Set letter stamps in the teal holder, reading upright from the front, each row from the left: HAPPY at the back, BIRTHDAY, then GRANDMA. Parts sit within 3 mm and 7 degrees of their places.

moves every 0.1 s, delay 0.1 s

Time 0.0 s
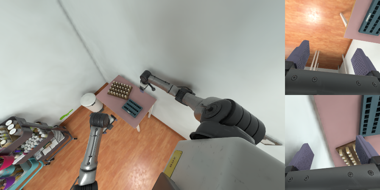C563 R508699370500600500440500420094e572643320 L444675279500600500560500580094e439641198

hold
B500500503
B500500509
B500499519
B500498529
B500498538
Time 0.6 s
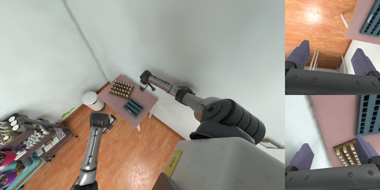C563 R504700367500600500441500419094e570643318 L442675276500600500559500581094e437642196

B500498547
B500498556
B500497563
B499496569
B499496574
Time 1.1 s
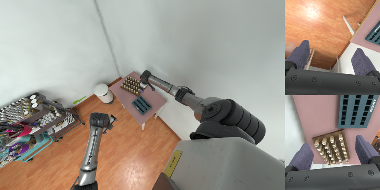C562 R502697372500600500442500418094e570640323 L441672279500600500558500582094e437639200

B499496579
B499496583
B498496584
B498496585
B498496585
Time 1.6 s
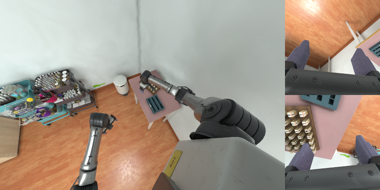C563 R503697369500600500442500418094e571641320 L442673276500600500558500582094e438639199

B498496584
B498497582
B498497577
B497497573
B497498567
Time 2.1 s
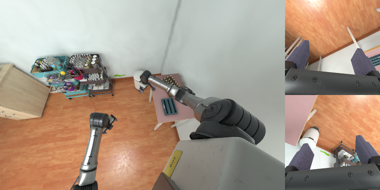C564 R508701364500600500441500419094e575645314 L445677273500600500559500580094e440643194

B498498561
B499498553
B498499544
B498500536
B499499527
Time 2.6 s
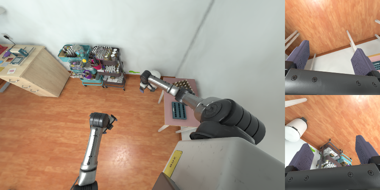C564 R501697367500600500441500419094e567641317 L439673275500600500559500581094e433640195

B500499517
hold
hold
hold
hold
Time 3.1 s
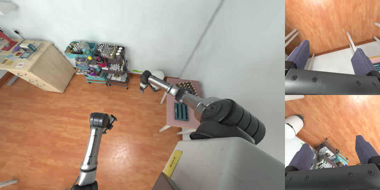C563 R505699368500600500439500421094e569643318 L441675277500600500561500579094e434641197

hold
hold
hold
hold
R500499500e501504501 L500499500e499504501
Re502507502 Le498507501
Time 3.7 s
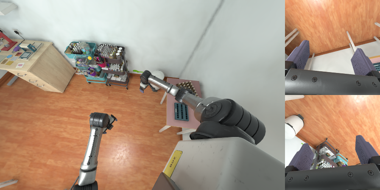C563 R505699368500600500439500421094e569643318 L441675277500600500561500579094e434641197

Re503509502 Le497509502
Re503509502 Le497509502
Re503511503 Le497511502
Re503513503 Le497512503
Re503514504 Le497514504
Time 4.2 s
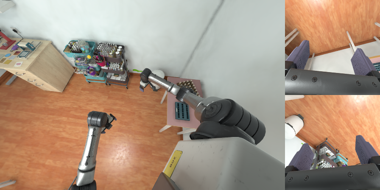C563 R503695371500600500441500420094e568643323 L440671279500600500559500580094e433642200

Re503515504 Le496515505
Re503517505 Le496516505
Re503517505 Le496516506
Re502517505 Le496516506
Re502517505 Le494514506
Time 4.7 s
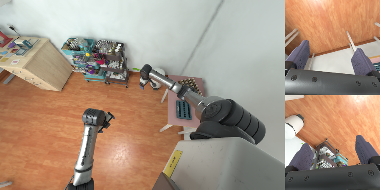C563 R506677371500600500440500420094e573634324 L443653280500600500560500580094e434632202

Re501517505 Le489510506
Re501517505 Le483504505
Re500516505 Le481501504
Re500516506 Le482500504
Re500516506 Le483501504
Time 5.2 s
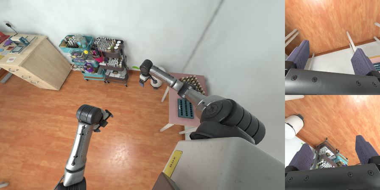C563 R507669371500600500439500420094e575635326 L443645280500600500561500579094e427628206

Re499517506 Le485503505
Re499517506 Le487504505
Re499517506 Le489505505
Re498514505 Le490503504
Re498511504 Le492502503
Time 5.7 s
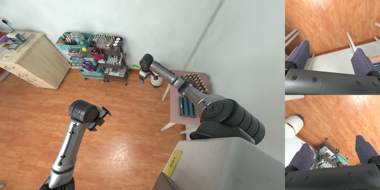C563 R506661369500600500440500420094e574635328 L442637278500600500560500580094e420621206

R500501500e499509503 L500500500e494501502
Re499508502 Le495502502
L500501500
Re499503501 Le498501501
hold
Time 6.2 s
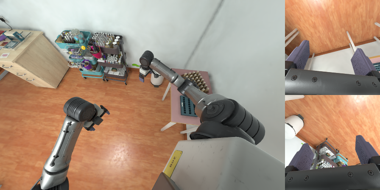C562 R507652372500600500439500421094e573631331 L442628281500600500561500579094e416613210

hold
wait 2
R500501500
R501501500500502501500
R504502501500506502500
R508504502500511504500
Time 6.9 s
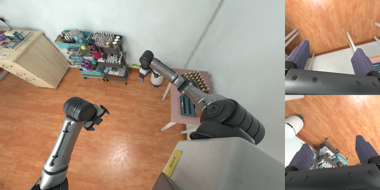C563 R508654369499600500439500421094e575633328 L444630278500600500561500580094e418615207

R513506503499516506500
R519507505499521507500e513513483
R525507507499525508500
R532508508499530508500
R540509509500534508500
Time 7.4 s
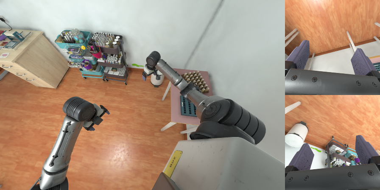C563 R516656371489599501418491444094e581638321 L444630278500600500561500580094e418615207

R548509509500537508500
R556508509500538508500e529511468
R563506509501539507500e531507467
R570503508502540506500e532505466
R572501505502539505500e530503466
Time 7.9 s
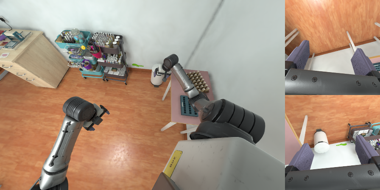C563 R542660375478597512403477506094e595644306 L444629278500600500561500580094e418615207

R573498502503537504500e529500467
R571495500504534503500e527497469
R566493498504531502500e524496471
R558492496504526501500e520496476
R547491495504521500500e517496480
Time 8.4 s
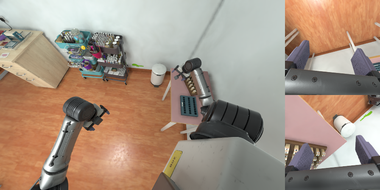C563 R579659376484594530427468561094e609644289 L444630278500600500561500580094e418615207

R535493496503515500500e512496485
R522495498502509500500e508497491 L500500500
R510498499501504500500
hold
hold
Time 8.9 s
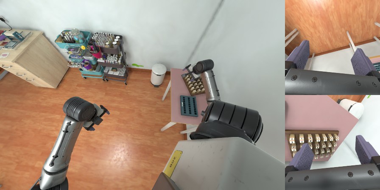C563 R595655374492592537444465575094e615642282 L444630278500600500561500580094e418615207

hold
R500499501
R502497503501502500500
R506492509502505501500
R511485516504510502500e491503511
R518477522506515503500e486504517
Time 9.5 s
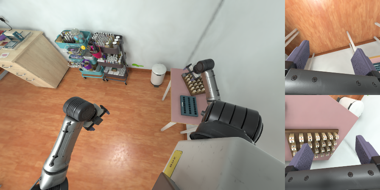C563 R597654376493592539447463576094e614642283 L444630278500600500561500580094e418615207

R524471526508520505500e483504522
R530467527509524507500e481503526
R537465525509528510500e477502530
R542464521509532513500e475500533
R546467516508534516500e473497535
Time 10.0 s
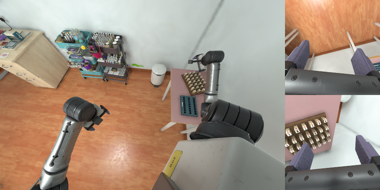C563 R610639388500585552482449584094e605643295 L444630278500600500561500580094e418615207

R547473510507535518500e472494536
R547480503506536521500e472491536
R544489497504536524500e473489535
R538498493502534526500e475486534
R531506490501531527500e476485531
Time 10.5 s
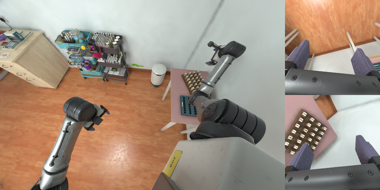C563 R634627392506580559551446567094e591640314 L444630278500600500561500580094e418615207

R523512489500528527500e478484528
R516517490499524525500e481485524
R509518491498521523500e485485521
R504517493498517520500e487487517
R501514495498512516500e491489513
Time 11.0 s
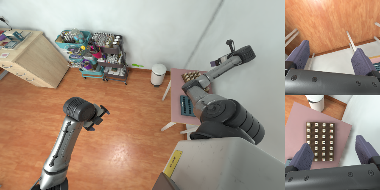C563 R645633387496581558593481532094e581632328 L444630278500600500561500580094e418615207

R499511496498508512500e494492509
R499506498499505507500
hold
hold
R500500500
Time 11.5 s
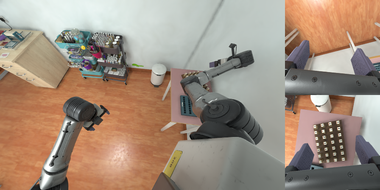C563 R645638385489581558598500519094e578628332 L444630278500600500561500580094e418615207

hold
R500501500500500500460
R499506499500500500460
R498514497500500500460
R497524496
R497532495499500500460
R496540493499500500460
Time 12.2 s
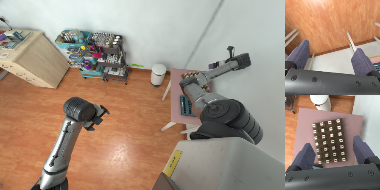C563 R644643385489581558598500519081e576631330 L444630278500600500561500580094e418615207

R496546492500500500460
R495549491500500500465
R495547492
R496541493
R497535494
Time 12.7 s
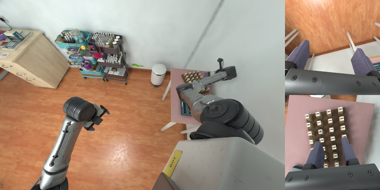C563 R642666381488581557598500519036e572638324 L444630278500600500561500580094e418615207

R498528495
R498522497
R499515498
R499508499
R499504499
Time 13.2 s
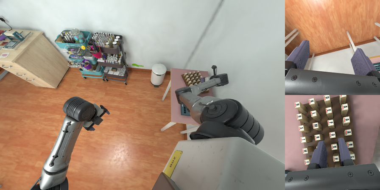C563 R641680378489581557598500519028e571641320 L444630278500600500561500580094e418615207

hold
R500501500
hold
hold
hold
R500508500500499500500
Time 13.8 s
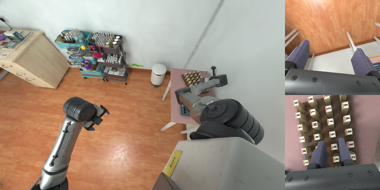C563 R640681378489581557598500519028e571642319 L444630278500600500561500580094e418615207

R500517501
R500522500
R500520500
R500513500
hold
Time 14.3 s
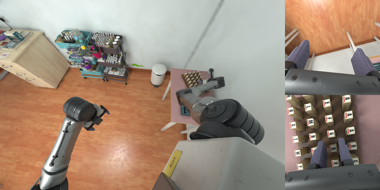C563 R640689378488581557598500520028e572643318 L444630278500600500561500580094e418615207

hold
hold
R499500500500500500472
hold
R500500500
hold
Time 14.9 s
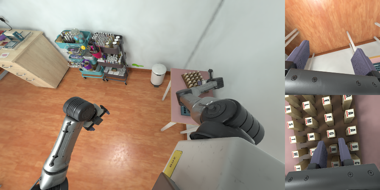C563 R640690379488581557598500520028e572643318 L444630278500600500561500580094e418615207

hold
hold
hold
hold
R500495500
R500487500
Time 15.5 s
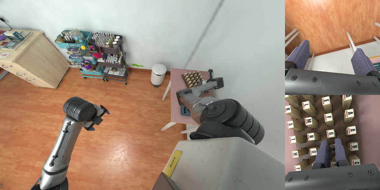C563 R640690379488581557598500520015e572643318 L444630278500600500561500580094e418615207

R500478500
R500470500
R497468495500501500500e492499502
R492472486500503500500
R484481474500507500500
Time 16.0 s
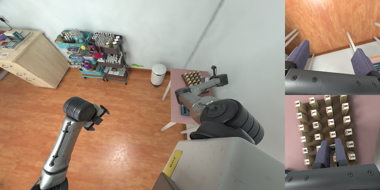C563 R640678378489581557598500519015e570642319 L444630278500600500561500580094e418615207

R478491463501510501500
R474497455500512501500
R474500452500513500500
R475501454500513500500
R476502457500512500500
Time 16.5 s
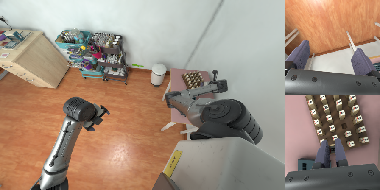C563 R629672359499581559600500502015e551645314 L444630278500600500561500580094e418615207

R479503464500509500500
R483506471500506500500e476503484
R490508480499503500500
R495509489
R499507497
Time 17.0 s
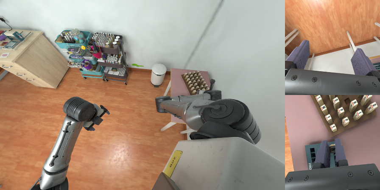C563 R620674342508581559599500488015e536647306 L444630278500600500561500580094e418615207

R500504500
R500502500
hold
hold
hold
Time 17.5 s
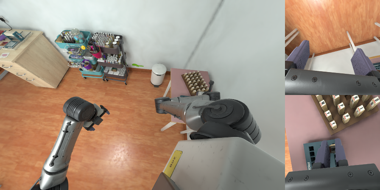C563 R619676341508581558599500488015e535647306 L444630278500600500561500580094e418615207

R500507500
R499514500501501500500
R499519499
R499519500
R500516500
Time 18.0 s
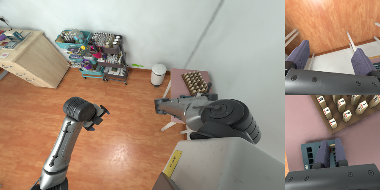C563 R619682341508580559599500487015e534647304 L444630278500600500561500580094e418615207

R500512500
R501509499
R500509500
R500509500
R500509500
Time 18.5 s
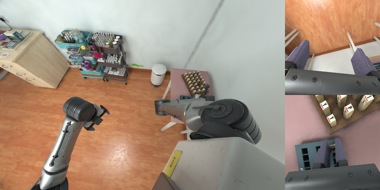C563 R619688341508581559599500487015e534648303 L444630278500600500561500580094e418615207

R500506500500500501500
hold
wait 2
R500501500500500500513
hold
hold
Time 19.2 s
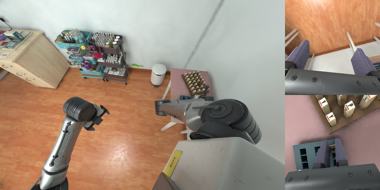C563 R619690341507581559599500487015e535649302 L444630278500600500561500580094e418615207

hold
hold
hold
R500498500
R500491500
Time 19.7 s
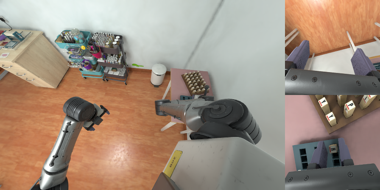C563 R619690341507581559599501487028e535649302 L444630278500600500561500580094e418615207

R500483502
R503478509
R507479518500498500500
R512485531501497500500
R515493542502495500500
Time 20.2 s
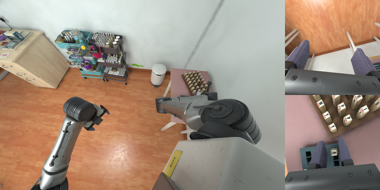C563 R621682346506581559599501488028e536647306 L444630278500600500561500580094e418615207

R516498549502494500500
R517500551502493500500
R518500551503493500500
R518500551504492499500
R518501551504492499500
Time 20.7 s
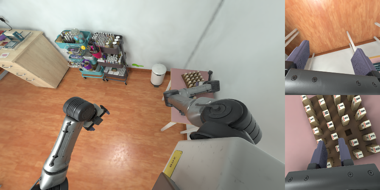C563 R630681371499578563600501500028e550644317 L444630278500600500561500580094e418615207

R518501552503492500500
R518501552503492500500
R518500551503493500500
R516500548503494500500
R515500544502495500500
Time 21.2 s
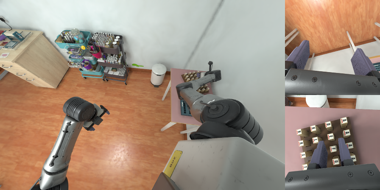C563 R639682398491575566599501514028e571636326 L444630278500600500561500580094e418615207

R513501536502496500500
R510501528
R506501518501499500500
R503500510
R502500505
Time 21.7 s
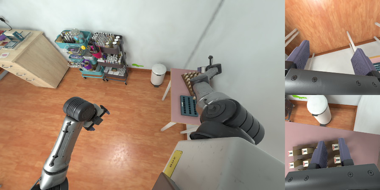C563 R644682413487573567598500519028e591625330 L444630278500600500561500580094e418615207

hold
hold
hold
hold
R500508500500499499500
R501517500
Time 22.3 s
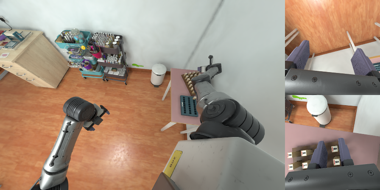C563 R645682414487573567598500519028e593624330 L444630278500600500561500580094e418615207

R501521499
R501519499
R500512500
hold
hold
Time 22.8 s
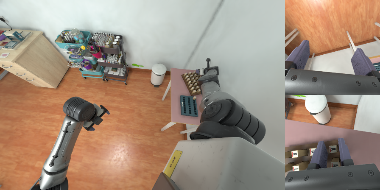C563 R645690414487573567598499520028e602620328 L444630278500600500561500580094e418615207

hold
R499500500500500500472
R500500500
hold
hold
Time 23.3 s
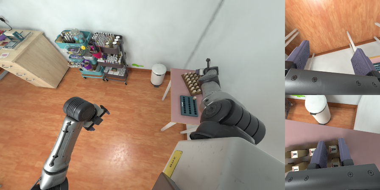C563 R645690414487573567598499520028e602621328 L444630278500600500561500580094e418615207

hold
hold
R500499500
R500491500
R500482500
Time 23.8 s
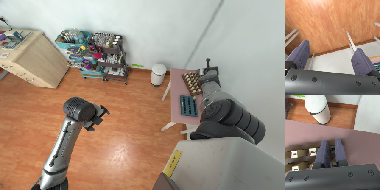C563 R645690414487573567598499520015e602620328 L444630278500600500561500580094e418615207

R499472500
R499467498
R496470487500501500500
R491477474500502501500
R485488460500504501500
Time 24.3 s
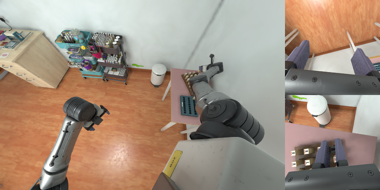C563 R644677412488573567598499519015e588626331 L444630278500600500561500580094e418615207

R483496451500505500500
R482500447500506500500
R482501446500507500500
R482502446500507501500
R482502446499508501500
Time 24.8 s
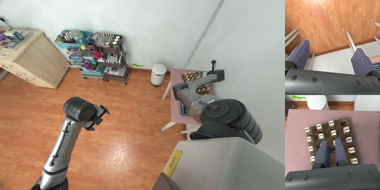C563 R636673388494573568600499509015e563638324 L444630278500600500561500580094e418615207

R483502447499508500500
R483502447500507500500
R483502446500507500500
R483501446500507500500
R483501449500506501500
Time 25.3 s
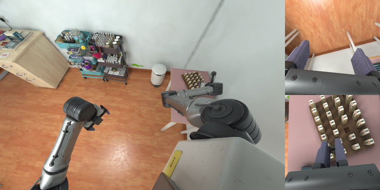C563 R626673360503573568600500496015e545644314 L444630278500600500561500580094e418615207

R485502452500505501500
R488505461499504500500
R491508470
R495509483500501500500
R498509492
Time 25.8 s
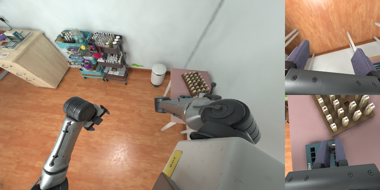C563 R619674338509573568599500488015e533646306 L444630278500600500561500580094e418615207

R500506498
R500503500
hold
hold
hold
R501507500
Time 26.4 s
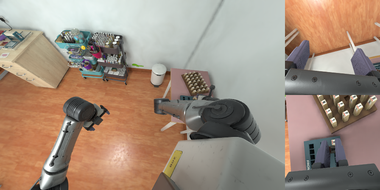C563 R618677336509573568599500487015e533647304 L444630278500600500561500580094e418615207

R501514500e501504492
R500519499e501509483
R500519499e501511478
R500516499e502509479
R500512500e502507484
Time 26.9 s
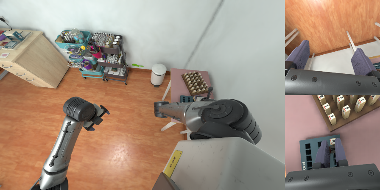C563 R619683336509573568599500487015e533650298 L444630278500600500561500580094e418615207

R500510500e501506486
R500510500e502505488
R500510500e501503491
R500509500
R500505500
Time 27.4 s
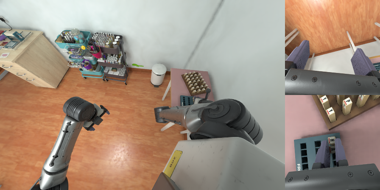C563 R619689336509573568599500487015e534653291 L444630278500600500561500580094e418615207

hold
hold
R500500500500500500513
hold
hold
hold
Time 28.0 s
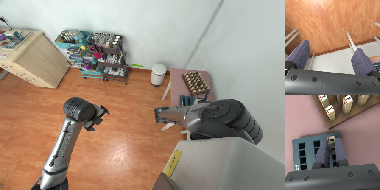C563 R619691336509573568599500487020e534653291 L444630278500600500561500580094e418615207

hold
hold
R500499500
R500491500
R501482502
R504478510499498500500
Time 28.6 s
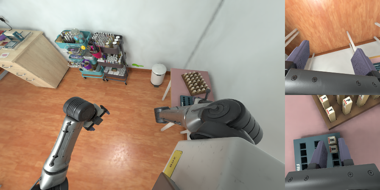C563 R619688336509573568599500487028e534653291 L444630278500600500561500580094e418615207

R508479520498495500500
R514486533496490500500
R517493543495487500500
R519498547494485500500
R517500545494485500500
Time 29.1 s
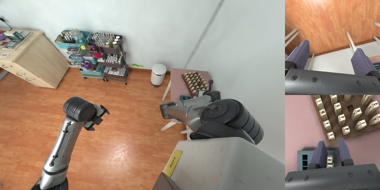C563 R625681351499577564600500502028e544653299 L444630278500600500561500580094e418615207

R515500538495488500500
R511500529497491500500
R508500519
R505501511500498500500
R502501506500499500500
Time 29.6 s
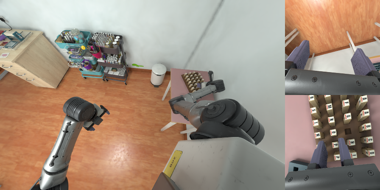C563 R631681367489581558598500518028e561650307 L444630278500600500561500580094e418615207

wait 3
R500500500
hold
R500501500
R500508500
R499516500500500499500
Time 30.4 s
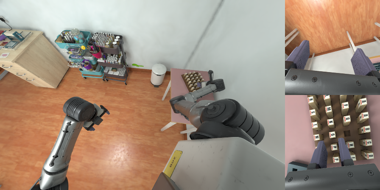C563 R631681368488581558598500519028e563650308 L444630278500600500561500580094e418615207

R499521500
R500520499
R501513499
hold
hold
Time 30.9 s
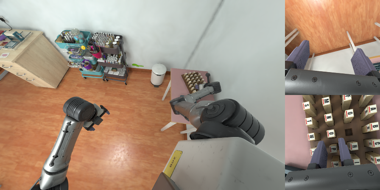C563 R631690368489581558598500519028e563651306 L444630278500600500561500580094e418615207

hold
R499500500500500500472
hold
hold
hold
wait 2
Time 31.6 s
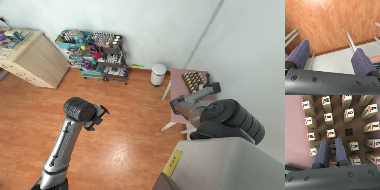C563 R631690368489581558598499519016e563651306 L444630278500600500561500580094e418615207

R500496500
R500488500
R500478501
R501471501
R499469496500501500500
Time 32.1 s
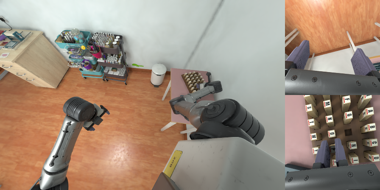C563 R631686368489581558598499519015e562650307 L444630278500600500561500580094e418615207

R496472488500503500500
R491480475500506500500
R486489463500509501500
R483496455499512501500
R482500452499513500500e464506478
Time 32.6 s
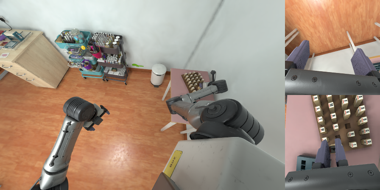C563 R628673359494581559599499511015e555651306 L444630278500600500561500580094e418615207

R483501454500513500500e466505478
R485501457500511500500e469502480
R488503464500509500500e475501484
R490506472500506500500e481500486
R493509481e487501489
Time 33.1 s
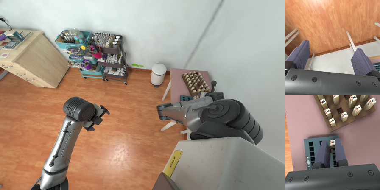C563 R620673336506581558600499490015e538653296 L444630278500600500561500580094e418615207

R497508491500501500500e494500493
R499506498e498501497
R500504500e499500499
Re500500499
hold
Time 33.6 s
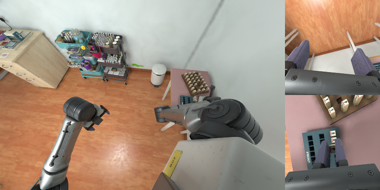C563 R618676331508581558599500488015e535653293 L444630278500600500561500580094e418615207

hold
R501507500
R501514499500501500500
R500519499
R500518500
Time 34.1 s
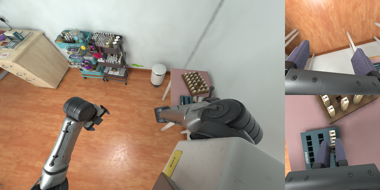C563 R618679331508581558599500487015e534653292 L444630278500600500561500580094e418615207

R500515500
R500512500
R500510500
R500510500
R500510499
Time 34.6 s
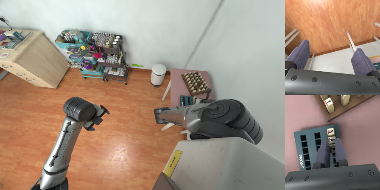C563 R618687331508581558599500487015e534653290 L444630278500600500561500580094e418615207

R500509500
R500506500
hold
hold
hold
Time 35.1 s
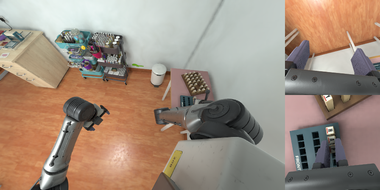C563 R618690331508581558599500487015e534653290 L444630278500600500561500580094e418615207

R500500500500500500513
hold
hold
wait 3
R500495500
R500487500
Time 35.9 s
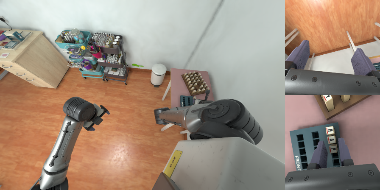C563 R618690331508581558599500487028e534653290 L444630278500600500561500580094e418615207

R502480505500499500500
R507478513500497500500
R513482524500493501500
R519490535500488501500
R522496541500485500500
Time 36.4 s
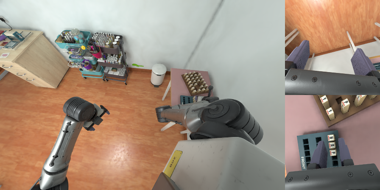C563 R620682336505581559600500491028e539653294 L444630278500600500561500580094e418615207

R522499542500484500500
R519500537500486500500
R516501530500490500500
R511501522500494500500
R507500514500496500500
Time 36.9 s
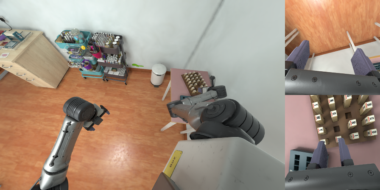C563 R631681356490581558599501516028e559653302 L444630278500600500561500580094e418615207

R504500507
R502501503
hold
hold
hold
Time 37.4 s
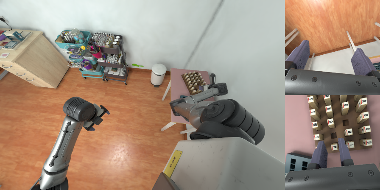C563 R633681360488581557598501519028e563652304 L444630278500600500561500580094e418615207

R500508500
R500517500501500499500
R500521499
R499519499
R499512500
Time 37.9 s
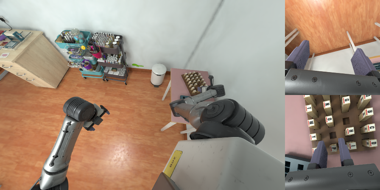C563 R633688360489581558598500519028e562653303 L444630278500600500561500580094e418615207

R500505500
hold
R500500500
R500500501500500500472
hold
R500500500
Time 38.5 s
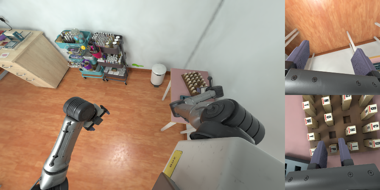C563 R633690360489581558598500519028e562653302 L444630278500600500561500580094e418615207

hold
hold
hold
hold
hold
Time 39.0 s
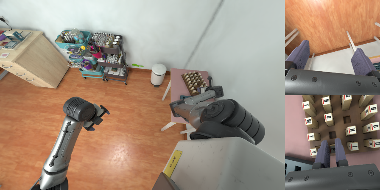C563 R633690360489581558598500519015e562653302 L444630278500600500561500580094e418615207

R500498500
R500490500
R500481500
R500471500
R499466497500501500500
R494469486500504500500
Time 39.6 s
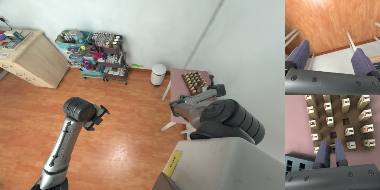C563 R633683360489581558598499519015e562652303 L444630278500600500561500580094e418615207

R487478473500508501500
R480489460500512501500e467506484
R477496452500514501500
R477500450500515500500
R479502453500514500500
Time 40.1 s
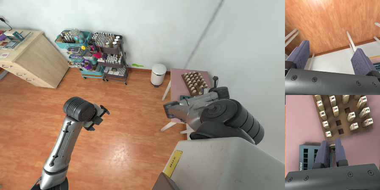C563 R626673344498581559600500504015e549653299 L444630278500600500561500580094e418615207

R482504461499510500500
R486507470499507501500
R492509482
R497509493
R500506498
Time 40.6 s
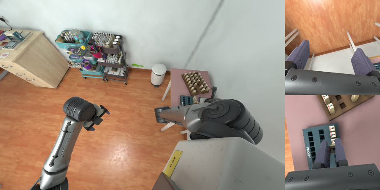C563 R617675327507581558599500487015e534653291 L444630278500600500561500580094e418615207

R500503500
hold
hold
R500500500
hold
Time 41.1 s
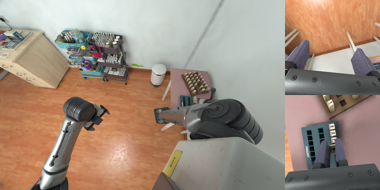C563 R617676326507581558599500487015e534653291 L444630278500600500561500580094e418615207

R500501500
R500507500
R500513500500500499500
R500518499
R500519499
R500516500
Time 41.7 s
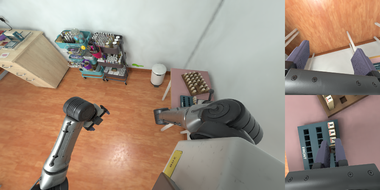C563 R617682326508581558599500487015e533653289 L444630278500600500561500580094e418615207

R500512500
R500510500
R500510500
R500509500
R500508500
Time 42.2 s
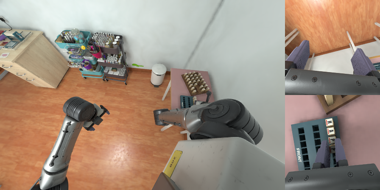C563 R617689326508581558599500487015e533654288 L444630278500600500561500580094e418615207

R500505500
hold
R500500500
hold
R500500500500500500513
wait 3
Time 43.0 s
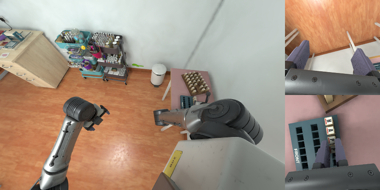C563 R617690326508581558599500487017e533654287 L444630278500600500561500580094e418615207

hold
hold
R500499500
R500492500
R500485501
R501479508500499500500
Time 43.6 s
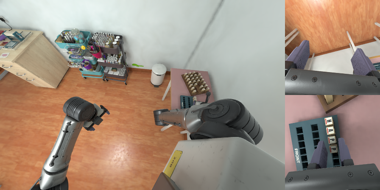C563 R617689326508581558599500487028e533654288 L444630278500600500561500580094e418615207

R502479517500497500500
R503485530500494500500
R503492540500491500500
R504497548501488500500
R504500550501486500500
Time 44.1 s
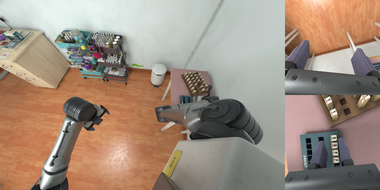C563 R618681337503581559600500495028e537653294 L444630278500600500561500580094e418615207

R504501547500487501500
R503501542500489501500
R502500535500492500500
R502501527500494500500
R501501518
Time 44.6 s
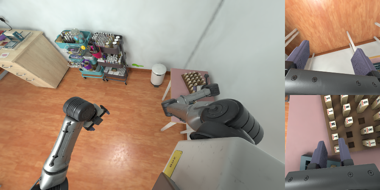C563 R620681360490581558599500516028e549651304 L444630278500600500561500580094e418615207

R501500511
R500500505501500500500
R500500502
hold
hold
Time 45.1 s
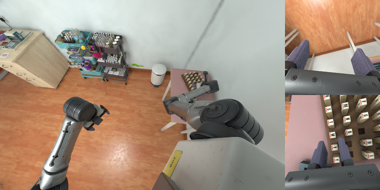C563 R620681366489580558598500519028e551650306 L444630278500600500561500580094e418615207

R500508500499499500500
R500517499
R500522499
R500520499500500499500
R500512500
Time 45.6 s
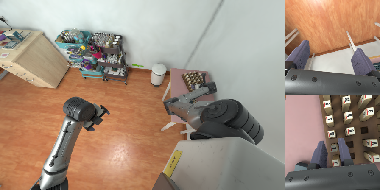C563 R620688366488581557598501520028e552651305 L444630278500600500561500580094e418615207

hold
hold
hold
R500500500500500500472
hold
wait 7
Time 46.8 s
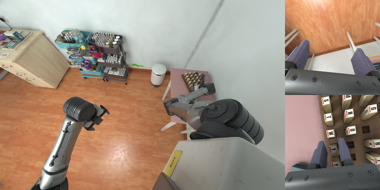C563 R621690366489581557598500520024e552651304 L444630278500600500561500580094e418615207

hold
hold
hold
R500495500
R500487500e501500499
R500477500
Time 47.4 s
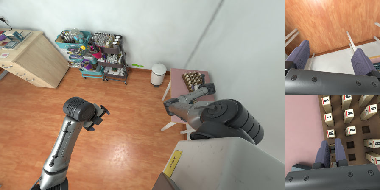C563 R620689366489581557598500520015e552651304 L444630278500600500561500580094e418615207

R500470500
R499468494500501500500
R499472482500503500500
R497481467500506501500
R496491455500510501500
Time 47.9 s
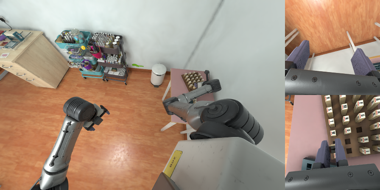C563 R620675363490581558598499518015e550651305 L444630278500600500561500580094e418615207

R495498448500512501500
R495501445500513500500
R496501446500512500500
R496501450500511500500
R497503456500509500500e486505476
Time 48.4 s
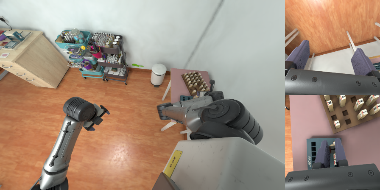C563 R618673337502581559600500498015e539653296 L444630278500600500561500580094e418615207

R497506465499506500500e492508468
R498508476499504500500e497508468
R499508488e499506477
R500507497e501504484
R500504500e503503487
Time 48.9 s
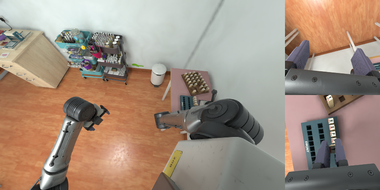C563 R617675321508581558599500487015e534656283 L444630278500600500561500580094e418615207

R500502499e502502490
hold
hold
hold
R500507500
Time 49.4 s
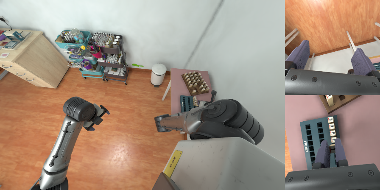C563 R617677321508581558599500487015e535656279 L444630278500600500561500580094e418615207

R500514500
R499518500
R499518500
R500516500
R501512500
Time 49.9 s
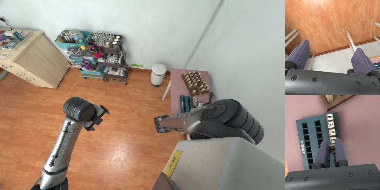C563 R616683321508581558599500487015e534656277 L444630278500600500561500580094e418615207

R500510500
R500510500
R500510500
R500509500
hold
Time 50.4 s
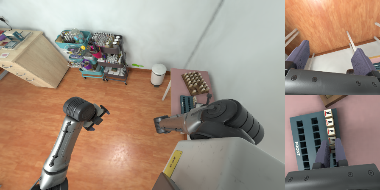C563 R616689321508581558599500487015e533656277 L444630278500600500561500580094e418615207

hold
hold
R500500500500500501513
hold
hold
hold
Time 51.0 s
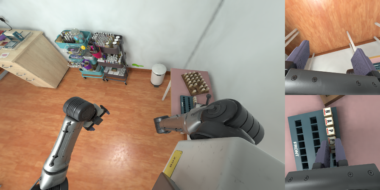C563 R617690321507581558599501487015e534656276 L444630278500600500561500580094e418615207

hold
hold
R500495500
R500487500
R503480505500499500500
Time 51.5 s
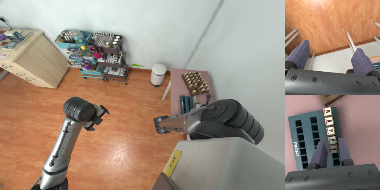C563 R616690321507581558599501487028e534656277 L444630278500600500561500580094e418615207

R508478513
R515481525501497500500
R521489536501495500500
R525496544500493500500
R527499547500493500500
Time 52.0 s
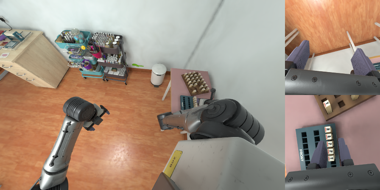C563 R622681330505581559600501491028e542657284 L444630278500600500561500580094e418615207

R528500548500492500500
R528501548500491500500
R528501548500491500500
R528500548500491500500
R527500546501492500500
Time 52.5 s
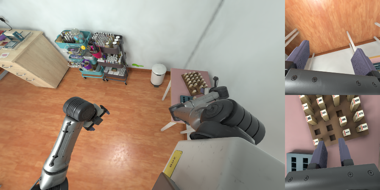C563 R636681355495581559600501506028e564655298 L444630278500600500561500580094e418615207

R525500544501493500500
R522501538500494499500
R518501532500496499500
R513501522500498500500
R508500514501499500500
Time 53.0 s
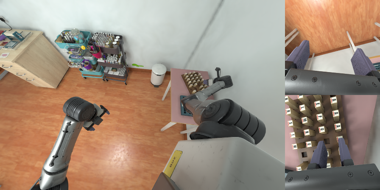C563 R649681377489581557598501518028e583646309 L444630278500600500561500580094e418615207

R504500507
R502501503
R501501501500500500500
hold
hold
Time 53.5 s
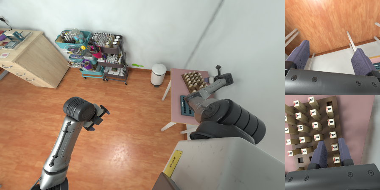C563 R651682381488581558598501519028e587643311 L444630278500600500561500580094e418615207

hold
R500508500
R500516500500500499500
R500521499
R500520499
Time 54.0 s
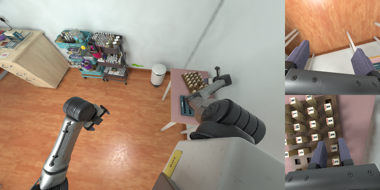C563 R651686381488581558598500520028e587643311 L444630278500600500561500580094e418615207

R500512500
R500504500
hold
hold
R500500500500500500472
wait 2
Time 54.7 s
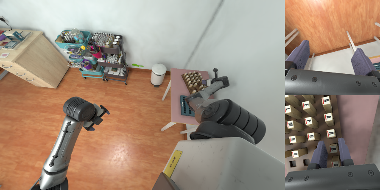C563 R651690380489581558598500519028e588644310 L444630278500600500561500580094e418615207

hold
hold
hold
R500498500
R500491500
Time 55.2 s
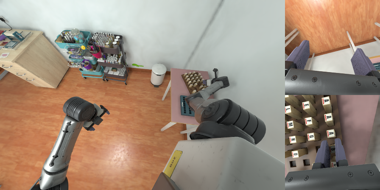C563 R651690381489581558598500519015e588644310 L444630278500600500561500580094e418615207

R500482500
R500472500
R498467499
R490470492500502500500
R480478483499504500500
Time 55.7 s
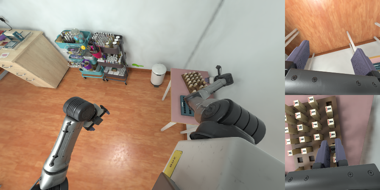C563 R651679380489581558598500519015e586644311 L444630278500600500561500580094e418615207

R468488472499506501500
R461496466500508501500e452520479
R458500463500509500500
R458501462500510500500
R458501463500511500500
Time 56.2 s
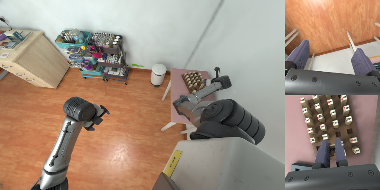C563 R635673366496581559600500508015e566652304 L444630278500600500561500580094e418615207

R458501464500511501500
R460502465499509501500
R464502467499507500500
R470505473500505500500e462499475
R476507479500504500500
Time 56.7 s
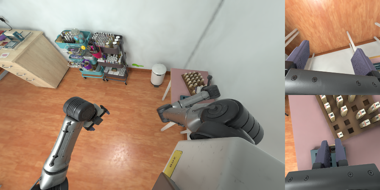C563 R615673348506581558600500491015e538654293 L444630278500600500561500580094e418615207

R487509488
R495508495
R499506500
hold
R499502500
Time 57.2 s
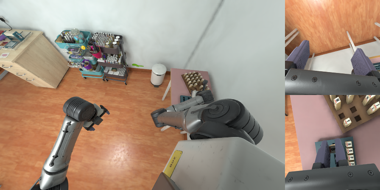C563 R608676342508581558599500487015e530653286 L444630278500600500561500580094e418615207

hold
hold
hold
R501509500
R501518500
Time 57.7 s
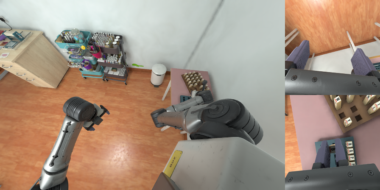C563 R608677343508581558599500487015e530653286 L444630278500600500561500580094e418615207

R500521499
R500519499
R500516500
R500513500
R500512500
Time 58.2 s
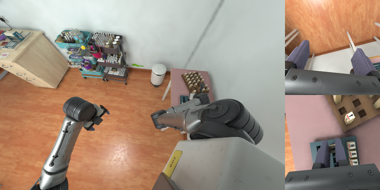C563 R608687343508581558599500487015e530654284 L444630278500600500561500580094e418615207

R500511500
R500507500
hold
hold
R500500499500500500513
hold
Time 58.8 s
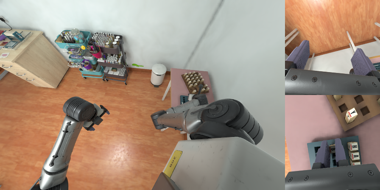C563 R608690343508581558599500487015e530654283 L444630278500600500561500580094e418615207

R500500500
hold
hold
hold
R500498500
R500492500
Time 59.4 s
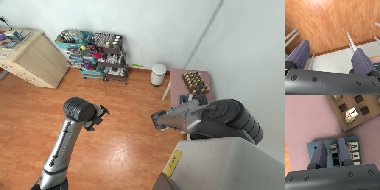C563 R608690342508581558599500487028e530654283 L444630278500600500561500580094e418615207

R502484501
R507479504501499500500
R515479509501497501500
R527485515500494501500
R537492520500491500500
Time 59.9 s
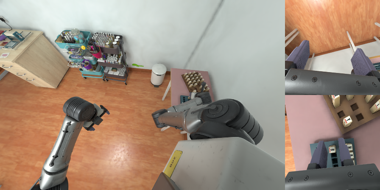C563 R611683344506581559599500489028e533654286 L444630278500600500561500580094e418615207

R543497523500488500500
R544500524500486500500
R542501523500487500500
R537500521500489500500e552496509
R530501516500492500500
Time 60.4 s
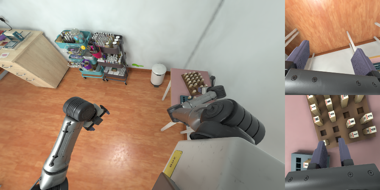C563 R632681355494581559600501509028e561656295 L444630278500600500561500580094e418615207

R525501512500494500500
R517501508
R510500506
R504500503500499500500
hold
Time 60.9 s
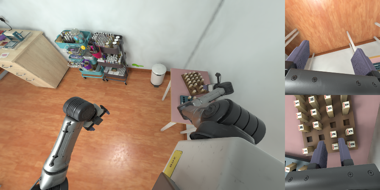C563 R643681362488581558598501519028e576653298 L444630278500600500561500580094e418615207

hold
hold
R500509500501501499500
R500518499
R499523499500500499500
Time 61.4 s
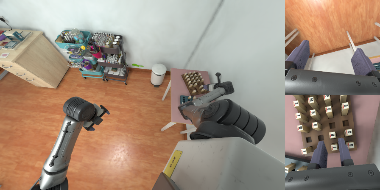C563 R644682362488581558598500519028e577653298 L444630278500600500561500580094e418615207

R500520499
R500512500
hold
hold
hold
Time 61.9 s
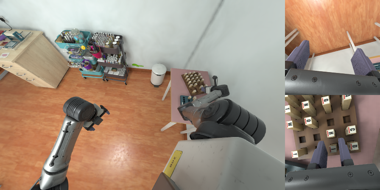C563 R644690362489581558598499519028e576654297 L444630278500600500561500580094e418615207

R500500500500500500472
hold
hold
hold
hold
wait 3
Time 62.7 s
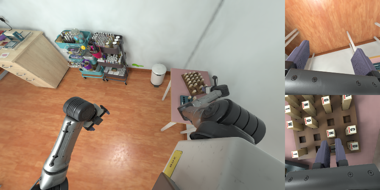C563 R644690362489581558598499519015e576654297 L444630278500600500561500580094e418615207

R501495500
R501487500
R500477501
R500469501
R494468497500501500500
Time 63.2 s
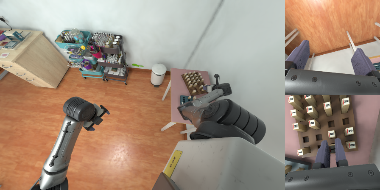C563 R644684362489581558598499519015e576653297 L444630278500600500561500580094e418615207

R485472490500504500500
R473482482500507501500
R463492476500510501500
R458498472500511501500
R455500470500513500500
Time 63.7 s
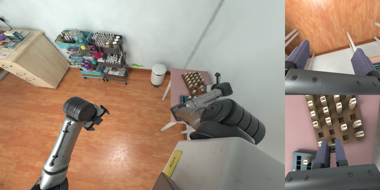C563 R632673354496581559600500508015e564655296 L444630278500600500561500580094e418615207

R456501470499513500500
R458502472499511500500
R465503477500508501500
R472506481500506501500e465495480
R482508487
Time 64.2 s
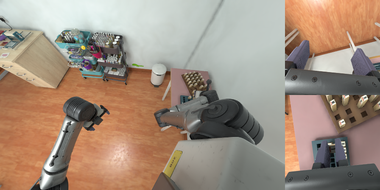C563 R611673340506581559599500489015e535655287 L444630278500600500561500580094e418615207

R491509493
R498507499
R500504501
hold
hold
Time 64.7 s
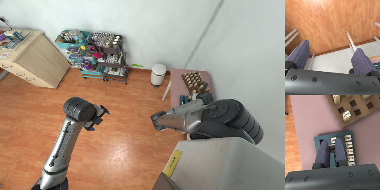C563 R608677338507581558599500487015e529654282 L444630278500600500561500580094e418615207

hold
R500507499
R499514499500501499500
R499519499
R499519499
R500515499
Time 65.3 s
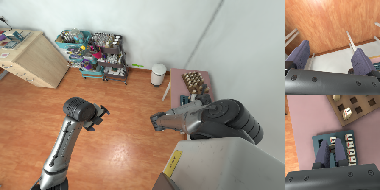C563 R607682337508581558599500486015e528654281 L444630278500600500561500580094e418615207

R500512499
R500510500
R500510501
R500510500
R500508500
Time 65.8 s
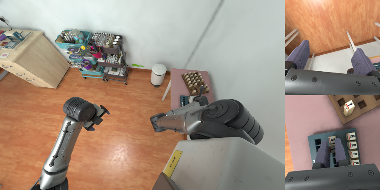C563 R607688337508581558599500486015e528654279 L444630278500600500561500580094e418615207

R500505500
hold
hold
R500500500500500500513
hold
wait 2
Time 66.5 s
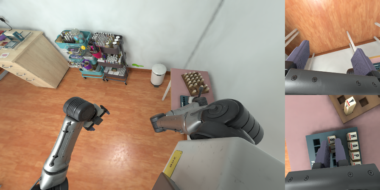C563 R607691337508581558599500486015e528654279 L444630278500600500561500580094e418615207

hold
hold
R500499500
R500492500
R500484501
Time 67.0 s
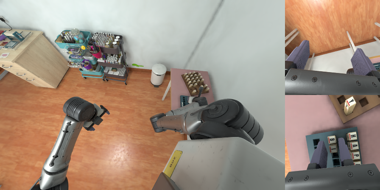C563 R607690337508581558599500486028e528654279 L444630278500600500561500580094e418615207

R501479508500499500500
R502479517500498500500
R504485530500496500500
R505492541500494500500
R505497549500493500500
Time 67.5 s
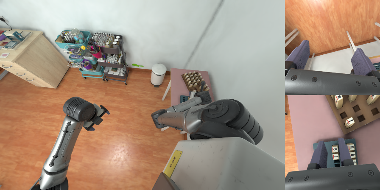C563 R608681346506581559600499490028e531654285 L444630278500600500561500580094e418615207

R505499552500492500500
R505500552500491500500
R505501551500490500500e529496527
R505500552500490500500e530494527
R505500551500491500500
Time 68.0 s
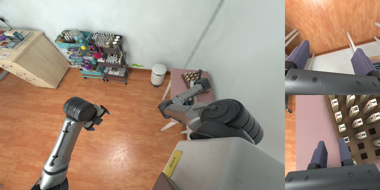C563 R611681373497581558600500506028e543652300 L444630278500600500561500580094e418615207

R505500548500492500500
R504501543500493501500
R503500535500495501500
R503500527501497500500
R501500518
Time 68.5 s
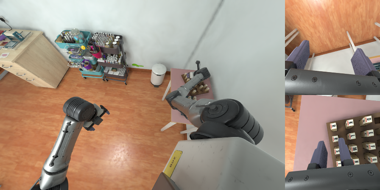C563 R614681395489581557598501519028e556646314 L444630278500600500561500580094e418615207

R501501511
R500500505500499500500
R501500502
R501500500500500500500
hold
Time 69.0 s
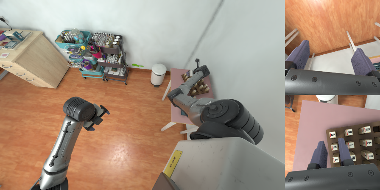C563 R614681399488581557598500520028e559644317 L444630278500600500561500580094e418615207

hold
hold
R500508500
R499517500500501500500
R499522499
R499519500
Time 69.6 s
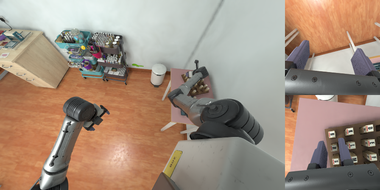C563 R614686399489581557598500519028e560644317 L444630278500600500561500580094e418615207

R500512500
hold
hold
hold
R500500500500500500472
hold
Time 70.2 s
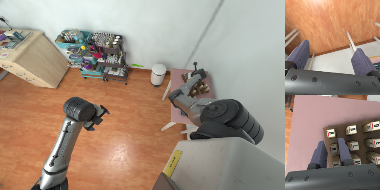C563 R614690399489581557598500519028e560645316 L444630278500600500561500580094e418615207

hold
hold
hold
hold
R500495500
R500487500
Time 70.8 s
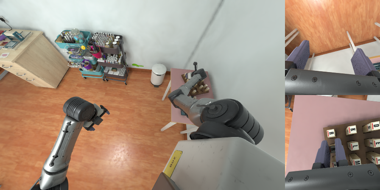C563 R614690399489581557598500519015e561645316 L444630278500600500561500580094e418615207

R500477500
R500470501
R499468494500501500500
R498472483500502500500
R496482468500504500500e483510484
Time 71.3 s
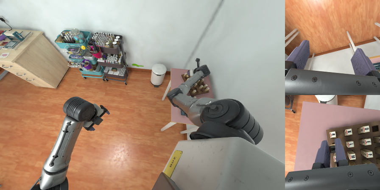C563 R614678398489581558598500518015e558644317 L444630278500600500561500580094e418615207

R495492456500505500500
R495498447500507500500
R495500445500508500500
R494501445500509501500
R494501445500509501500
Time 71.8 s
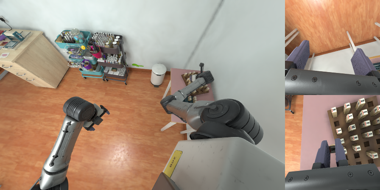C563 R612673376496581559600499508015e546650306 L444630278500600500561500580094e418615207

R495501445500509500500e476508468
R495501445500508500500e478507467
R495501446500508500500e479505468
R495501450499507500500
R496503457499505500500
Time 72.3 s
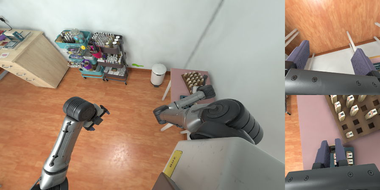C563 R609672348504580559600500493015e533653290 L444630278500600500561500580094e418615207

R497506466500503500500
R498508477500502500500
R499509489
R500507497
R500504500
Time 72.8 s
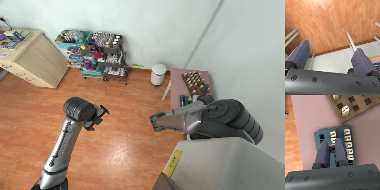C563 R607675333508581559599500487015e527654280 L444629278500600500561500580094e418615207

R500502499
hold
hold
hold
R500506500
R500513500
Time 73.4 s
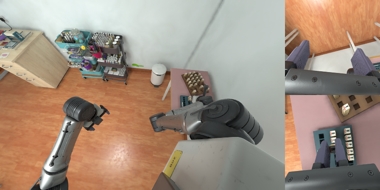C563 R607676333508581559599500487015e527654280 L444629278500600500561500580094e418615207

R500519500
R500519500
R500516500
R500512500
R500510500
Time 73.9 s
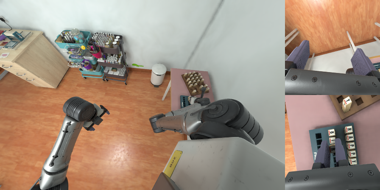C563 R607685333508581559599500487015e527654278 L444629278500600500561500580094e418615207

R500510500
R500510500
R500510500500500500500
hold
R500502500
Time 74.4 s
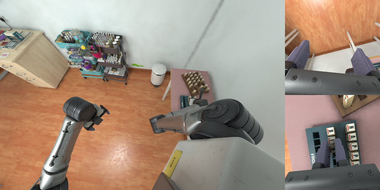C563 R607690333508581559599500487015e527654277 L444629278500600500561500580094e418615207

hold
hold
R500500500500500500513
hold
hold
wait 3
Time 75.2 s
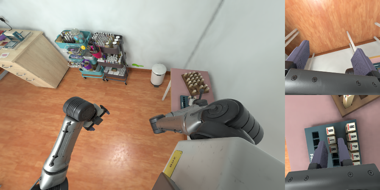C563 R607690332508581558599500487028e527654277 L444629278500600500561500580094e418615207

R500495500
R500488500
R501481505
R503478512500499500500
R505481523500496500500
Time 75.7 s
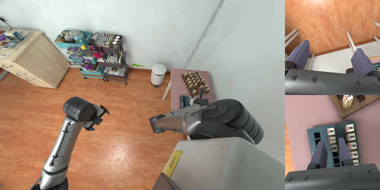C563 R607686333508581558599500487028e527654278 L444629278500600500561500580094e418615207

R507488535500494500500
R509495544500492500500
R510499549500490500500
R510500551500489500500e533500526
R510501551500489500500
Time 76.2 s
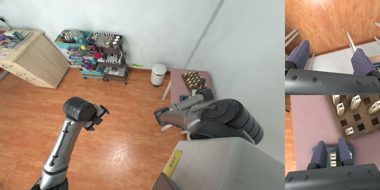C563 R611681351501581559600500499028e537654290 L444629278500600500561500580094e418615207

R509501549500489500500
R508500545500491500500
R507500538500493500500
R507500531500495500500
R505501522500497500500
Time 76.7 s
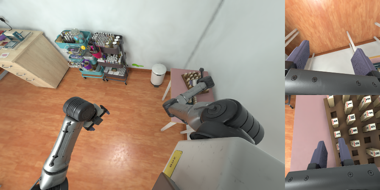C563 R615681376491581558599500516028e552652304 L444630278500600500561500580094e418615207

R503500514501498500500
R501500507
hold
R500501501
hold
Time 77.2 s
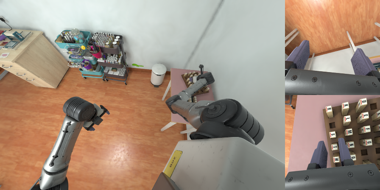C563 R617681382489581558598500519028e557650308 L444630278500600500561500580094e418615207

hold
hold
R500508500
R500517500
R500522499499500500500
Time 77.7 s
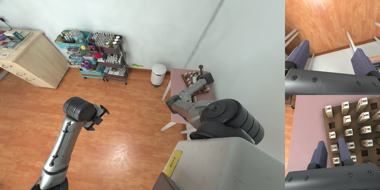C563 R617683383489581558598500519028e557650308 L444630278500600500561500580094e418615207

R500520499
R500512500
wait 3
R500500500500500500472
hold
hold
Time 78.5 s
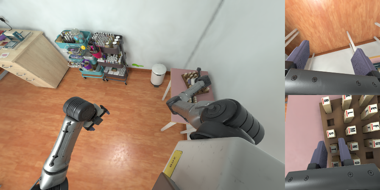C563 R617690383489581557598500519028e557650307 L444630278500600500561500580094e418615207

hold
hold
hold
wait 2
R500495500
R500487500
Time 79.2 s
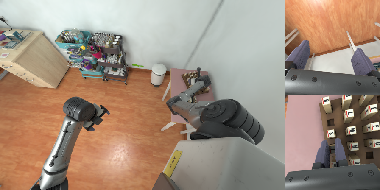C563 R617690383489581557598500519015e557650307 L444630278500600500561500580094e418615207

R500477500
R500469500
R499468494500501500500
R497472483500502500500
R493482468500505501500e484507484
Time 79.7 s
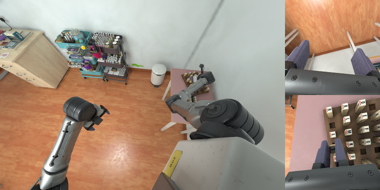C563 R617678382489581557598500519015e556649308 L444630278500600500561500580094e418615207

R491491455500507501500
R490498448500509500500
R490500446500510500500
R489501446500511500500
R490501445500511500500
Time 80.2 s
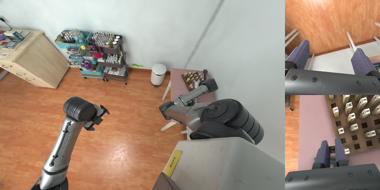C563 R613673360497581559600500506015e543653297 L444630278500600500561500580094e418615207

R490501447500510500500
R491501451500508500500
R492503457500507500500e480500471
R494506465500505500500
R496508476
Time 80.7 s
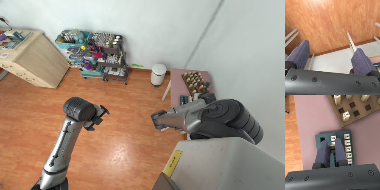C563 R608673334506581559599500489015e529654282 L444630278500600500561500580094e418615207

R498508489
R499507498
R500505500
hold
hold
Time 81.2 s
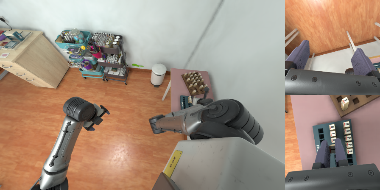C563 R606676328508581559599500487015e526654277 L444630278500600500561500580094e418615207

hold
R500509500
R500518500499501500500
R500522500
R500519501
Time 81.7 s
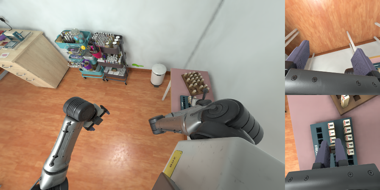C563 R606681328508581558599500487015e526654276 L444630278500600500561500580094e418615207

R500516500
R500513499
R499512499
R500512500500500500500
hold
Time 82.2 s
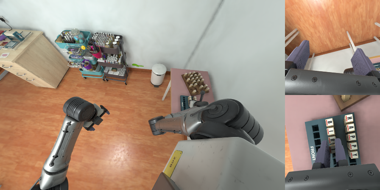C563 R606689328508581558599500487015e525654275 L444630278500600500561500580094e418615207

R500502500
R500500500
hold
R500500500500500500513
hold
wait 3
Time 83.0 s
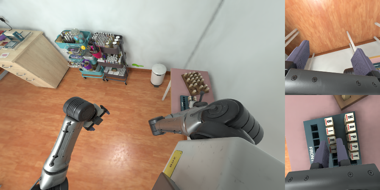C563 R606690328508581558599500487024e525654274 L444630278500600500561500580094e418615207

hold
R500499500
R500491500
R501483501
R506478508500499500500
R513479516500497500500
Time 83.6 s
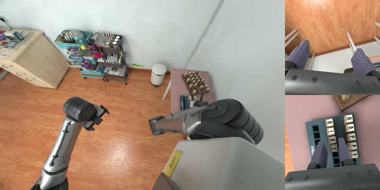C563 R606687328508581558599500486028e525654275 L444630278500600500561500580094e418615207

R523485527500495500500
R530493535500493500500
R533498540500491500500
R534500541500490500500
R535501541501489500500
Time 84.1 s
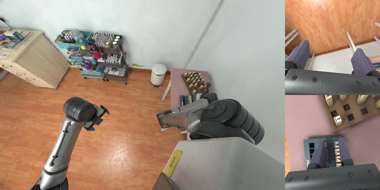C563 R618681342502581558600500497028e542656286 L444630278500600500561500580094e418615207

R535501541501489500500
R533501540500490500500
R530500536500491500500
R524500530500494500500
R519501523500496500500
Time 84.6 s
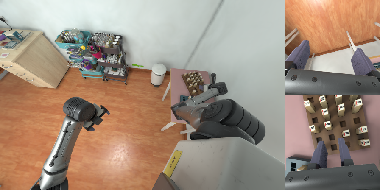C563 R636681363491581558599500515028e567654299 L444630278500600500561500580094e418615207

R513501515
R508501508501499500500
R504501504
hold
hold
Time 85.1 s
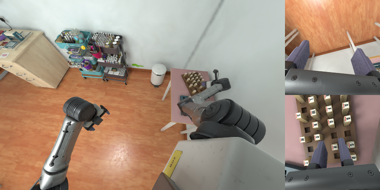C563 R642682370488581558598501519028e576650304 L444630278500600500561500580094e418615207

hold
hold
R500508500
R500516499499499499500
R500521499
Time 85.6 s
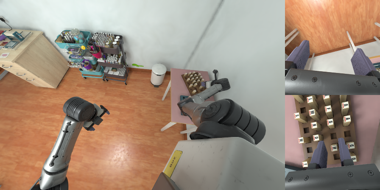C563 R642684370488581558598500519028e576651304 L444630278500600500561500580094e418615207

R500519499
R500512500
R500505500
hold
hold
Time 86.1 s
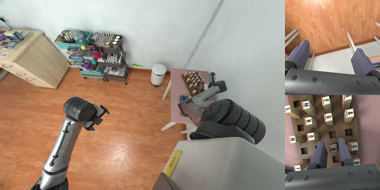C563 R642690370489581557598500520028e577651302 L444630278500600500561500580094e418615207

R500500500500500500472
hold
hold
R500499500
hold
hold
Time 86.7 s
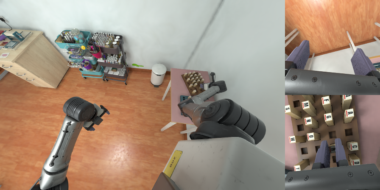C563 R642690370489581557598500520015e577651302 L444630278500600500561500580094e418615207

R500499500
R500491500
R500481500
R499471500e499500501
R498466498500501500500
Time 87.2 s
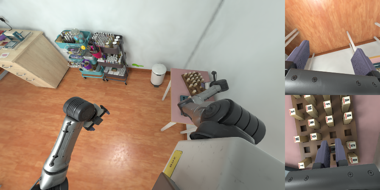C563 R642685370489581557598500520015e577651303 L444630278500600500561500580094e418615207

R491470488500502500500
R482478477500504500500
R473489465500506501500
R468497458500508501500
R465501455500510500500
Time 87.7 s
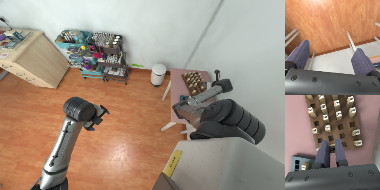C563 R634672359493581558599500513015e568654300 L444629278500600500561500580094e418615207

R465501455500510500500
R464501454500511501500e450504470
R466501454500510501500
R467502456500509500500
R469502460500508500500
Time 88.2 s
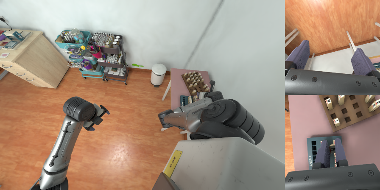C563 R616672336503581559600500494015e542657286 L444630278500600500561500580094e418615207

R474504467500506500500
R481507474500504500500
R489509485
R495508494
R499506499
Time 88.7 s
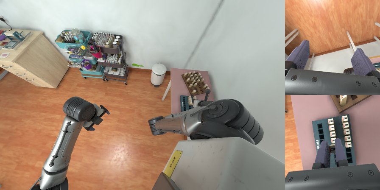C563 R606675323508581559599500487015e525654274 L444630278500600500561500580094e418615207

hold
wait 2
R500500500
hold
R500502500
R500507500
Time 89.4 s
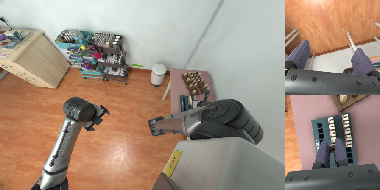C563 R606676323508581559599500487015e524654274 L444630278500600500561500580094e418615207

R500513500499500500500
R500518500
R500520500
R500517500
R500512499
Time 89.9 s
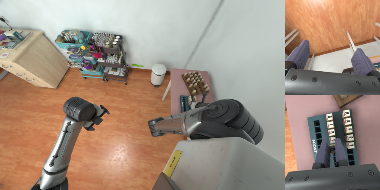C563 R606684323508581558599500487015e524654273 L444630278500600500561500580094e418615207

R500510499
R500510500
R500510500
R500508500
R500506500
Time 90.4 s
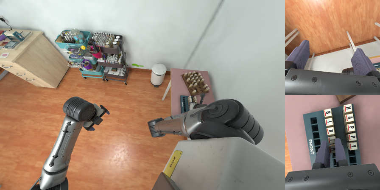C563 R606689323508581558599499487015e524654272 L444630278500600500561500580094e418615207

hold
hold
R500500500500500500513
hold
hold
hold
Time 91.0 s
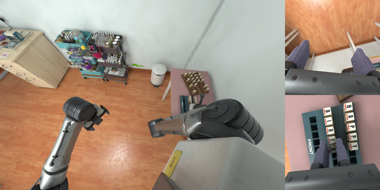C563 R606690323508581558599500487023e524654271 L444630278500600500561500580094e418615207

R500499500
R500492500
R501484501
R507478506500499500500
R514478512499498500500
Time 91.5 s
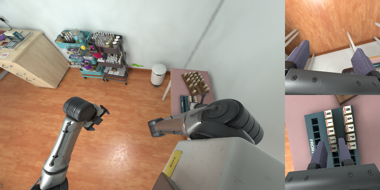C563 R606686323508581558599500487028e524654272 L444630278500600500561500580094e418615207

R525485521499496500500
R533492529499494500500
R538497533498493500500
R540499534497492500500
R540500534497491500500
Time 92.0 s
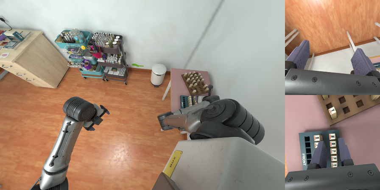C563 R621681336503583556600500496028e541657282 L444630278500600500561500580094e418615207

R540500534497490500500
R540500534497491500500
R540500534497491500500e555491519
R537500532498492500500
R534500528499494500500
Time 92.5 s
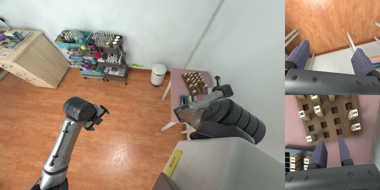C563 R642681354493586551599500513028e570656294 L444629278500600500561500580094e418615207

R528500524499496500500
R522500519499497500500
R514500512
R509500507500499500500
R504501503
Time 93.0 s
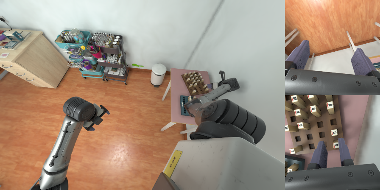C563 R654681364489587549598501519028e587649301 L444630278500600500561500580094e418615207

R502500501
R501500500
hold
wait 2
R499509500500500499500
R499517500
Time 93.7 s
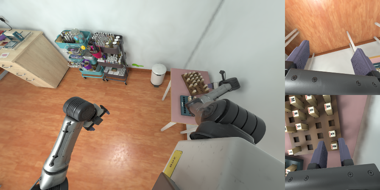C563 R655681364489587549598501520028e589648302 L444630278500600500561500580094e418615207

R499522499
R500519499
R500512500
hold
hold
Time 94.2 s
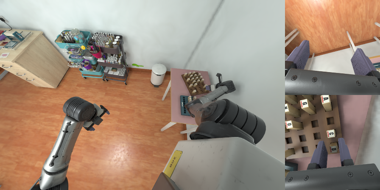C563 R654690364490587549598500520028e588649301 L444630278500600500561500580094e418615207

R500500500
R500500500500500500472
hold
R500500500
hold
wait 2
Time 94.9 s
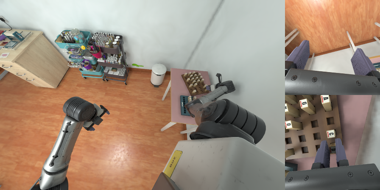C563 R654690364490587549598500520015e588649301 L444630278500600500561500580094e418615207

R500499500
R500491500
R500482500
R500472501
R499468499
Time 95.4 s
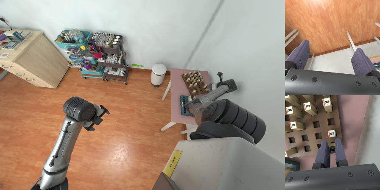C563 R654685364490587549598500520015e588649301 L444630278500600500561500580094e418615207

R491469492500502500500
R482476483500503500500
R470487472500505500500
R463496465500506500500
R459500462500508501500e453517476
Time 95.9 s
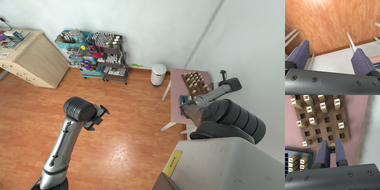C563 R646672356494587550599499514015e580652299 L444630278500600500561500580094e418615207

R459501463500508501500e452513475
R460501462500509500500e450510475
R460502462500509500500e449506475
R459502462499509501500
R460501462499508501500
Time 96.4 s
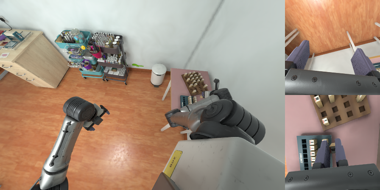C563 R625672337501586551600499499015e554658287 L444629278500600500561500580094e418615207

R462501464500507500500
R465502467500506500500
R471505473500505500500
R479507480
R488508488
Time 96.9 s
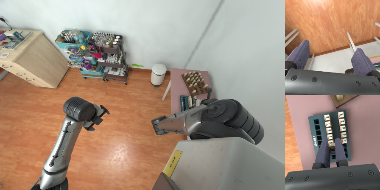C563 R607673320507586550599499487015e530656275 L444630278500600500561500580094e418615207

R495508495
R499506499
hold
R500501500
hold
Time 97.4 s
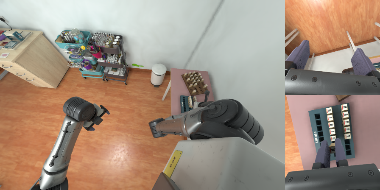C563 R605676318507586550599499487015e526654271 L444630278500600500561500580094e418615207

hold
hold
R500509500499501501500
R500518500
R499522500e495497502
R499519500e493496509
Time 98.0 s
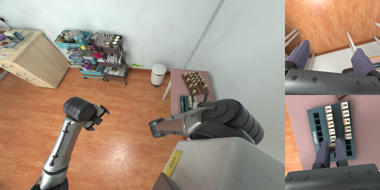C563 R605680318506587549599500487015e526654271 L444630278500600500561500580094e418615207

R500516500e494497508
R500513501
R500512499
R500512500
R500507500
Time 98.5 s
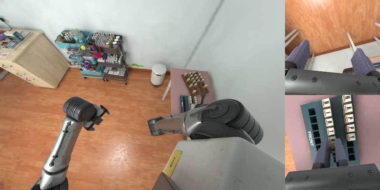C563 R605688318506587549599500487015e524653273 L444630278500600500561500580094e418615207

hold
hold
R500500500500500500513
hold
hold
hold
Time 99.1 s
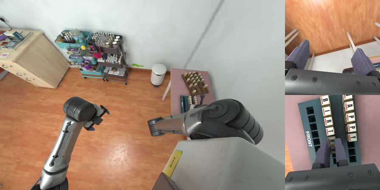C563 R605690318507587549599500487020e524653273 L444630278500600500561500580094e418615207

R500498500
R500491500
R501483502
R505478509
R509478518500499500500
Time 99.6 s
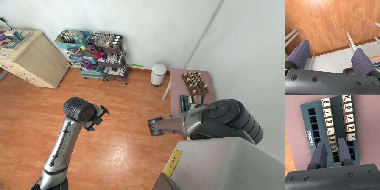C563 R605687318507587549599500487028e524653274 L444630278500600500561500580094e418615207

R516485530501497500500
R522493540501496500500
R525498546501495500500
R526500549501494500500
R526500549501494500500
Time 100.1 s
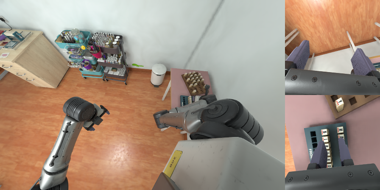C563 R614680334504586550600500492028e535655286 L444630278500600500561500580094e418615207

R526500548501494500500
R526500548502493500500e539496525
R526501548502493500500
R526501548502493500500
R525500549502493500500
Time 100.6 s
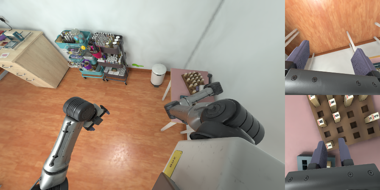C563 R627681359497585552600501504028e556653301 L444630278500600500561500580094e418615207

R525500549502493500500
R526501548501494500500
R525501545501495499500
R523500542501496499500
R518500534501497500500
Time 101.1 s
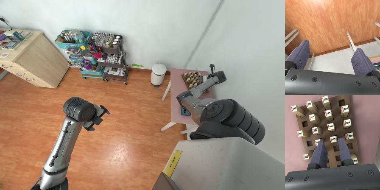C563 R641681384491584553599500515028e576644315 L444630278500600500561500580094e418615207

R514500527501498500500
R509501517501499500500
R505501510
R502501505
hold
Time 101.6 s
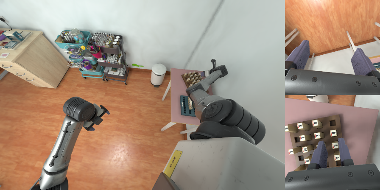C563 R647681397489584553598500519028e589635321 L444630278500600500561500580094e418615207

R501500501
hold
hold
hold
R500508499500499500500
R501517499
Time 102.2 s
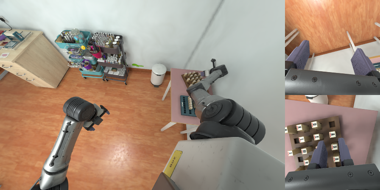C563 R648681398490584554598500519028e589634322 L444630278500600500561500580094e418615207

R501522499
R500520499
R499512500
R500504500
hold
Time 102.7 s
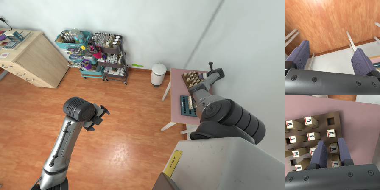C563 R648690397489584553598500520028e592634321 L444630278500600500561500580094e418615207

hold
R500500500500500500472
hold
hold
hold
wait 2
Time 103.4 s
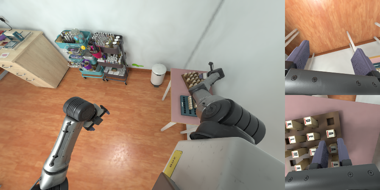C563 R648690397489584553598500520019e592634321 L444630278500600500561500580094e418615207

hold
hold
R500498500
R500491500
R500482500
R499472500
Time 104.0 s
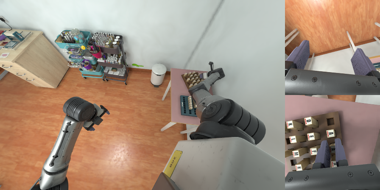C563 R648689397489584553598500520015e592634321 L444630278500600500561500580094e418615207

R498467498
R493469487500501500500
R487477475500502500500
R480488462500503500500
R476496454500504501500e463527475
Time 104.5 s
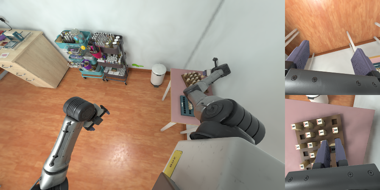C563 R645674392491584554598499518015e583638320 L444630278500600500561500580094e418615207

R474500449500505501500
R474502448500506500500
R474502449499507500500
R474501449499507500500
R474501449500507501500
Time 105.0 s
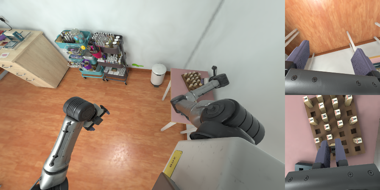C563 R632672367496584555600499508015e562650307 L444630278500600500561500580094e418615207

R474501449500506501500e463510470
R474501449499506500500e464508468
R474501448499507500500e463505468
R474502448500507500500
R475502449500506500500
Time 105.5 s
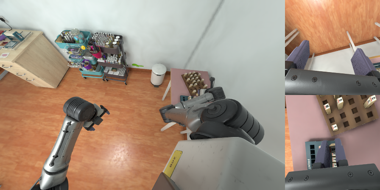C563 R619672341502584554600500496015e543655292 L444630278500600500561500580094e418615207

R476501452500505500500
R478501455500504500500
R481504463
R486507471499502500500
R492509483
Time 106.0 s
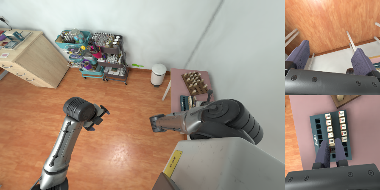C563 R607673317507584555599499488015e526654277 L444630278500600500561500580094e418615207

R497508493
R499506499
R500503500
hold
hold
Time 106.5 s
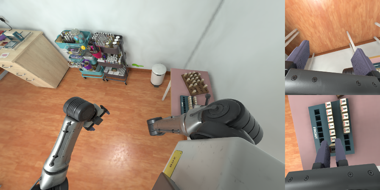C563 R604676313508584554599499487015e522653273 L444630278500600500561500580094e418615207

R500500500
hold
R500501500
R500507500500500501500
R499514500
R499519499
R499519499
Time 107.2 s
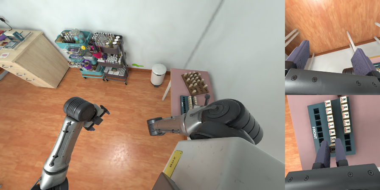C563 R605679313507584554599500487015e522653273 L444630278500600500561500580094e418615207

R500516500
R501512500
R500510500
R500510500
R500510500
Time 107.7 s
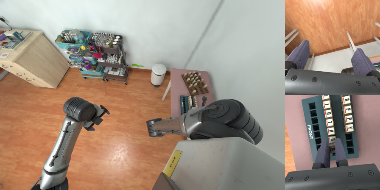C563 R604687313507584554599500487015e521652271 L444630278500600500561500580094e418615207

R500509500e499499505
R500505500501500500500e499499506
hold
R500500500500500500500
hold
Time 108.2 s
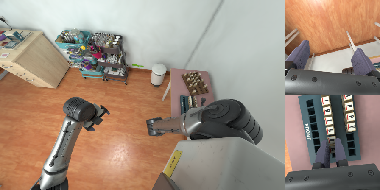C563 R604690313507584554599500487015e521652273 L444630278500600500561500580094e418615207

hold
R500500500500500500513
hold
hold
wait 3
R500499500
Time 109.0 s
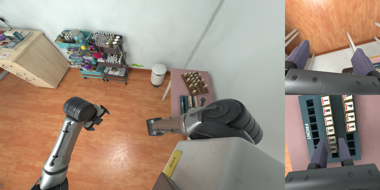C563 R604690313507584554599500487028e521652273 L444630278500600500561500580094e418615207

R500491500
R501482502
R504477510500499500500
R509479521500496500500
R514487536500493500500
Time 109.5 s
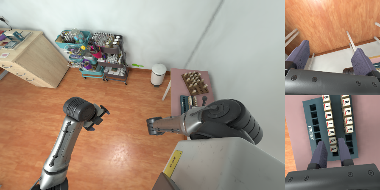C563 R605684314507584554599500488028e522652275 L444630278500600500561500580094e418615207

R519494546500490500500
R520499552500488500500
R521500553500487500500
R519501551500488500500
R519501547500489500500
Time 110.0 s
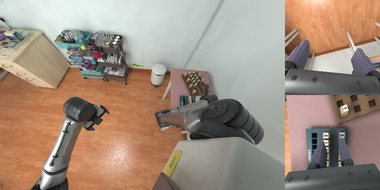C563 R614681337497584554600500505028e539655288 L444630278500600500561500580094e418615207

R515501540500492500500
R512500532500494500500
R508500521
R505500512501498500500
R502500505
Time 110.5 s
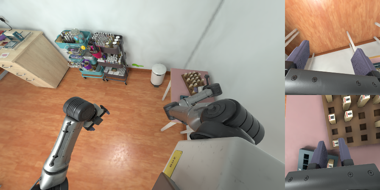C563 R621681356489584553598501519028e553654298 L444630278500600500561500580094e418615207

R501501502
hold
hold
hold
R500508500
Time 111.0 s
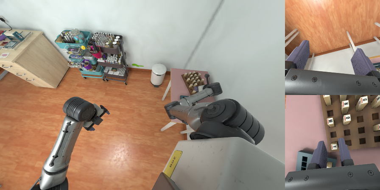C563 R622681358489584554598500520028e554654299 L444630278500600500561500580094e418615207

R500516500
R499521500
R500520500
R500512500
R500504500500501499500
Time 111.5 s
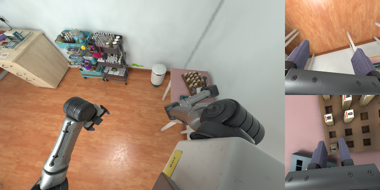C563 R622690358489584553598501520028e554654298 L444630278500600500561500580094e418615207

hold
hold
R500500500500500500472
hold
hold
hold
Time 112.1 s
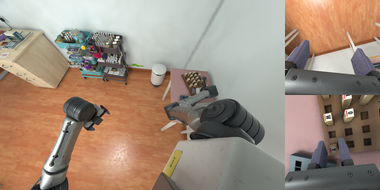C563 R622690358490584554598500519028e553654297 L444630278500600500561500580094e418615207

hold
hold
R500498500
R500491500
R500483500
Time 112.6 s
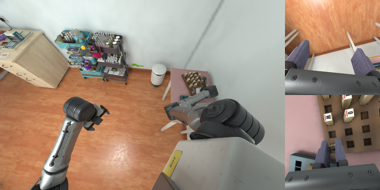C563 R622690358490584554598500519015e553654298 L444630278500600500561500580094e418615207

R501474500
R500468499
R496469490500501501500e497500500
R492476480500503501500
R487486466499506500500
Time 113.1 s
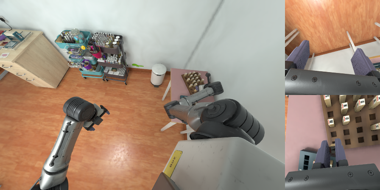C563 R622677356490584554598500518015e553654299 L444630278500600500561500580094e418615207

R483494456500508500500
R481499451500510501500
R482501450500511501500
R482500450499511500500
R482501450499510500500
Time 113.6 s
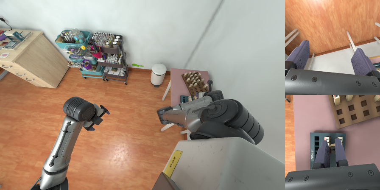C563 R613672332499584555600500501015e535654287 L444630278500600500561500580094e418615207

R483501452500509500500e471497471
R485502457500507500500
R488504465500505500500
R491507475500504500500
R495508486
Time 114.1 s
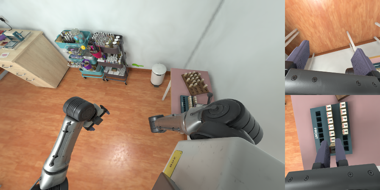C563 R605673312506584554599500489015e524653276 L444630278500600500561500580094e418615207

R497508494
R500505499
R500503500
hold
hold
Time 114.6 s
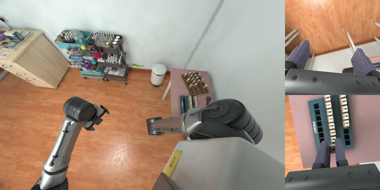C563 R604676308507584554599500487015e521652273 L444629278500600500561500580094e418615207

hold
R500507500
R499514500
R499519500
R500519500
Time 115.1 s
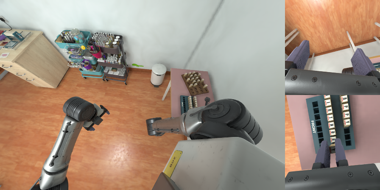C563 R604680308507584554599500487015e520652273 L444630278500600500561500580094e418615207

R500516500
R500512500
R500510500
R500509500
R500509499
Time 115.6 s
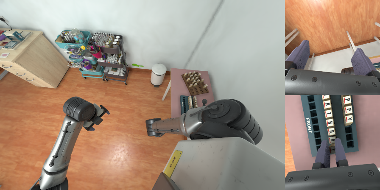C563 R604687308507584554599500487015e520652272 L444629278500600500561500580094e418615207

R500509499
R500506500
hold
hold
R500500500500500500513
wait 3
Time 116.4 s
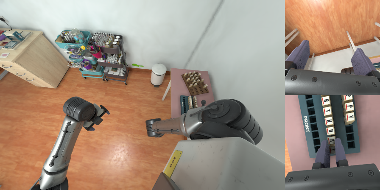C563 R604690308507584554599500487015e520652271 L444629278500600500561500580094e418615207

hold
hold
R500499500
R500492500
R500484501
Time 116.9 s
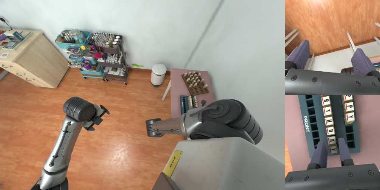C563 R604690308507584554599500487028e520652271 L444629278500600500561500580094e418615207

R503478508
R507478517500499500500
R514484530500497500500
R518493539500496500500
R521498545501495500500
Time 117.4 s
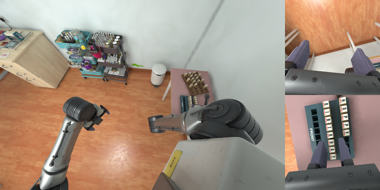C563 R607681317505584554599500490028e524653277 L444629278500600500561500580094e418615207

R521500548501495500500
R521500549501494500500
R521500550501493500500
R522500549502493500500
R522500549502493500500
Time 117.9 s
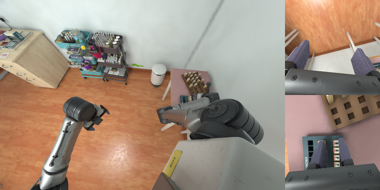C563 R618681342499583556600501501028e540654292 L444629278500600500561500580094e418615207

R522500548501493500500
R521500548501493500500
R521501548502494500500
R521501548502494500500
R520500545501495500500
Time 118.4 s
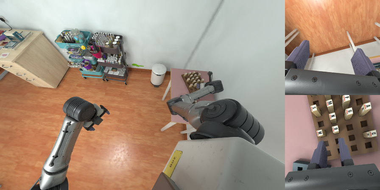C563 R630681367492582557599501513028e558651305 L444629278500600500561500580094e418615207

R518500541501496499500
R515500533501497499500
R511501526501498500500
R508501517
R505501510
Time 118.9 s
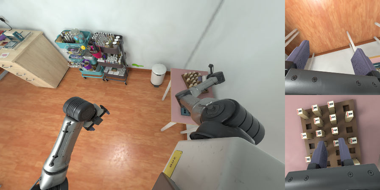C563 R638681385488581557598500519028e572644316 L444629278500600500561500580094e418615207

R502500504
R500500502
R500500501
hold
hold
R501508499500499500500
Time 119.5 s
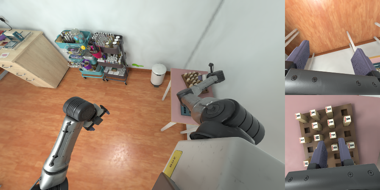C563 R639681387489581558598500519028e575643317 L444629278500600500561500580094e418615207

R501517499
R501521499
R500519500
R500512500
hold
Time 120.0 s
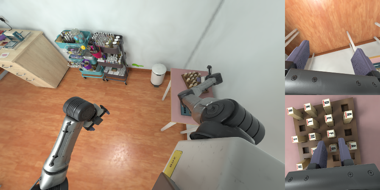C563 R639689387488581557598500520028e576643316 L444629278500600500561500580094e418615207

hold
R500500500
R500500500500500499472
hold
R500500500500500500500
hold
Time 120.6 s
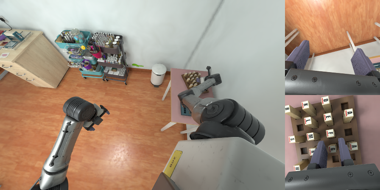C563 R639690387489581557598499520025e576643315 L444629278500600500561500580094e418615207

hold
hold
R500498500
R500491500
R500481500
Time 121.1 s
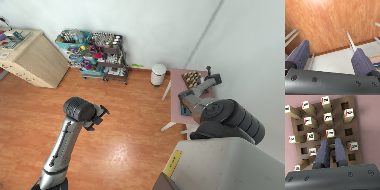C563 R639690387489581557598500520015e576643316 L444629278500600500561500580094e418615207

R499471500e496499502
R497466499e494499502
R489470490500502500500
R480478479500504500500
R469489468500506500500
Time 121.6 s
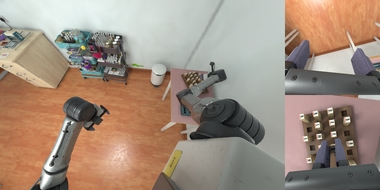C563 R638676385490581558598499519015e572644316 L444630278500600500561500580094e418615207

R463496462500508500500
R460500460500510501500
R460501459500511501500
R460501459500511500500e445505471
R460501459499510500500
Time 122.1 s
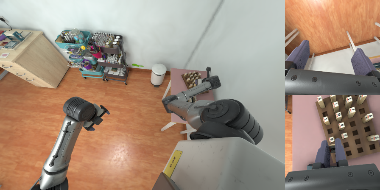C563 R619673367498581559600500503015e547649307 L444630278500600500561500580094e418615207

R462502460499509500500
R465502463500508500500
R471504470500506500500
R478507477
R488509486
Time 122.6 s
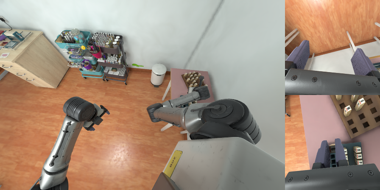C563 R601673347507581559599499488015e522648292 L444630278500600500561500580094e418615207

R495509494500501500500
R499506499
R499503500
hold
hold
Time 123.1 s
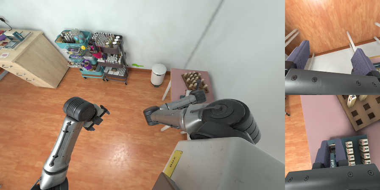C563 R597676344508581558599499487015e517647288 L444630278500600500561500580094e418615207

hold
R501507500
R501514500500499500500
R500519499
R500518500
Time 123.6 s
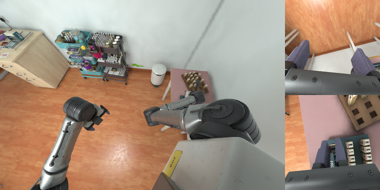C563 R598680344508581558599499487015e518647287 L444630278500600500561500580094e418615207

R500515500
R500512500
R500510500
R500510500
R500510500
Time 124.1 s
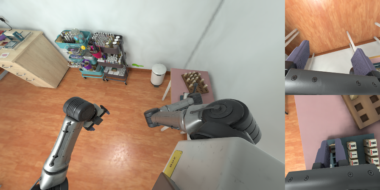C563 R597687344508581558599500488015e518648286 L444630278500600500561500580094e418615207

R500509500
R500505500
hold
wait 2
R500500500500500501513
hold
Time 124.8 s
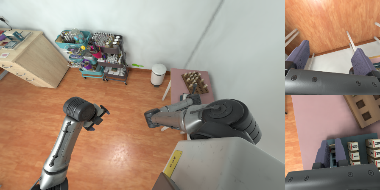C563 R597690344508581558599499487015e519649285 L444630278500600500561500580094e418615207

hold
hold
hold
hold
R500496500
R500487500
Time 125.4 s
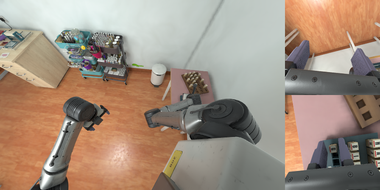C563 R597690344507581558599500487028e519649285 L444630278500600500561500580094e418615207

R501480505e501499505
R503477513500499500500
R507482525500497500500
R510489538500495500500
R511496548500494500500
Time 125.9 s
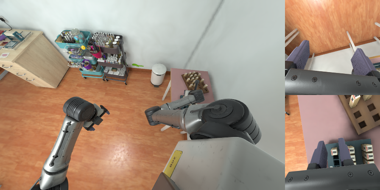C563 R599681351506581558600500490028e523648293 L444630278500600500561500580094e418615207

R512499551500493500500
R512500552500492500500
R512500552500491500500
R512500552500490500500
R512501552500490500500
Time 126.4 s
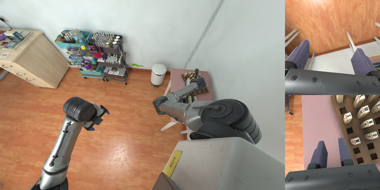C563 R605681375498581558600501502028e535647307 L444630278500600500561500580094e418615207

R512501551500492500500
R510500548500493500500e534489525
R509500541501495500500
R508501532501496500500
R505500523
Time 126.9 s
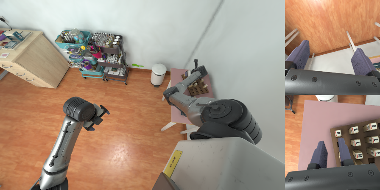C563 R611681400490581557599501517028e553641320 L444629278500600500561500580094e418615207

R503500515500499500500
R501501508
R501501504
hold
hold
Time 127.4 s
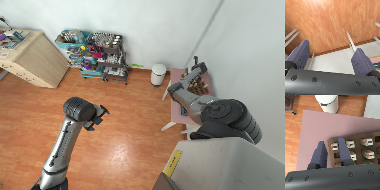C563 R612681408489581557598501519028e559638325 L444629278500600500561500580094e418615207

hold
hold
R499508499500499500500
R499516499501499500500
R500521499
R500520499
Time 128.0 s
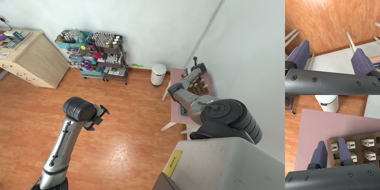C563 R612685408488581557598500520028e560638324 L444629278500600500561500580094e418615207

R500512500
hold
hold
R500500500500500499472
hold
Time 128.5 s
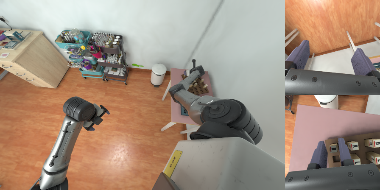C563 R612690407488581558598500520028e561639323 L444629278500600500561500580094e418615207

hold
hold
hold
hold
R500499500
R500491500
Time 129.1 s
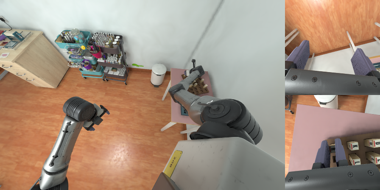C563 R612690407489581558598500520015e561639323 L444629278500600500561500580094e418615207

R500481500
R500472500
R500467498
R497469487500501501500
R494477474500503501500
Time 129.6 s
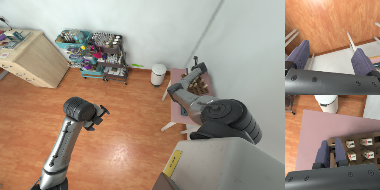C563 R612679407489581558598499520015e558638325 L444629278500600500561500580094e418615207

R490489459500505500500
R488496450499506500500
R487500445499507500500e466515468
R488501445500509500500e467514467
R488502444500509500500e467511467
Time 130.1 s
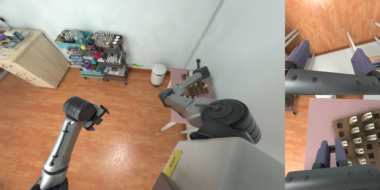C563 R607672386494581559599500511015e542643315 L444629278500600500561500580094e418615207

R488502444499509500500e468507468
R488501444499509500500e469505468
R488501445500509500500e470503468
R489501447500507500500e473502468
R490501452500506500500e477501469
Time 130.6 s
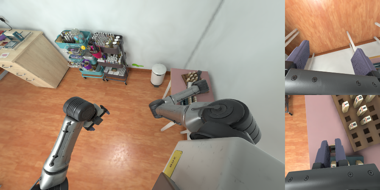C563 R601673358504581559600499495015e525647298 L444630278500600500561500580094e418615207

R491504460499504500500
R493508469499503500500
R496509482
R499508493
R500506499
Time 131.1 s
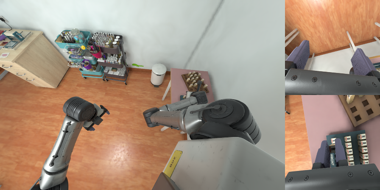C563 R597675339508581558599499488015e517647285 L444630278500600500561500580094e418615207

hold
hold
hold
hold
R500507500
R500514499501501501500
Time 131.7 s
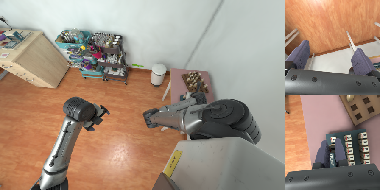C563 R597676339508581558599499488015e517648285 L444630278500600500561500580094e418615207

R500519499
R500519499
R500515500
R500512500
R500510500
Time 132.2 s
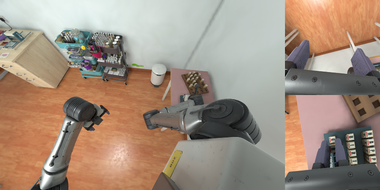C563 R597685339508581559599500487015e517648283 L444630278500600500561500580094e418615207

R500510500
R500510499
R500509500
R500505500
hold
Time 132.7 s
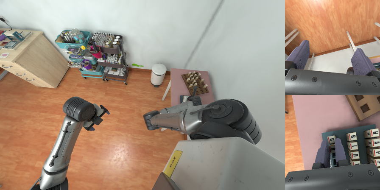C563 R597690339508581559599500487015e517649282 L444630278500600500561500580094e418615207

hold
R500500500500500500513
hold
hold
hold
hold
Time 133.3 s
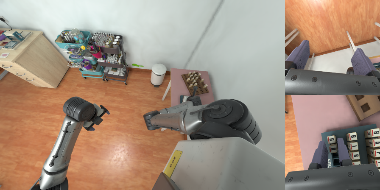C563 R597690339508581559599500487028e517649282 L444630278500600500561500580094e418615207

hold
R500499500
R500491500
R501482502
R506477509500499500500
R514479518500498500500
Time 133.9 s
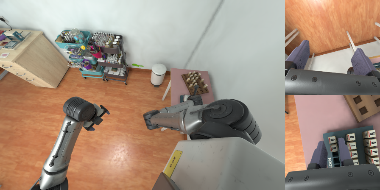C563 R597686339507581559599500487028e517648283 L444630278500600500561500580094e418615207

R524486530500497500500
R530494540500496500500
R533498545500494500500
R533499546500493500500
R533500545500493500500e548501527
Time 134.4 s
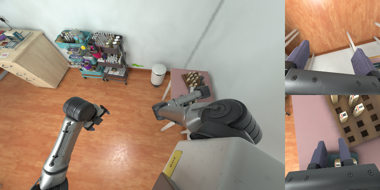C563 R610681357503581559600500495028e532650297 L444629278500600500561500580094e418615207

R534500546500492500500
R534500545500492500500
R534500546500492499500
R534501546500493499500
R533501545500493500500
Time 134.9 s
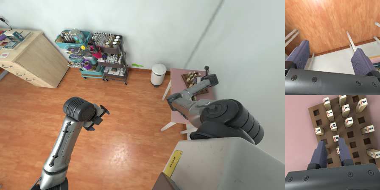C563 R628681381495581558600500509028e558648311 L444629278500600500561500580094e418615207

R532500544501494500500
R531500541501495500500
R525500533500496500500
R520500526500497500500
R513501517
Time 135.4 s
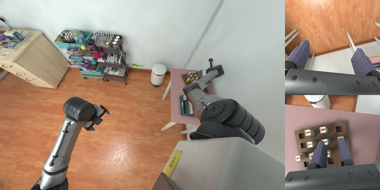C563 R643681402489581557598501519028e583635323 L444630278500600500561500580094e418615207

R507501510
R503501505
hold
R501500501
hold
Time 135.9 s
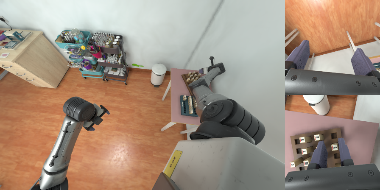C563 R646681406488581557598500519028e591630326 L444630278500600500561500580094e418615207

hold
hold
R500509499
R500518499501499499500
R500522499
R500519499500500500500
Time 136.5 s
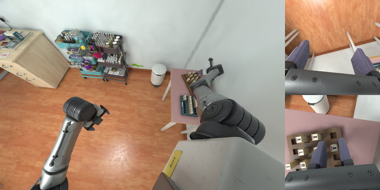C563 R646686406488581558598500520028e592630325 L444630278500600500561500580094e418615207

R500512500
hold
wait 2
R500500500500500500472
hold
hold
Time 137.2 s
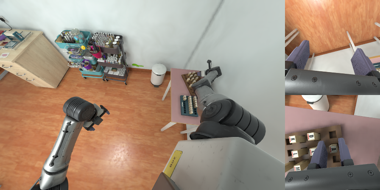C563 R646690405488581558598500520028e595629325 L444630278500600500561500580094e418615207

hold
hold
hold
hold
hold
R500498500
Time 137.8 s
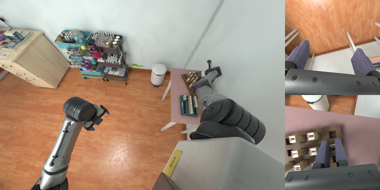C563 R646690405489581558598500520015e595629325 L444630278500600500561500580094e418615207

R500491500
R500483500
R500474500
R499469499
R493470492500501500500
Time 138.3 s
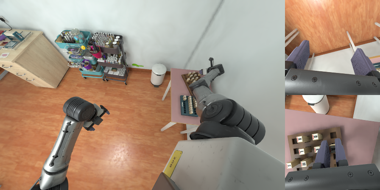C563 R646682405489581558598500520015e592630325 L444630278500600500561500580094e418615207

R486476482500502500500
R477487469500503500500
R472495461500504500500
R470499457500505501500
R469501456499505501500
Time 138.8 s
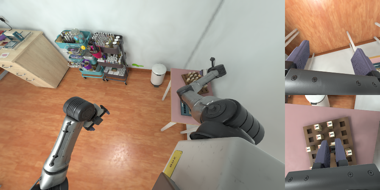C563 R637673392492581559599499514015e574639321 L444630278500600500561500580094e418615207

R469501456499506500500
R469501456500507500500e456517473
R469502455500507501500
R469502455500507501500
R469501456499507500500
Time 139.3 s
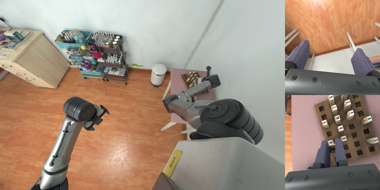C563 R621673369499581559600500502015e551649309 L444629278500600500561500580094e418615207

R469501456499506500500
R469502455500506500500
R470502456500506500500e460499467
R471501458500505500500e463497466
R474502462499504500500e467496469
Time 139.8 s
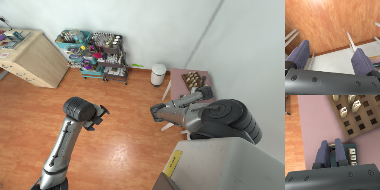C563 R605673346506581559600500491015e528650294 L444629278500600500561500580094e418615207

R479505469500503500500
R484507477
R491508487500501500500
R497508495
R500505499
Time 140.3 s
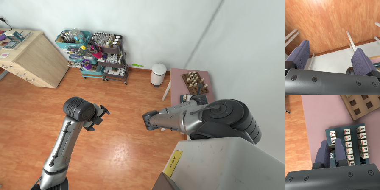C563 R596675334508581558599500487015e516648282 L444629278500600500561500580094e418615207

R500503500
hold
hold
hold
R500506500500500501500
R500514500
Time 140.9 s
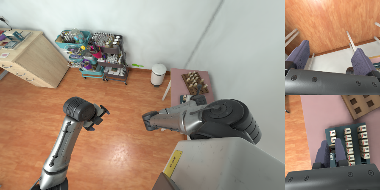C563 R596677334508581558599499487015e515648281 L444629278500600500561500580094e418615207

R500519499
R500519499
R500515500
R500512500
R500510500
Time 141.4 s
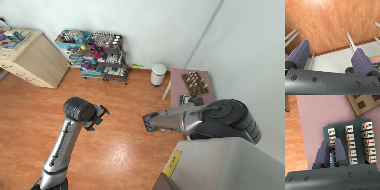C563 R596685334507581558599500487015e516649279 L444629278500600500561500580094e418615207

R499510499
R499509500
R500509500
R500506500
hold
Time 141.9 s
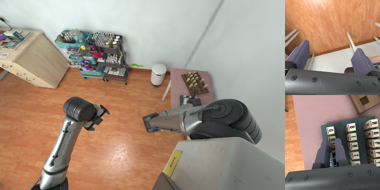C563 R596690334507581558599500487015e516649278 L444629278500600500561500580094e418615207

hold
hold
R500500500500500500513
hold
hold
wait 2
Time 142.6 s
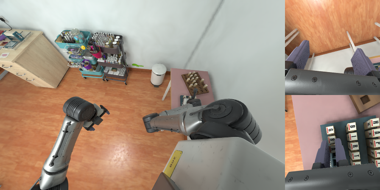C563 R596690334507581558599500487019e516649278 L444629278500600500561500580094e418615207

hold
R500495500
R500486500
R504479505
R509477514500498500500
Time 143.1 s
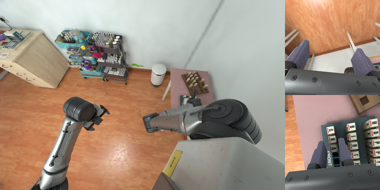C563 R596688334507581558599500487028e516649278 L444629278500600500561500580094e418615207

R517481527500496500500
R524490538500494500500
R528497545500492500500
R530499548500490500500
R530500549500490500500
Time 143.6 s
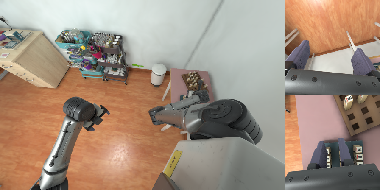C563 R605681348503581559600500495028e528651291 L444629278500600500561500580094e418615207

R531500549500490500500e550500528
R530500547500490500500
R529500545500491500500
R525501540501492500500
R520500533501494500500
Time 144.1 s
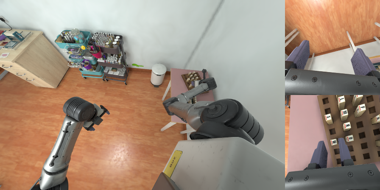C563 R621681373492581558599501513028e554650306 L444630278500600500561500580094e418615207

R514501523
R509501514500499500500
R505501507
R502500503
R501500502
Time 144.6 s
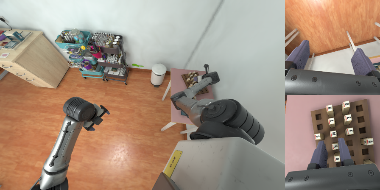C563 R628681384488581557598501519028e565646313 L444630278500600500561500580094e418615207

R500500501
hold
hold
hold
R500509499500499499500
R500517499
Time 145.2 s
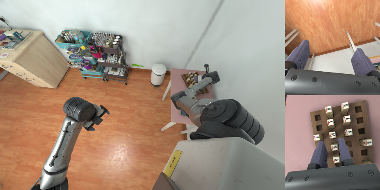C563 R628681385488581558598501519028e565646314 L444630278500600500561500580094e418615207

R499522499
R500520499
R500512500
R501504500
R500500500
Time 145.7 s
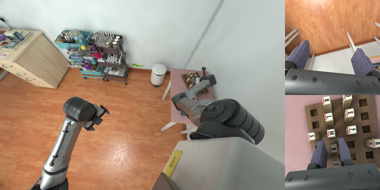C563 R628690384488581557598500520028e566647312 L444630278500600500561500580094e418615207

hold
R500500500500500500472
R500500500
hold
hold
hold
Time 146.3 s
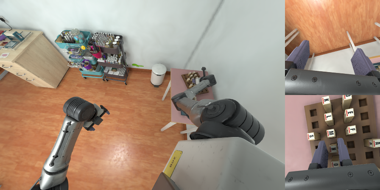C563 R628690384489581558598500520020e566647312 L444630278500600500561500580094e418615207

hold
R500499500
R500492500
R500483500
R500473501
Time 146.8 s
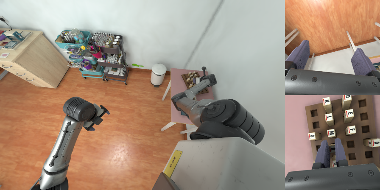C563 R628688384489581557598500520015e566647312 L444630278500600500561500580094e418615207

R499468499
R495470491500501500500
R489476481500503500500
R481486468500505500500
R475494459500506501500e464512476
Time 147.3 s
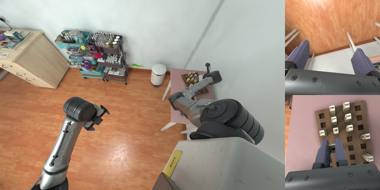C563 R625674379491581558599499517015e561647312 L444630278500600500561500580094e418615207

R472499454500507501500e460512471
R473501453500509500500
R473502454500509500500
R473501454500509500500
R473501453500509501500
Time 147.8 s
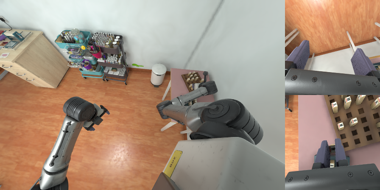C563 R611673356499581559600499502015e540652299 L444630278500600500561500580094e418615207

R474501453500509501500
R475501457499508500500e463495467
R477502461499506500500e467494468
R481505468500504500500e474494473
R486508475500503500500
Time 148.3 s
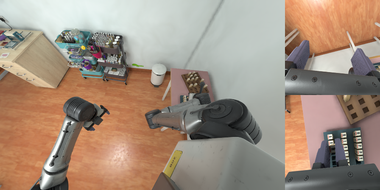C563 R598673334507581558599500489015e520650284 L444630278500600500561500580094e418615207

R492509486
R497508495
R500505499
hold
R500501500
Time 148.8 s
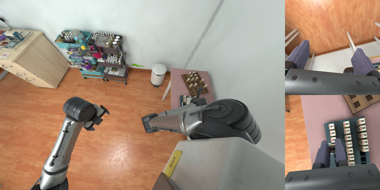C563 R595676329508581558599500487015e514648277 L444630278500600500561500580094e418615207

hold
hold
hold
R500507500
R499514500
R499519499
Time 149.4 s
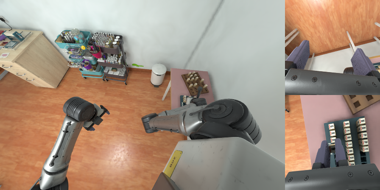C563 R596677329508581558599500487015e514648277 L444630278500600500561500580094e418615207

R500519499
R500516500
R500512500
R500510500
R500509500
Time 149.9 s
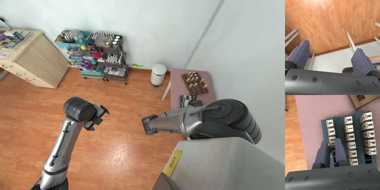C563 R595686329508581558599500487015e514648275 L444630278500600500561500580094e418615207

R500509500
R500509500
R500506500
hold
hold
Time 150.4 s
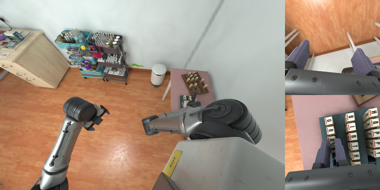C563 R595690329508581558599500487015e515649275 L444630278500600500561500580094e418615207

R500501500500500500513
hold
hold
hold
hold
hold
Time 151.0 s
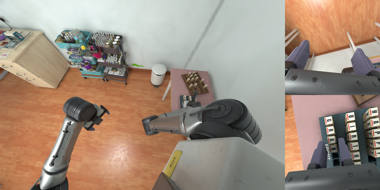C563 R595691329508581558599500487028e515649274 L444630278500600500561500580094e418615207

R500495500
R500486500
R502480505
R506477513500499501500
R512481525500498500500
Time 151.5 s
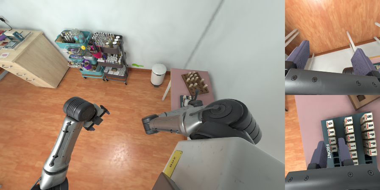C563 R596685330508581558599500487028e515649276 L444630278500600500561500580094e418615207

R518489538500497500500
R521497546500496500500
R523499550500495500500
R524500550500494500500
R524500550500493500500
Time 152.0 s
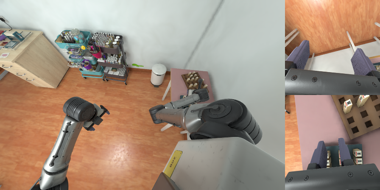C563 R606681351503581559600500494028e527650291 L444630278500600500561500580094e418615207

R523500550500493500500e539499529
R523500550500493500500e540497528
R523501551501493500500e540494529
R523500551501493500500e541490529
R523500550500494500500
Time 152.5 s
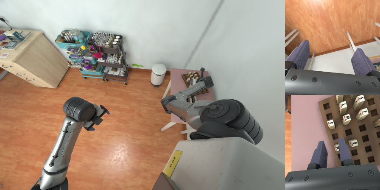C563 R618681378495581559600501507028e548649308 L444630278500600500561500580094e418615207

R523500550500494500500
R522501548500494500500
R521500546501495500500
R519500540501496500500
R515501532
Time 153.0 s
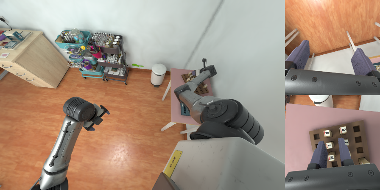C563 R629682403489581558598501517028e570639322 L444630278500600500561500580094e418615207

R511501523500499500500
R506501514500499500500
R503500508
hold
R501501501
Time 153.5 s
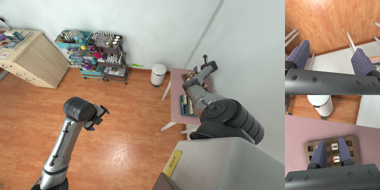C563 R634682412488581557598501520028e582631328 L444630278500600500561500580094e418615207

hold
hold
hold
hold
R499508500500500499500
R499516500501500499500
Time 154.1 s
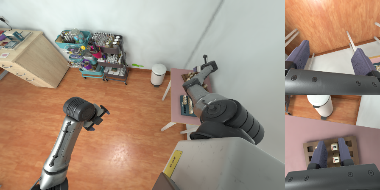C563 R634682412488581557598501519028e582631328 L444630278500600500561500580094e418615207

R499521500
R500518500
R501511500
hold
hold
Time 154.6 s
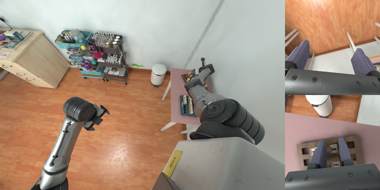C563 R634690412489581558598500520028e585631327 L444630278500600500561500580094e418615207

hold
R499500500500500500472
hold
R500500500
hold
hold
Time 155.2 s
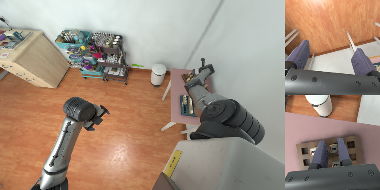C563 R634690412489581558598500520020e585631327 L444630278500600500561500580094e418615207

hold
R500495500
R500486500
R500476500
R500468500
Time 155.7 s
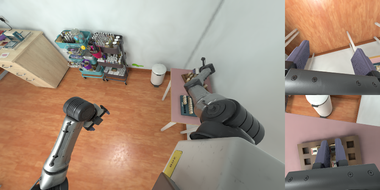C563 R634688412489581558598500519015e584631328 L444630278500600500561500580094e418615207

R496468493
R491473481500502500500
R484484466500503500500
R479493455499504500500
R477499449499505500500
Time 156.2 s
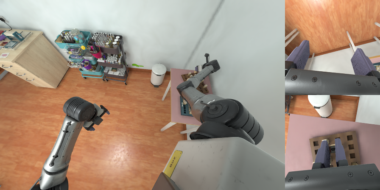C563 R631673404491580559599499517015e572636325 L444630278500600500561500580094e418615207

R477501448499505501500
R476502447500506501500e460520469
R477502447500506500500
R477502447499506500500
R477501447499507500500
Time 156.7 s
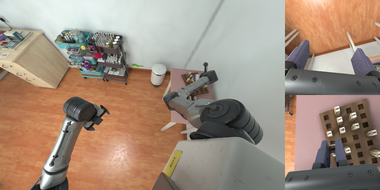C563 R619673378496581559600499507015e550647311 L444630278500600500561500580094e418615207

R477501448500507500500
R476502447500507500500
R477502447499506500500e465503465
R477501447499506500500e467502463
R478501448499505501500
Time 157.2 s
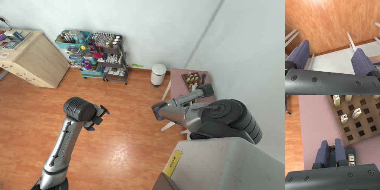C563 R606673351503581559600499495015e530650295 L444630278500600500561500580094e418615207

R478501451500504501500
R481503457500504500500
R485506465
R490508476
R495509488
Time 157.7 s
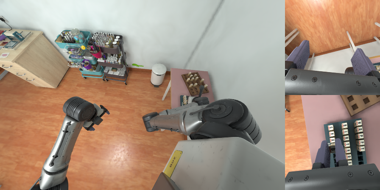C563 R596673327508581558599500488015e515648278 L444629278500600500561500580094e418615207

R499507496500501500500
R500504500
R500502500
hold
hold
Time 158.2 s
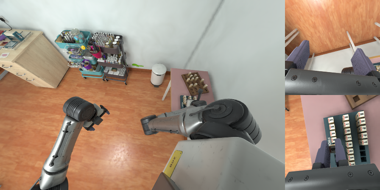C563 R595676324508581558599500487015e513648275 L444629278500600500561500580094e418615207

hold
R500507500
R500514500
R500519499e499498503
R500519499e497496511
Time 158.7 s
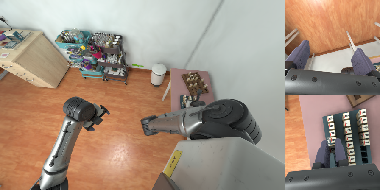C563 R595680324508581558599500487015e513648274 L444629278500600500561500580094e418615207

R500516500500500501500e498497510
R500512500
R500510500
R500510500
R500509500
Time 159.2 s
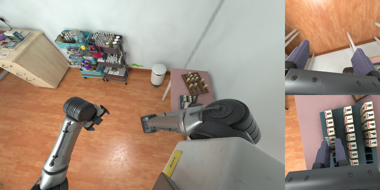C563 R595687324507581558599501487015e512647277 L444630278500600500561500580094e418615207

R500509499
R500506499
hold
hold
R500500500500500500513
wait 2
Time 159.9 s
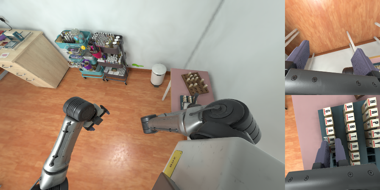C563 R595690324507581558599501487015e513647276 L444630278500600500561500580094e418615207

hold
hold
hold
R500499500
R500492500
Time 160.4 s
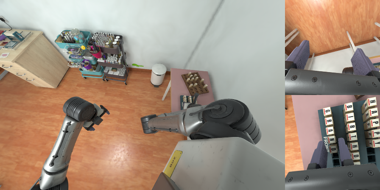C563 R595690324507581558599501487028e513647276 L444630278500600500561500580094e418615207

R501484501
R504478508500499500500
R508478518500498500500
R514485530500497500500
R518493540500496500500
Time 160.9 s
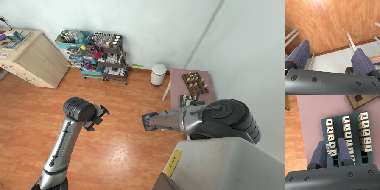C563 R597682329506581558599500489028e514647280 L444630278500600500561500580094e418615207

R521498546500494500500
R522499548500493499500
R522500548500493499500
R522500549500492500500
R522500549500492500500
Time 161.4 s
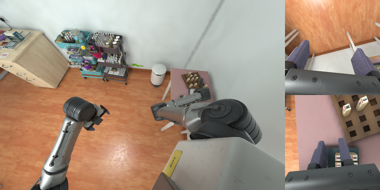C563 R608681353500581558600500500028e530650296 L444630278500600500561500580094e418615207

R523500549500492500500
R522501548500493500500
R521501547501493500500
R520500545501494500500
R519500541500495500500
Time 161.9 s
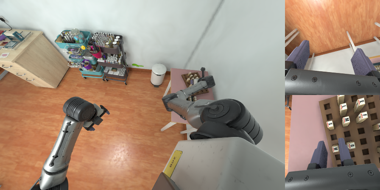C563 R619681378492581558599500514028e549647311 L444630278500600500561500580094e418615207

R516500534500496499500
R512500527
R508501517501499500500
R504501510
R502501504
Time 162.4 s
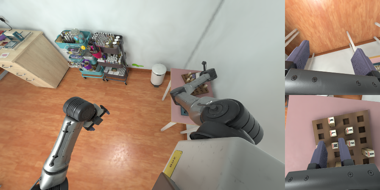C563 R626681392489581558598500519028e563642320 L444630278500600500561500580094e418615207

R501500502500500500500
hold
hold
hold
R499509499
R499517499
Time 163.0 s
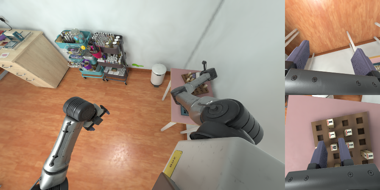C563 R627681393489581558598500519028e564641320 L444630278500600500561500580094e418615207

R499521499500499500500
R500519500
R500512501
hold
hold
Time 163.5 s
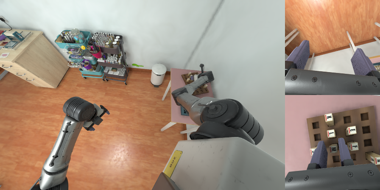C563 R626690393488581557598500520028e566642319 L444630278500600500561500580094e418615207

hold
R500500500500500500472
hold
hold
hold
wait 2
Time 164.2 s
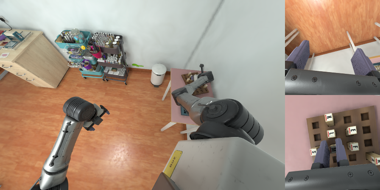C563 R626690393488581558598500520016e566643319 L444630278500600500561500580094e418615207

hold
hold
R501495500
R501487500
R500477500e497499501
R499469500
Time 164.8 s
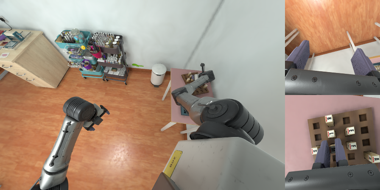C563 R626687393489581558598500520015e566642319 L444630278500600500561500580094e418615207

R497468493500501500500
R492472483500502501500
R486482469500503501500
R481492457500505500500
R478499450500506500500
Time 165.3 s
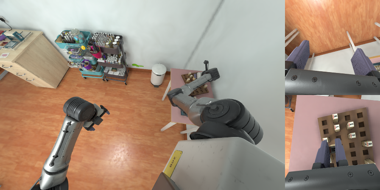C563 R623673384491581558599500516015e558643318 L444630278500600500561500580094e418615207

R477501448500506501500
R477501448500507501500
R478501448499508500500e463508469
R478501448499508500500
R478501448500508500500
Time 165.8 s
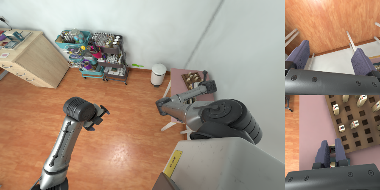C563 R611673358498581559600500503015e538649304 L444630278500600500561500580094e418615207

R478501449500508500500
R478501449500507500500
R478501450500506501500
R479502452499505501500
R482503458499504500500
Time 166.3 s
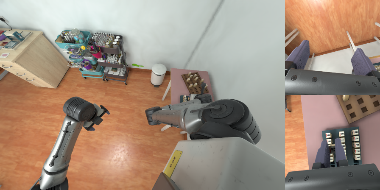C563 R600673332505581559600500491015e520648288 L444630278500600500561500580094e418615207

R486505467500503500500e480496471
R491508478500502500500
R496509489
R499507497
R500504500
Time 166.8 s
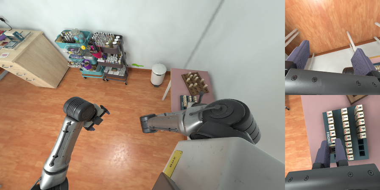C563 R594676319508581558599500487015e511646277 L444630278500600500561500580094e418615207

hold
hold
hold
R499507501
R499514501
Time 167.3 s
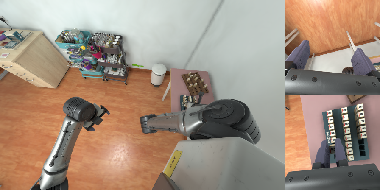C563 R594677319508581558599500487015e511646276 L444630278500600500561500580094e418615207

R499519500
R500519499
R500516499
R500512500
R500510500
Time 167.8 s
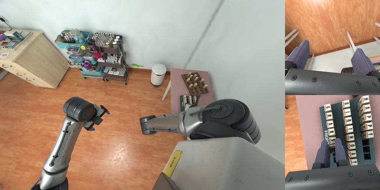C563 R594685319508581558599500487015e511646274 L444630278500600500561500580094e418615207

R500510500
R499510500
R500509500
R500505500
R500502500
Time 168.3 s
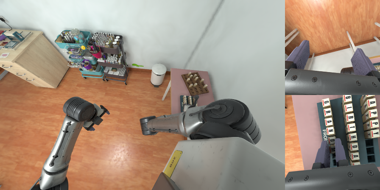C563 R594690319508581558599500487015e511647274 L444630278500600500561500580094e418615207

hold
hold
R500500500500500500513
hold
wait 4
R500495500
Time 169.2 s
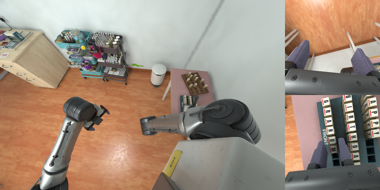C563 R594690319508581558599500487028e511647274 L444630278500600500561500580094e418615207

R500487500
R503481504
R508478511
R516481521500498500500
R525488532500497500500
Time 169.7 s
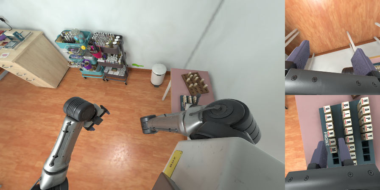C563 R595684321508581558599500487028e512647276 L444630278500600500561500580094e418615207

R531496539500496500500
R534499542500495500500
R534500542500494500500
R534500542500493500500
R533500543500493500500
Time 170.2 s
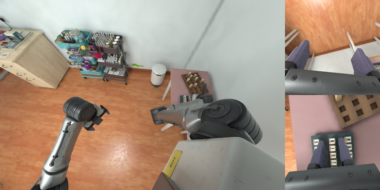C563 R611681340503581558600500495028e531652292 L444630278500600500561500580094e418615207

R533500543501493500500
R534500542501493500500
R534500542500493499500
R534500542500494499500
R533500543500494500500
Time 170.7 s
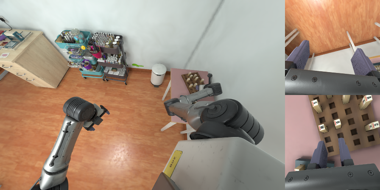C563 R628681362495581558600500508028e555651305 L444630278500600500561500580094e418615207

R533500541501494500500
R531500539501495500500
R526501533500497500500
R521501527500498500500
R515500519
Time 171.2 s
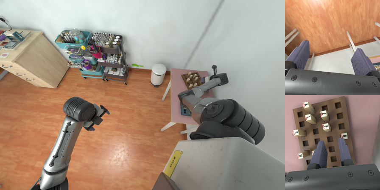C563 R644681383489581558598500518028e578643316 L444630278500600500561500580094e418615207

R510500512501499500500
R505501506
R502501503
hold
hold
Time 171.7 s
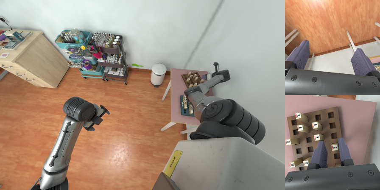C563 R649682389488581558598500519028e586638319 L444630278500600500561500580094e418615207

hold
R501509499500500499500
R501517499
R501521499
R500519499
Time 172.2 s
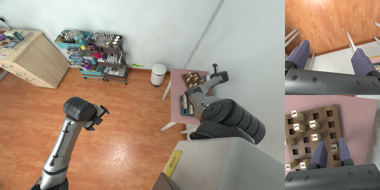C563 R650686389489581558598500519028e586639318 L444630278500600500561500580094e418615207

R500512500
hold
hold
hold
R500500500499500500472
hold
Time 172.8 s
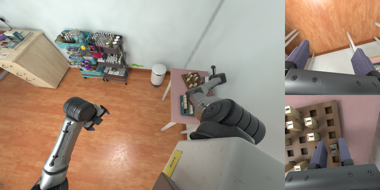C563 R650690389489581558598499519028e588639318 L444630278500600500561500580094e418615207

R500500500500500500500
hold
hold
hold
R500495500
R500487500
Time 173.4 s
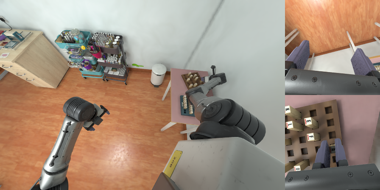C563 R650690389489581558598499519015e588639318 L444630278500600500561500580094e418615207

R500477500
R500468500
R495467494500501500500
R488472484
R478483472500502500500e470517488
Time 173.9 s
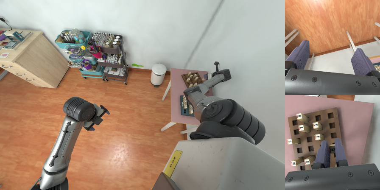C563 R649678388490581558598499519015e584639319 L444630278500600500561500580094e418615207

R471493462500504501500e461522481
R467499456500505501500
R466501454500505501500
R466501455500506500500
R466501455499506500500
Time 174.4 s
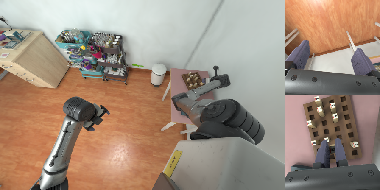C563 R635673369494581559599499512015e564648310 L444630278500600500561500580094e418615207

R466501454499507501500
R466501454500507501500
R466501455500507500500e456504471
R466501454500506500500
R466501454499506500500
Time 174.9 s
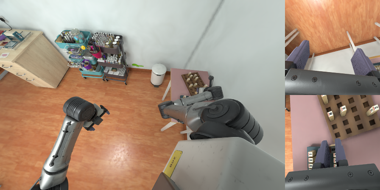C563 R617672346501581559600499499015e540652298 L444630278500600500561500580094e418615207

R466501454500506500500
R467501456500505500500
R469502457500504501500
R474503463499504501500
R479505471
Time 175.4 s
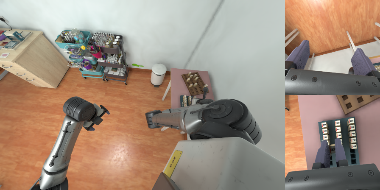C563 R600672323506581558599500490015e518649282 L444629278500600500561500580094e418615207

R485507481
R492509490500501500500
R498507497
R500505500e498498502
Re499498506
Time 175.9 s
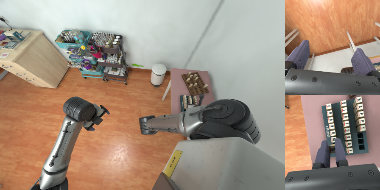C563 R594676314508581558599500487015e510646274 L444629278500600500561500580094e418615207

hold
R500500500
hold
hold
R500507500
R499514500
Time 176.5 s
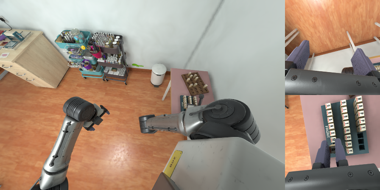C563 R594676314508581558599500487015e509645276 L444630278500600500561500580094e418615207

R499518500500499500500
R499519500
R500516500
R500512500
R500510500
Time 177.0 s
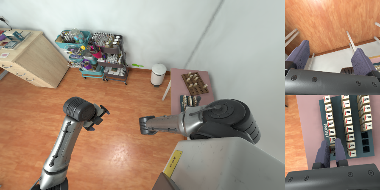C563 R593685314507581558599500488015e509646274 L444630278500600500561500580094e418615207

R500510500
R500510500
R500509500
R500505500
R500502500
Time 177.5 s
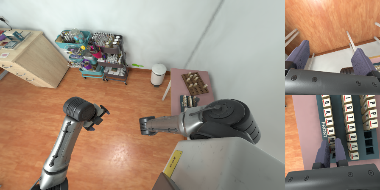C563 R593690314507581558599500487015e510646273 L444630278500600500561500580094e418615207

hold
hold
R500501500501500500527
hold
R500501500500500500500
hold
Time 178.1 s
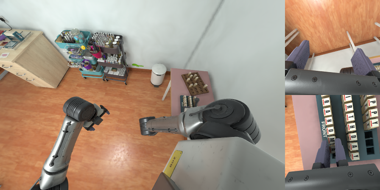C563 R593690314507581559599500487019e510646273 L444630278500600500561500580094e418615207

hold
hold
hold
hold
R500495500
R500488500
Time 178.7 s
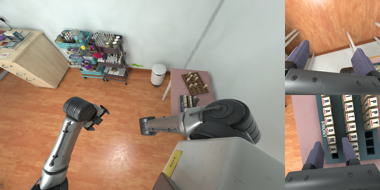C563 R593691314507581558599500487042e510646273 L444630278500600500561500580094e418615207

R501477501
R503466503
R507461507
R512462513
R515469516
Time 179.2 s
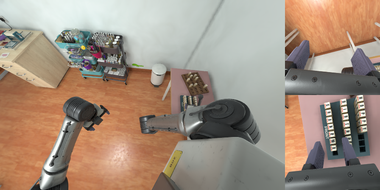C563 R595677315508581558599500487042e511646276 L444630278500600500561500580094e418615207

R516476516
R512484512
R508490508501500500500
R504495505
hold
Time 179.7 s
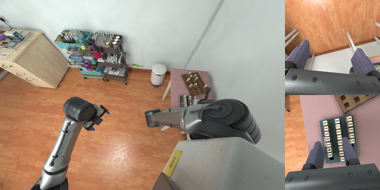C563 R601666322508581558599500487042e519649285 L444630278500600500561500580094e418615207

hold
R500500500
hold
hold
hold
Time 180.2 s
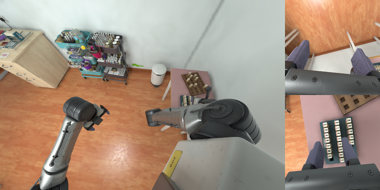C563 R602665323508580559599500487042e520649286 L444630278500600500561500580094e418615207

hold
hold
hold
hold
hold
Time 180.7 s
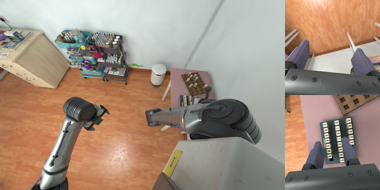C563 R602665323508580559599500487042e520649286 L444630278500600500561500580094e418615207

done
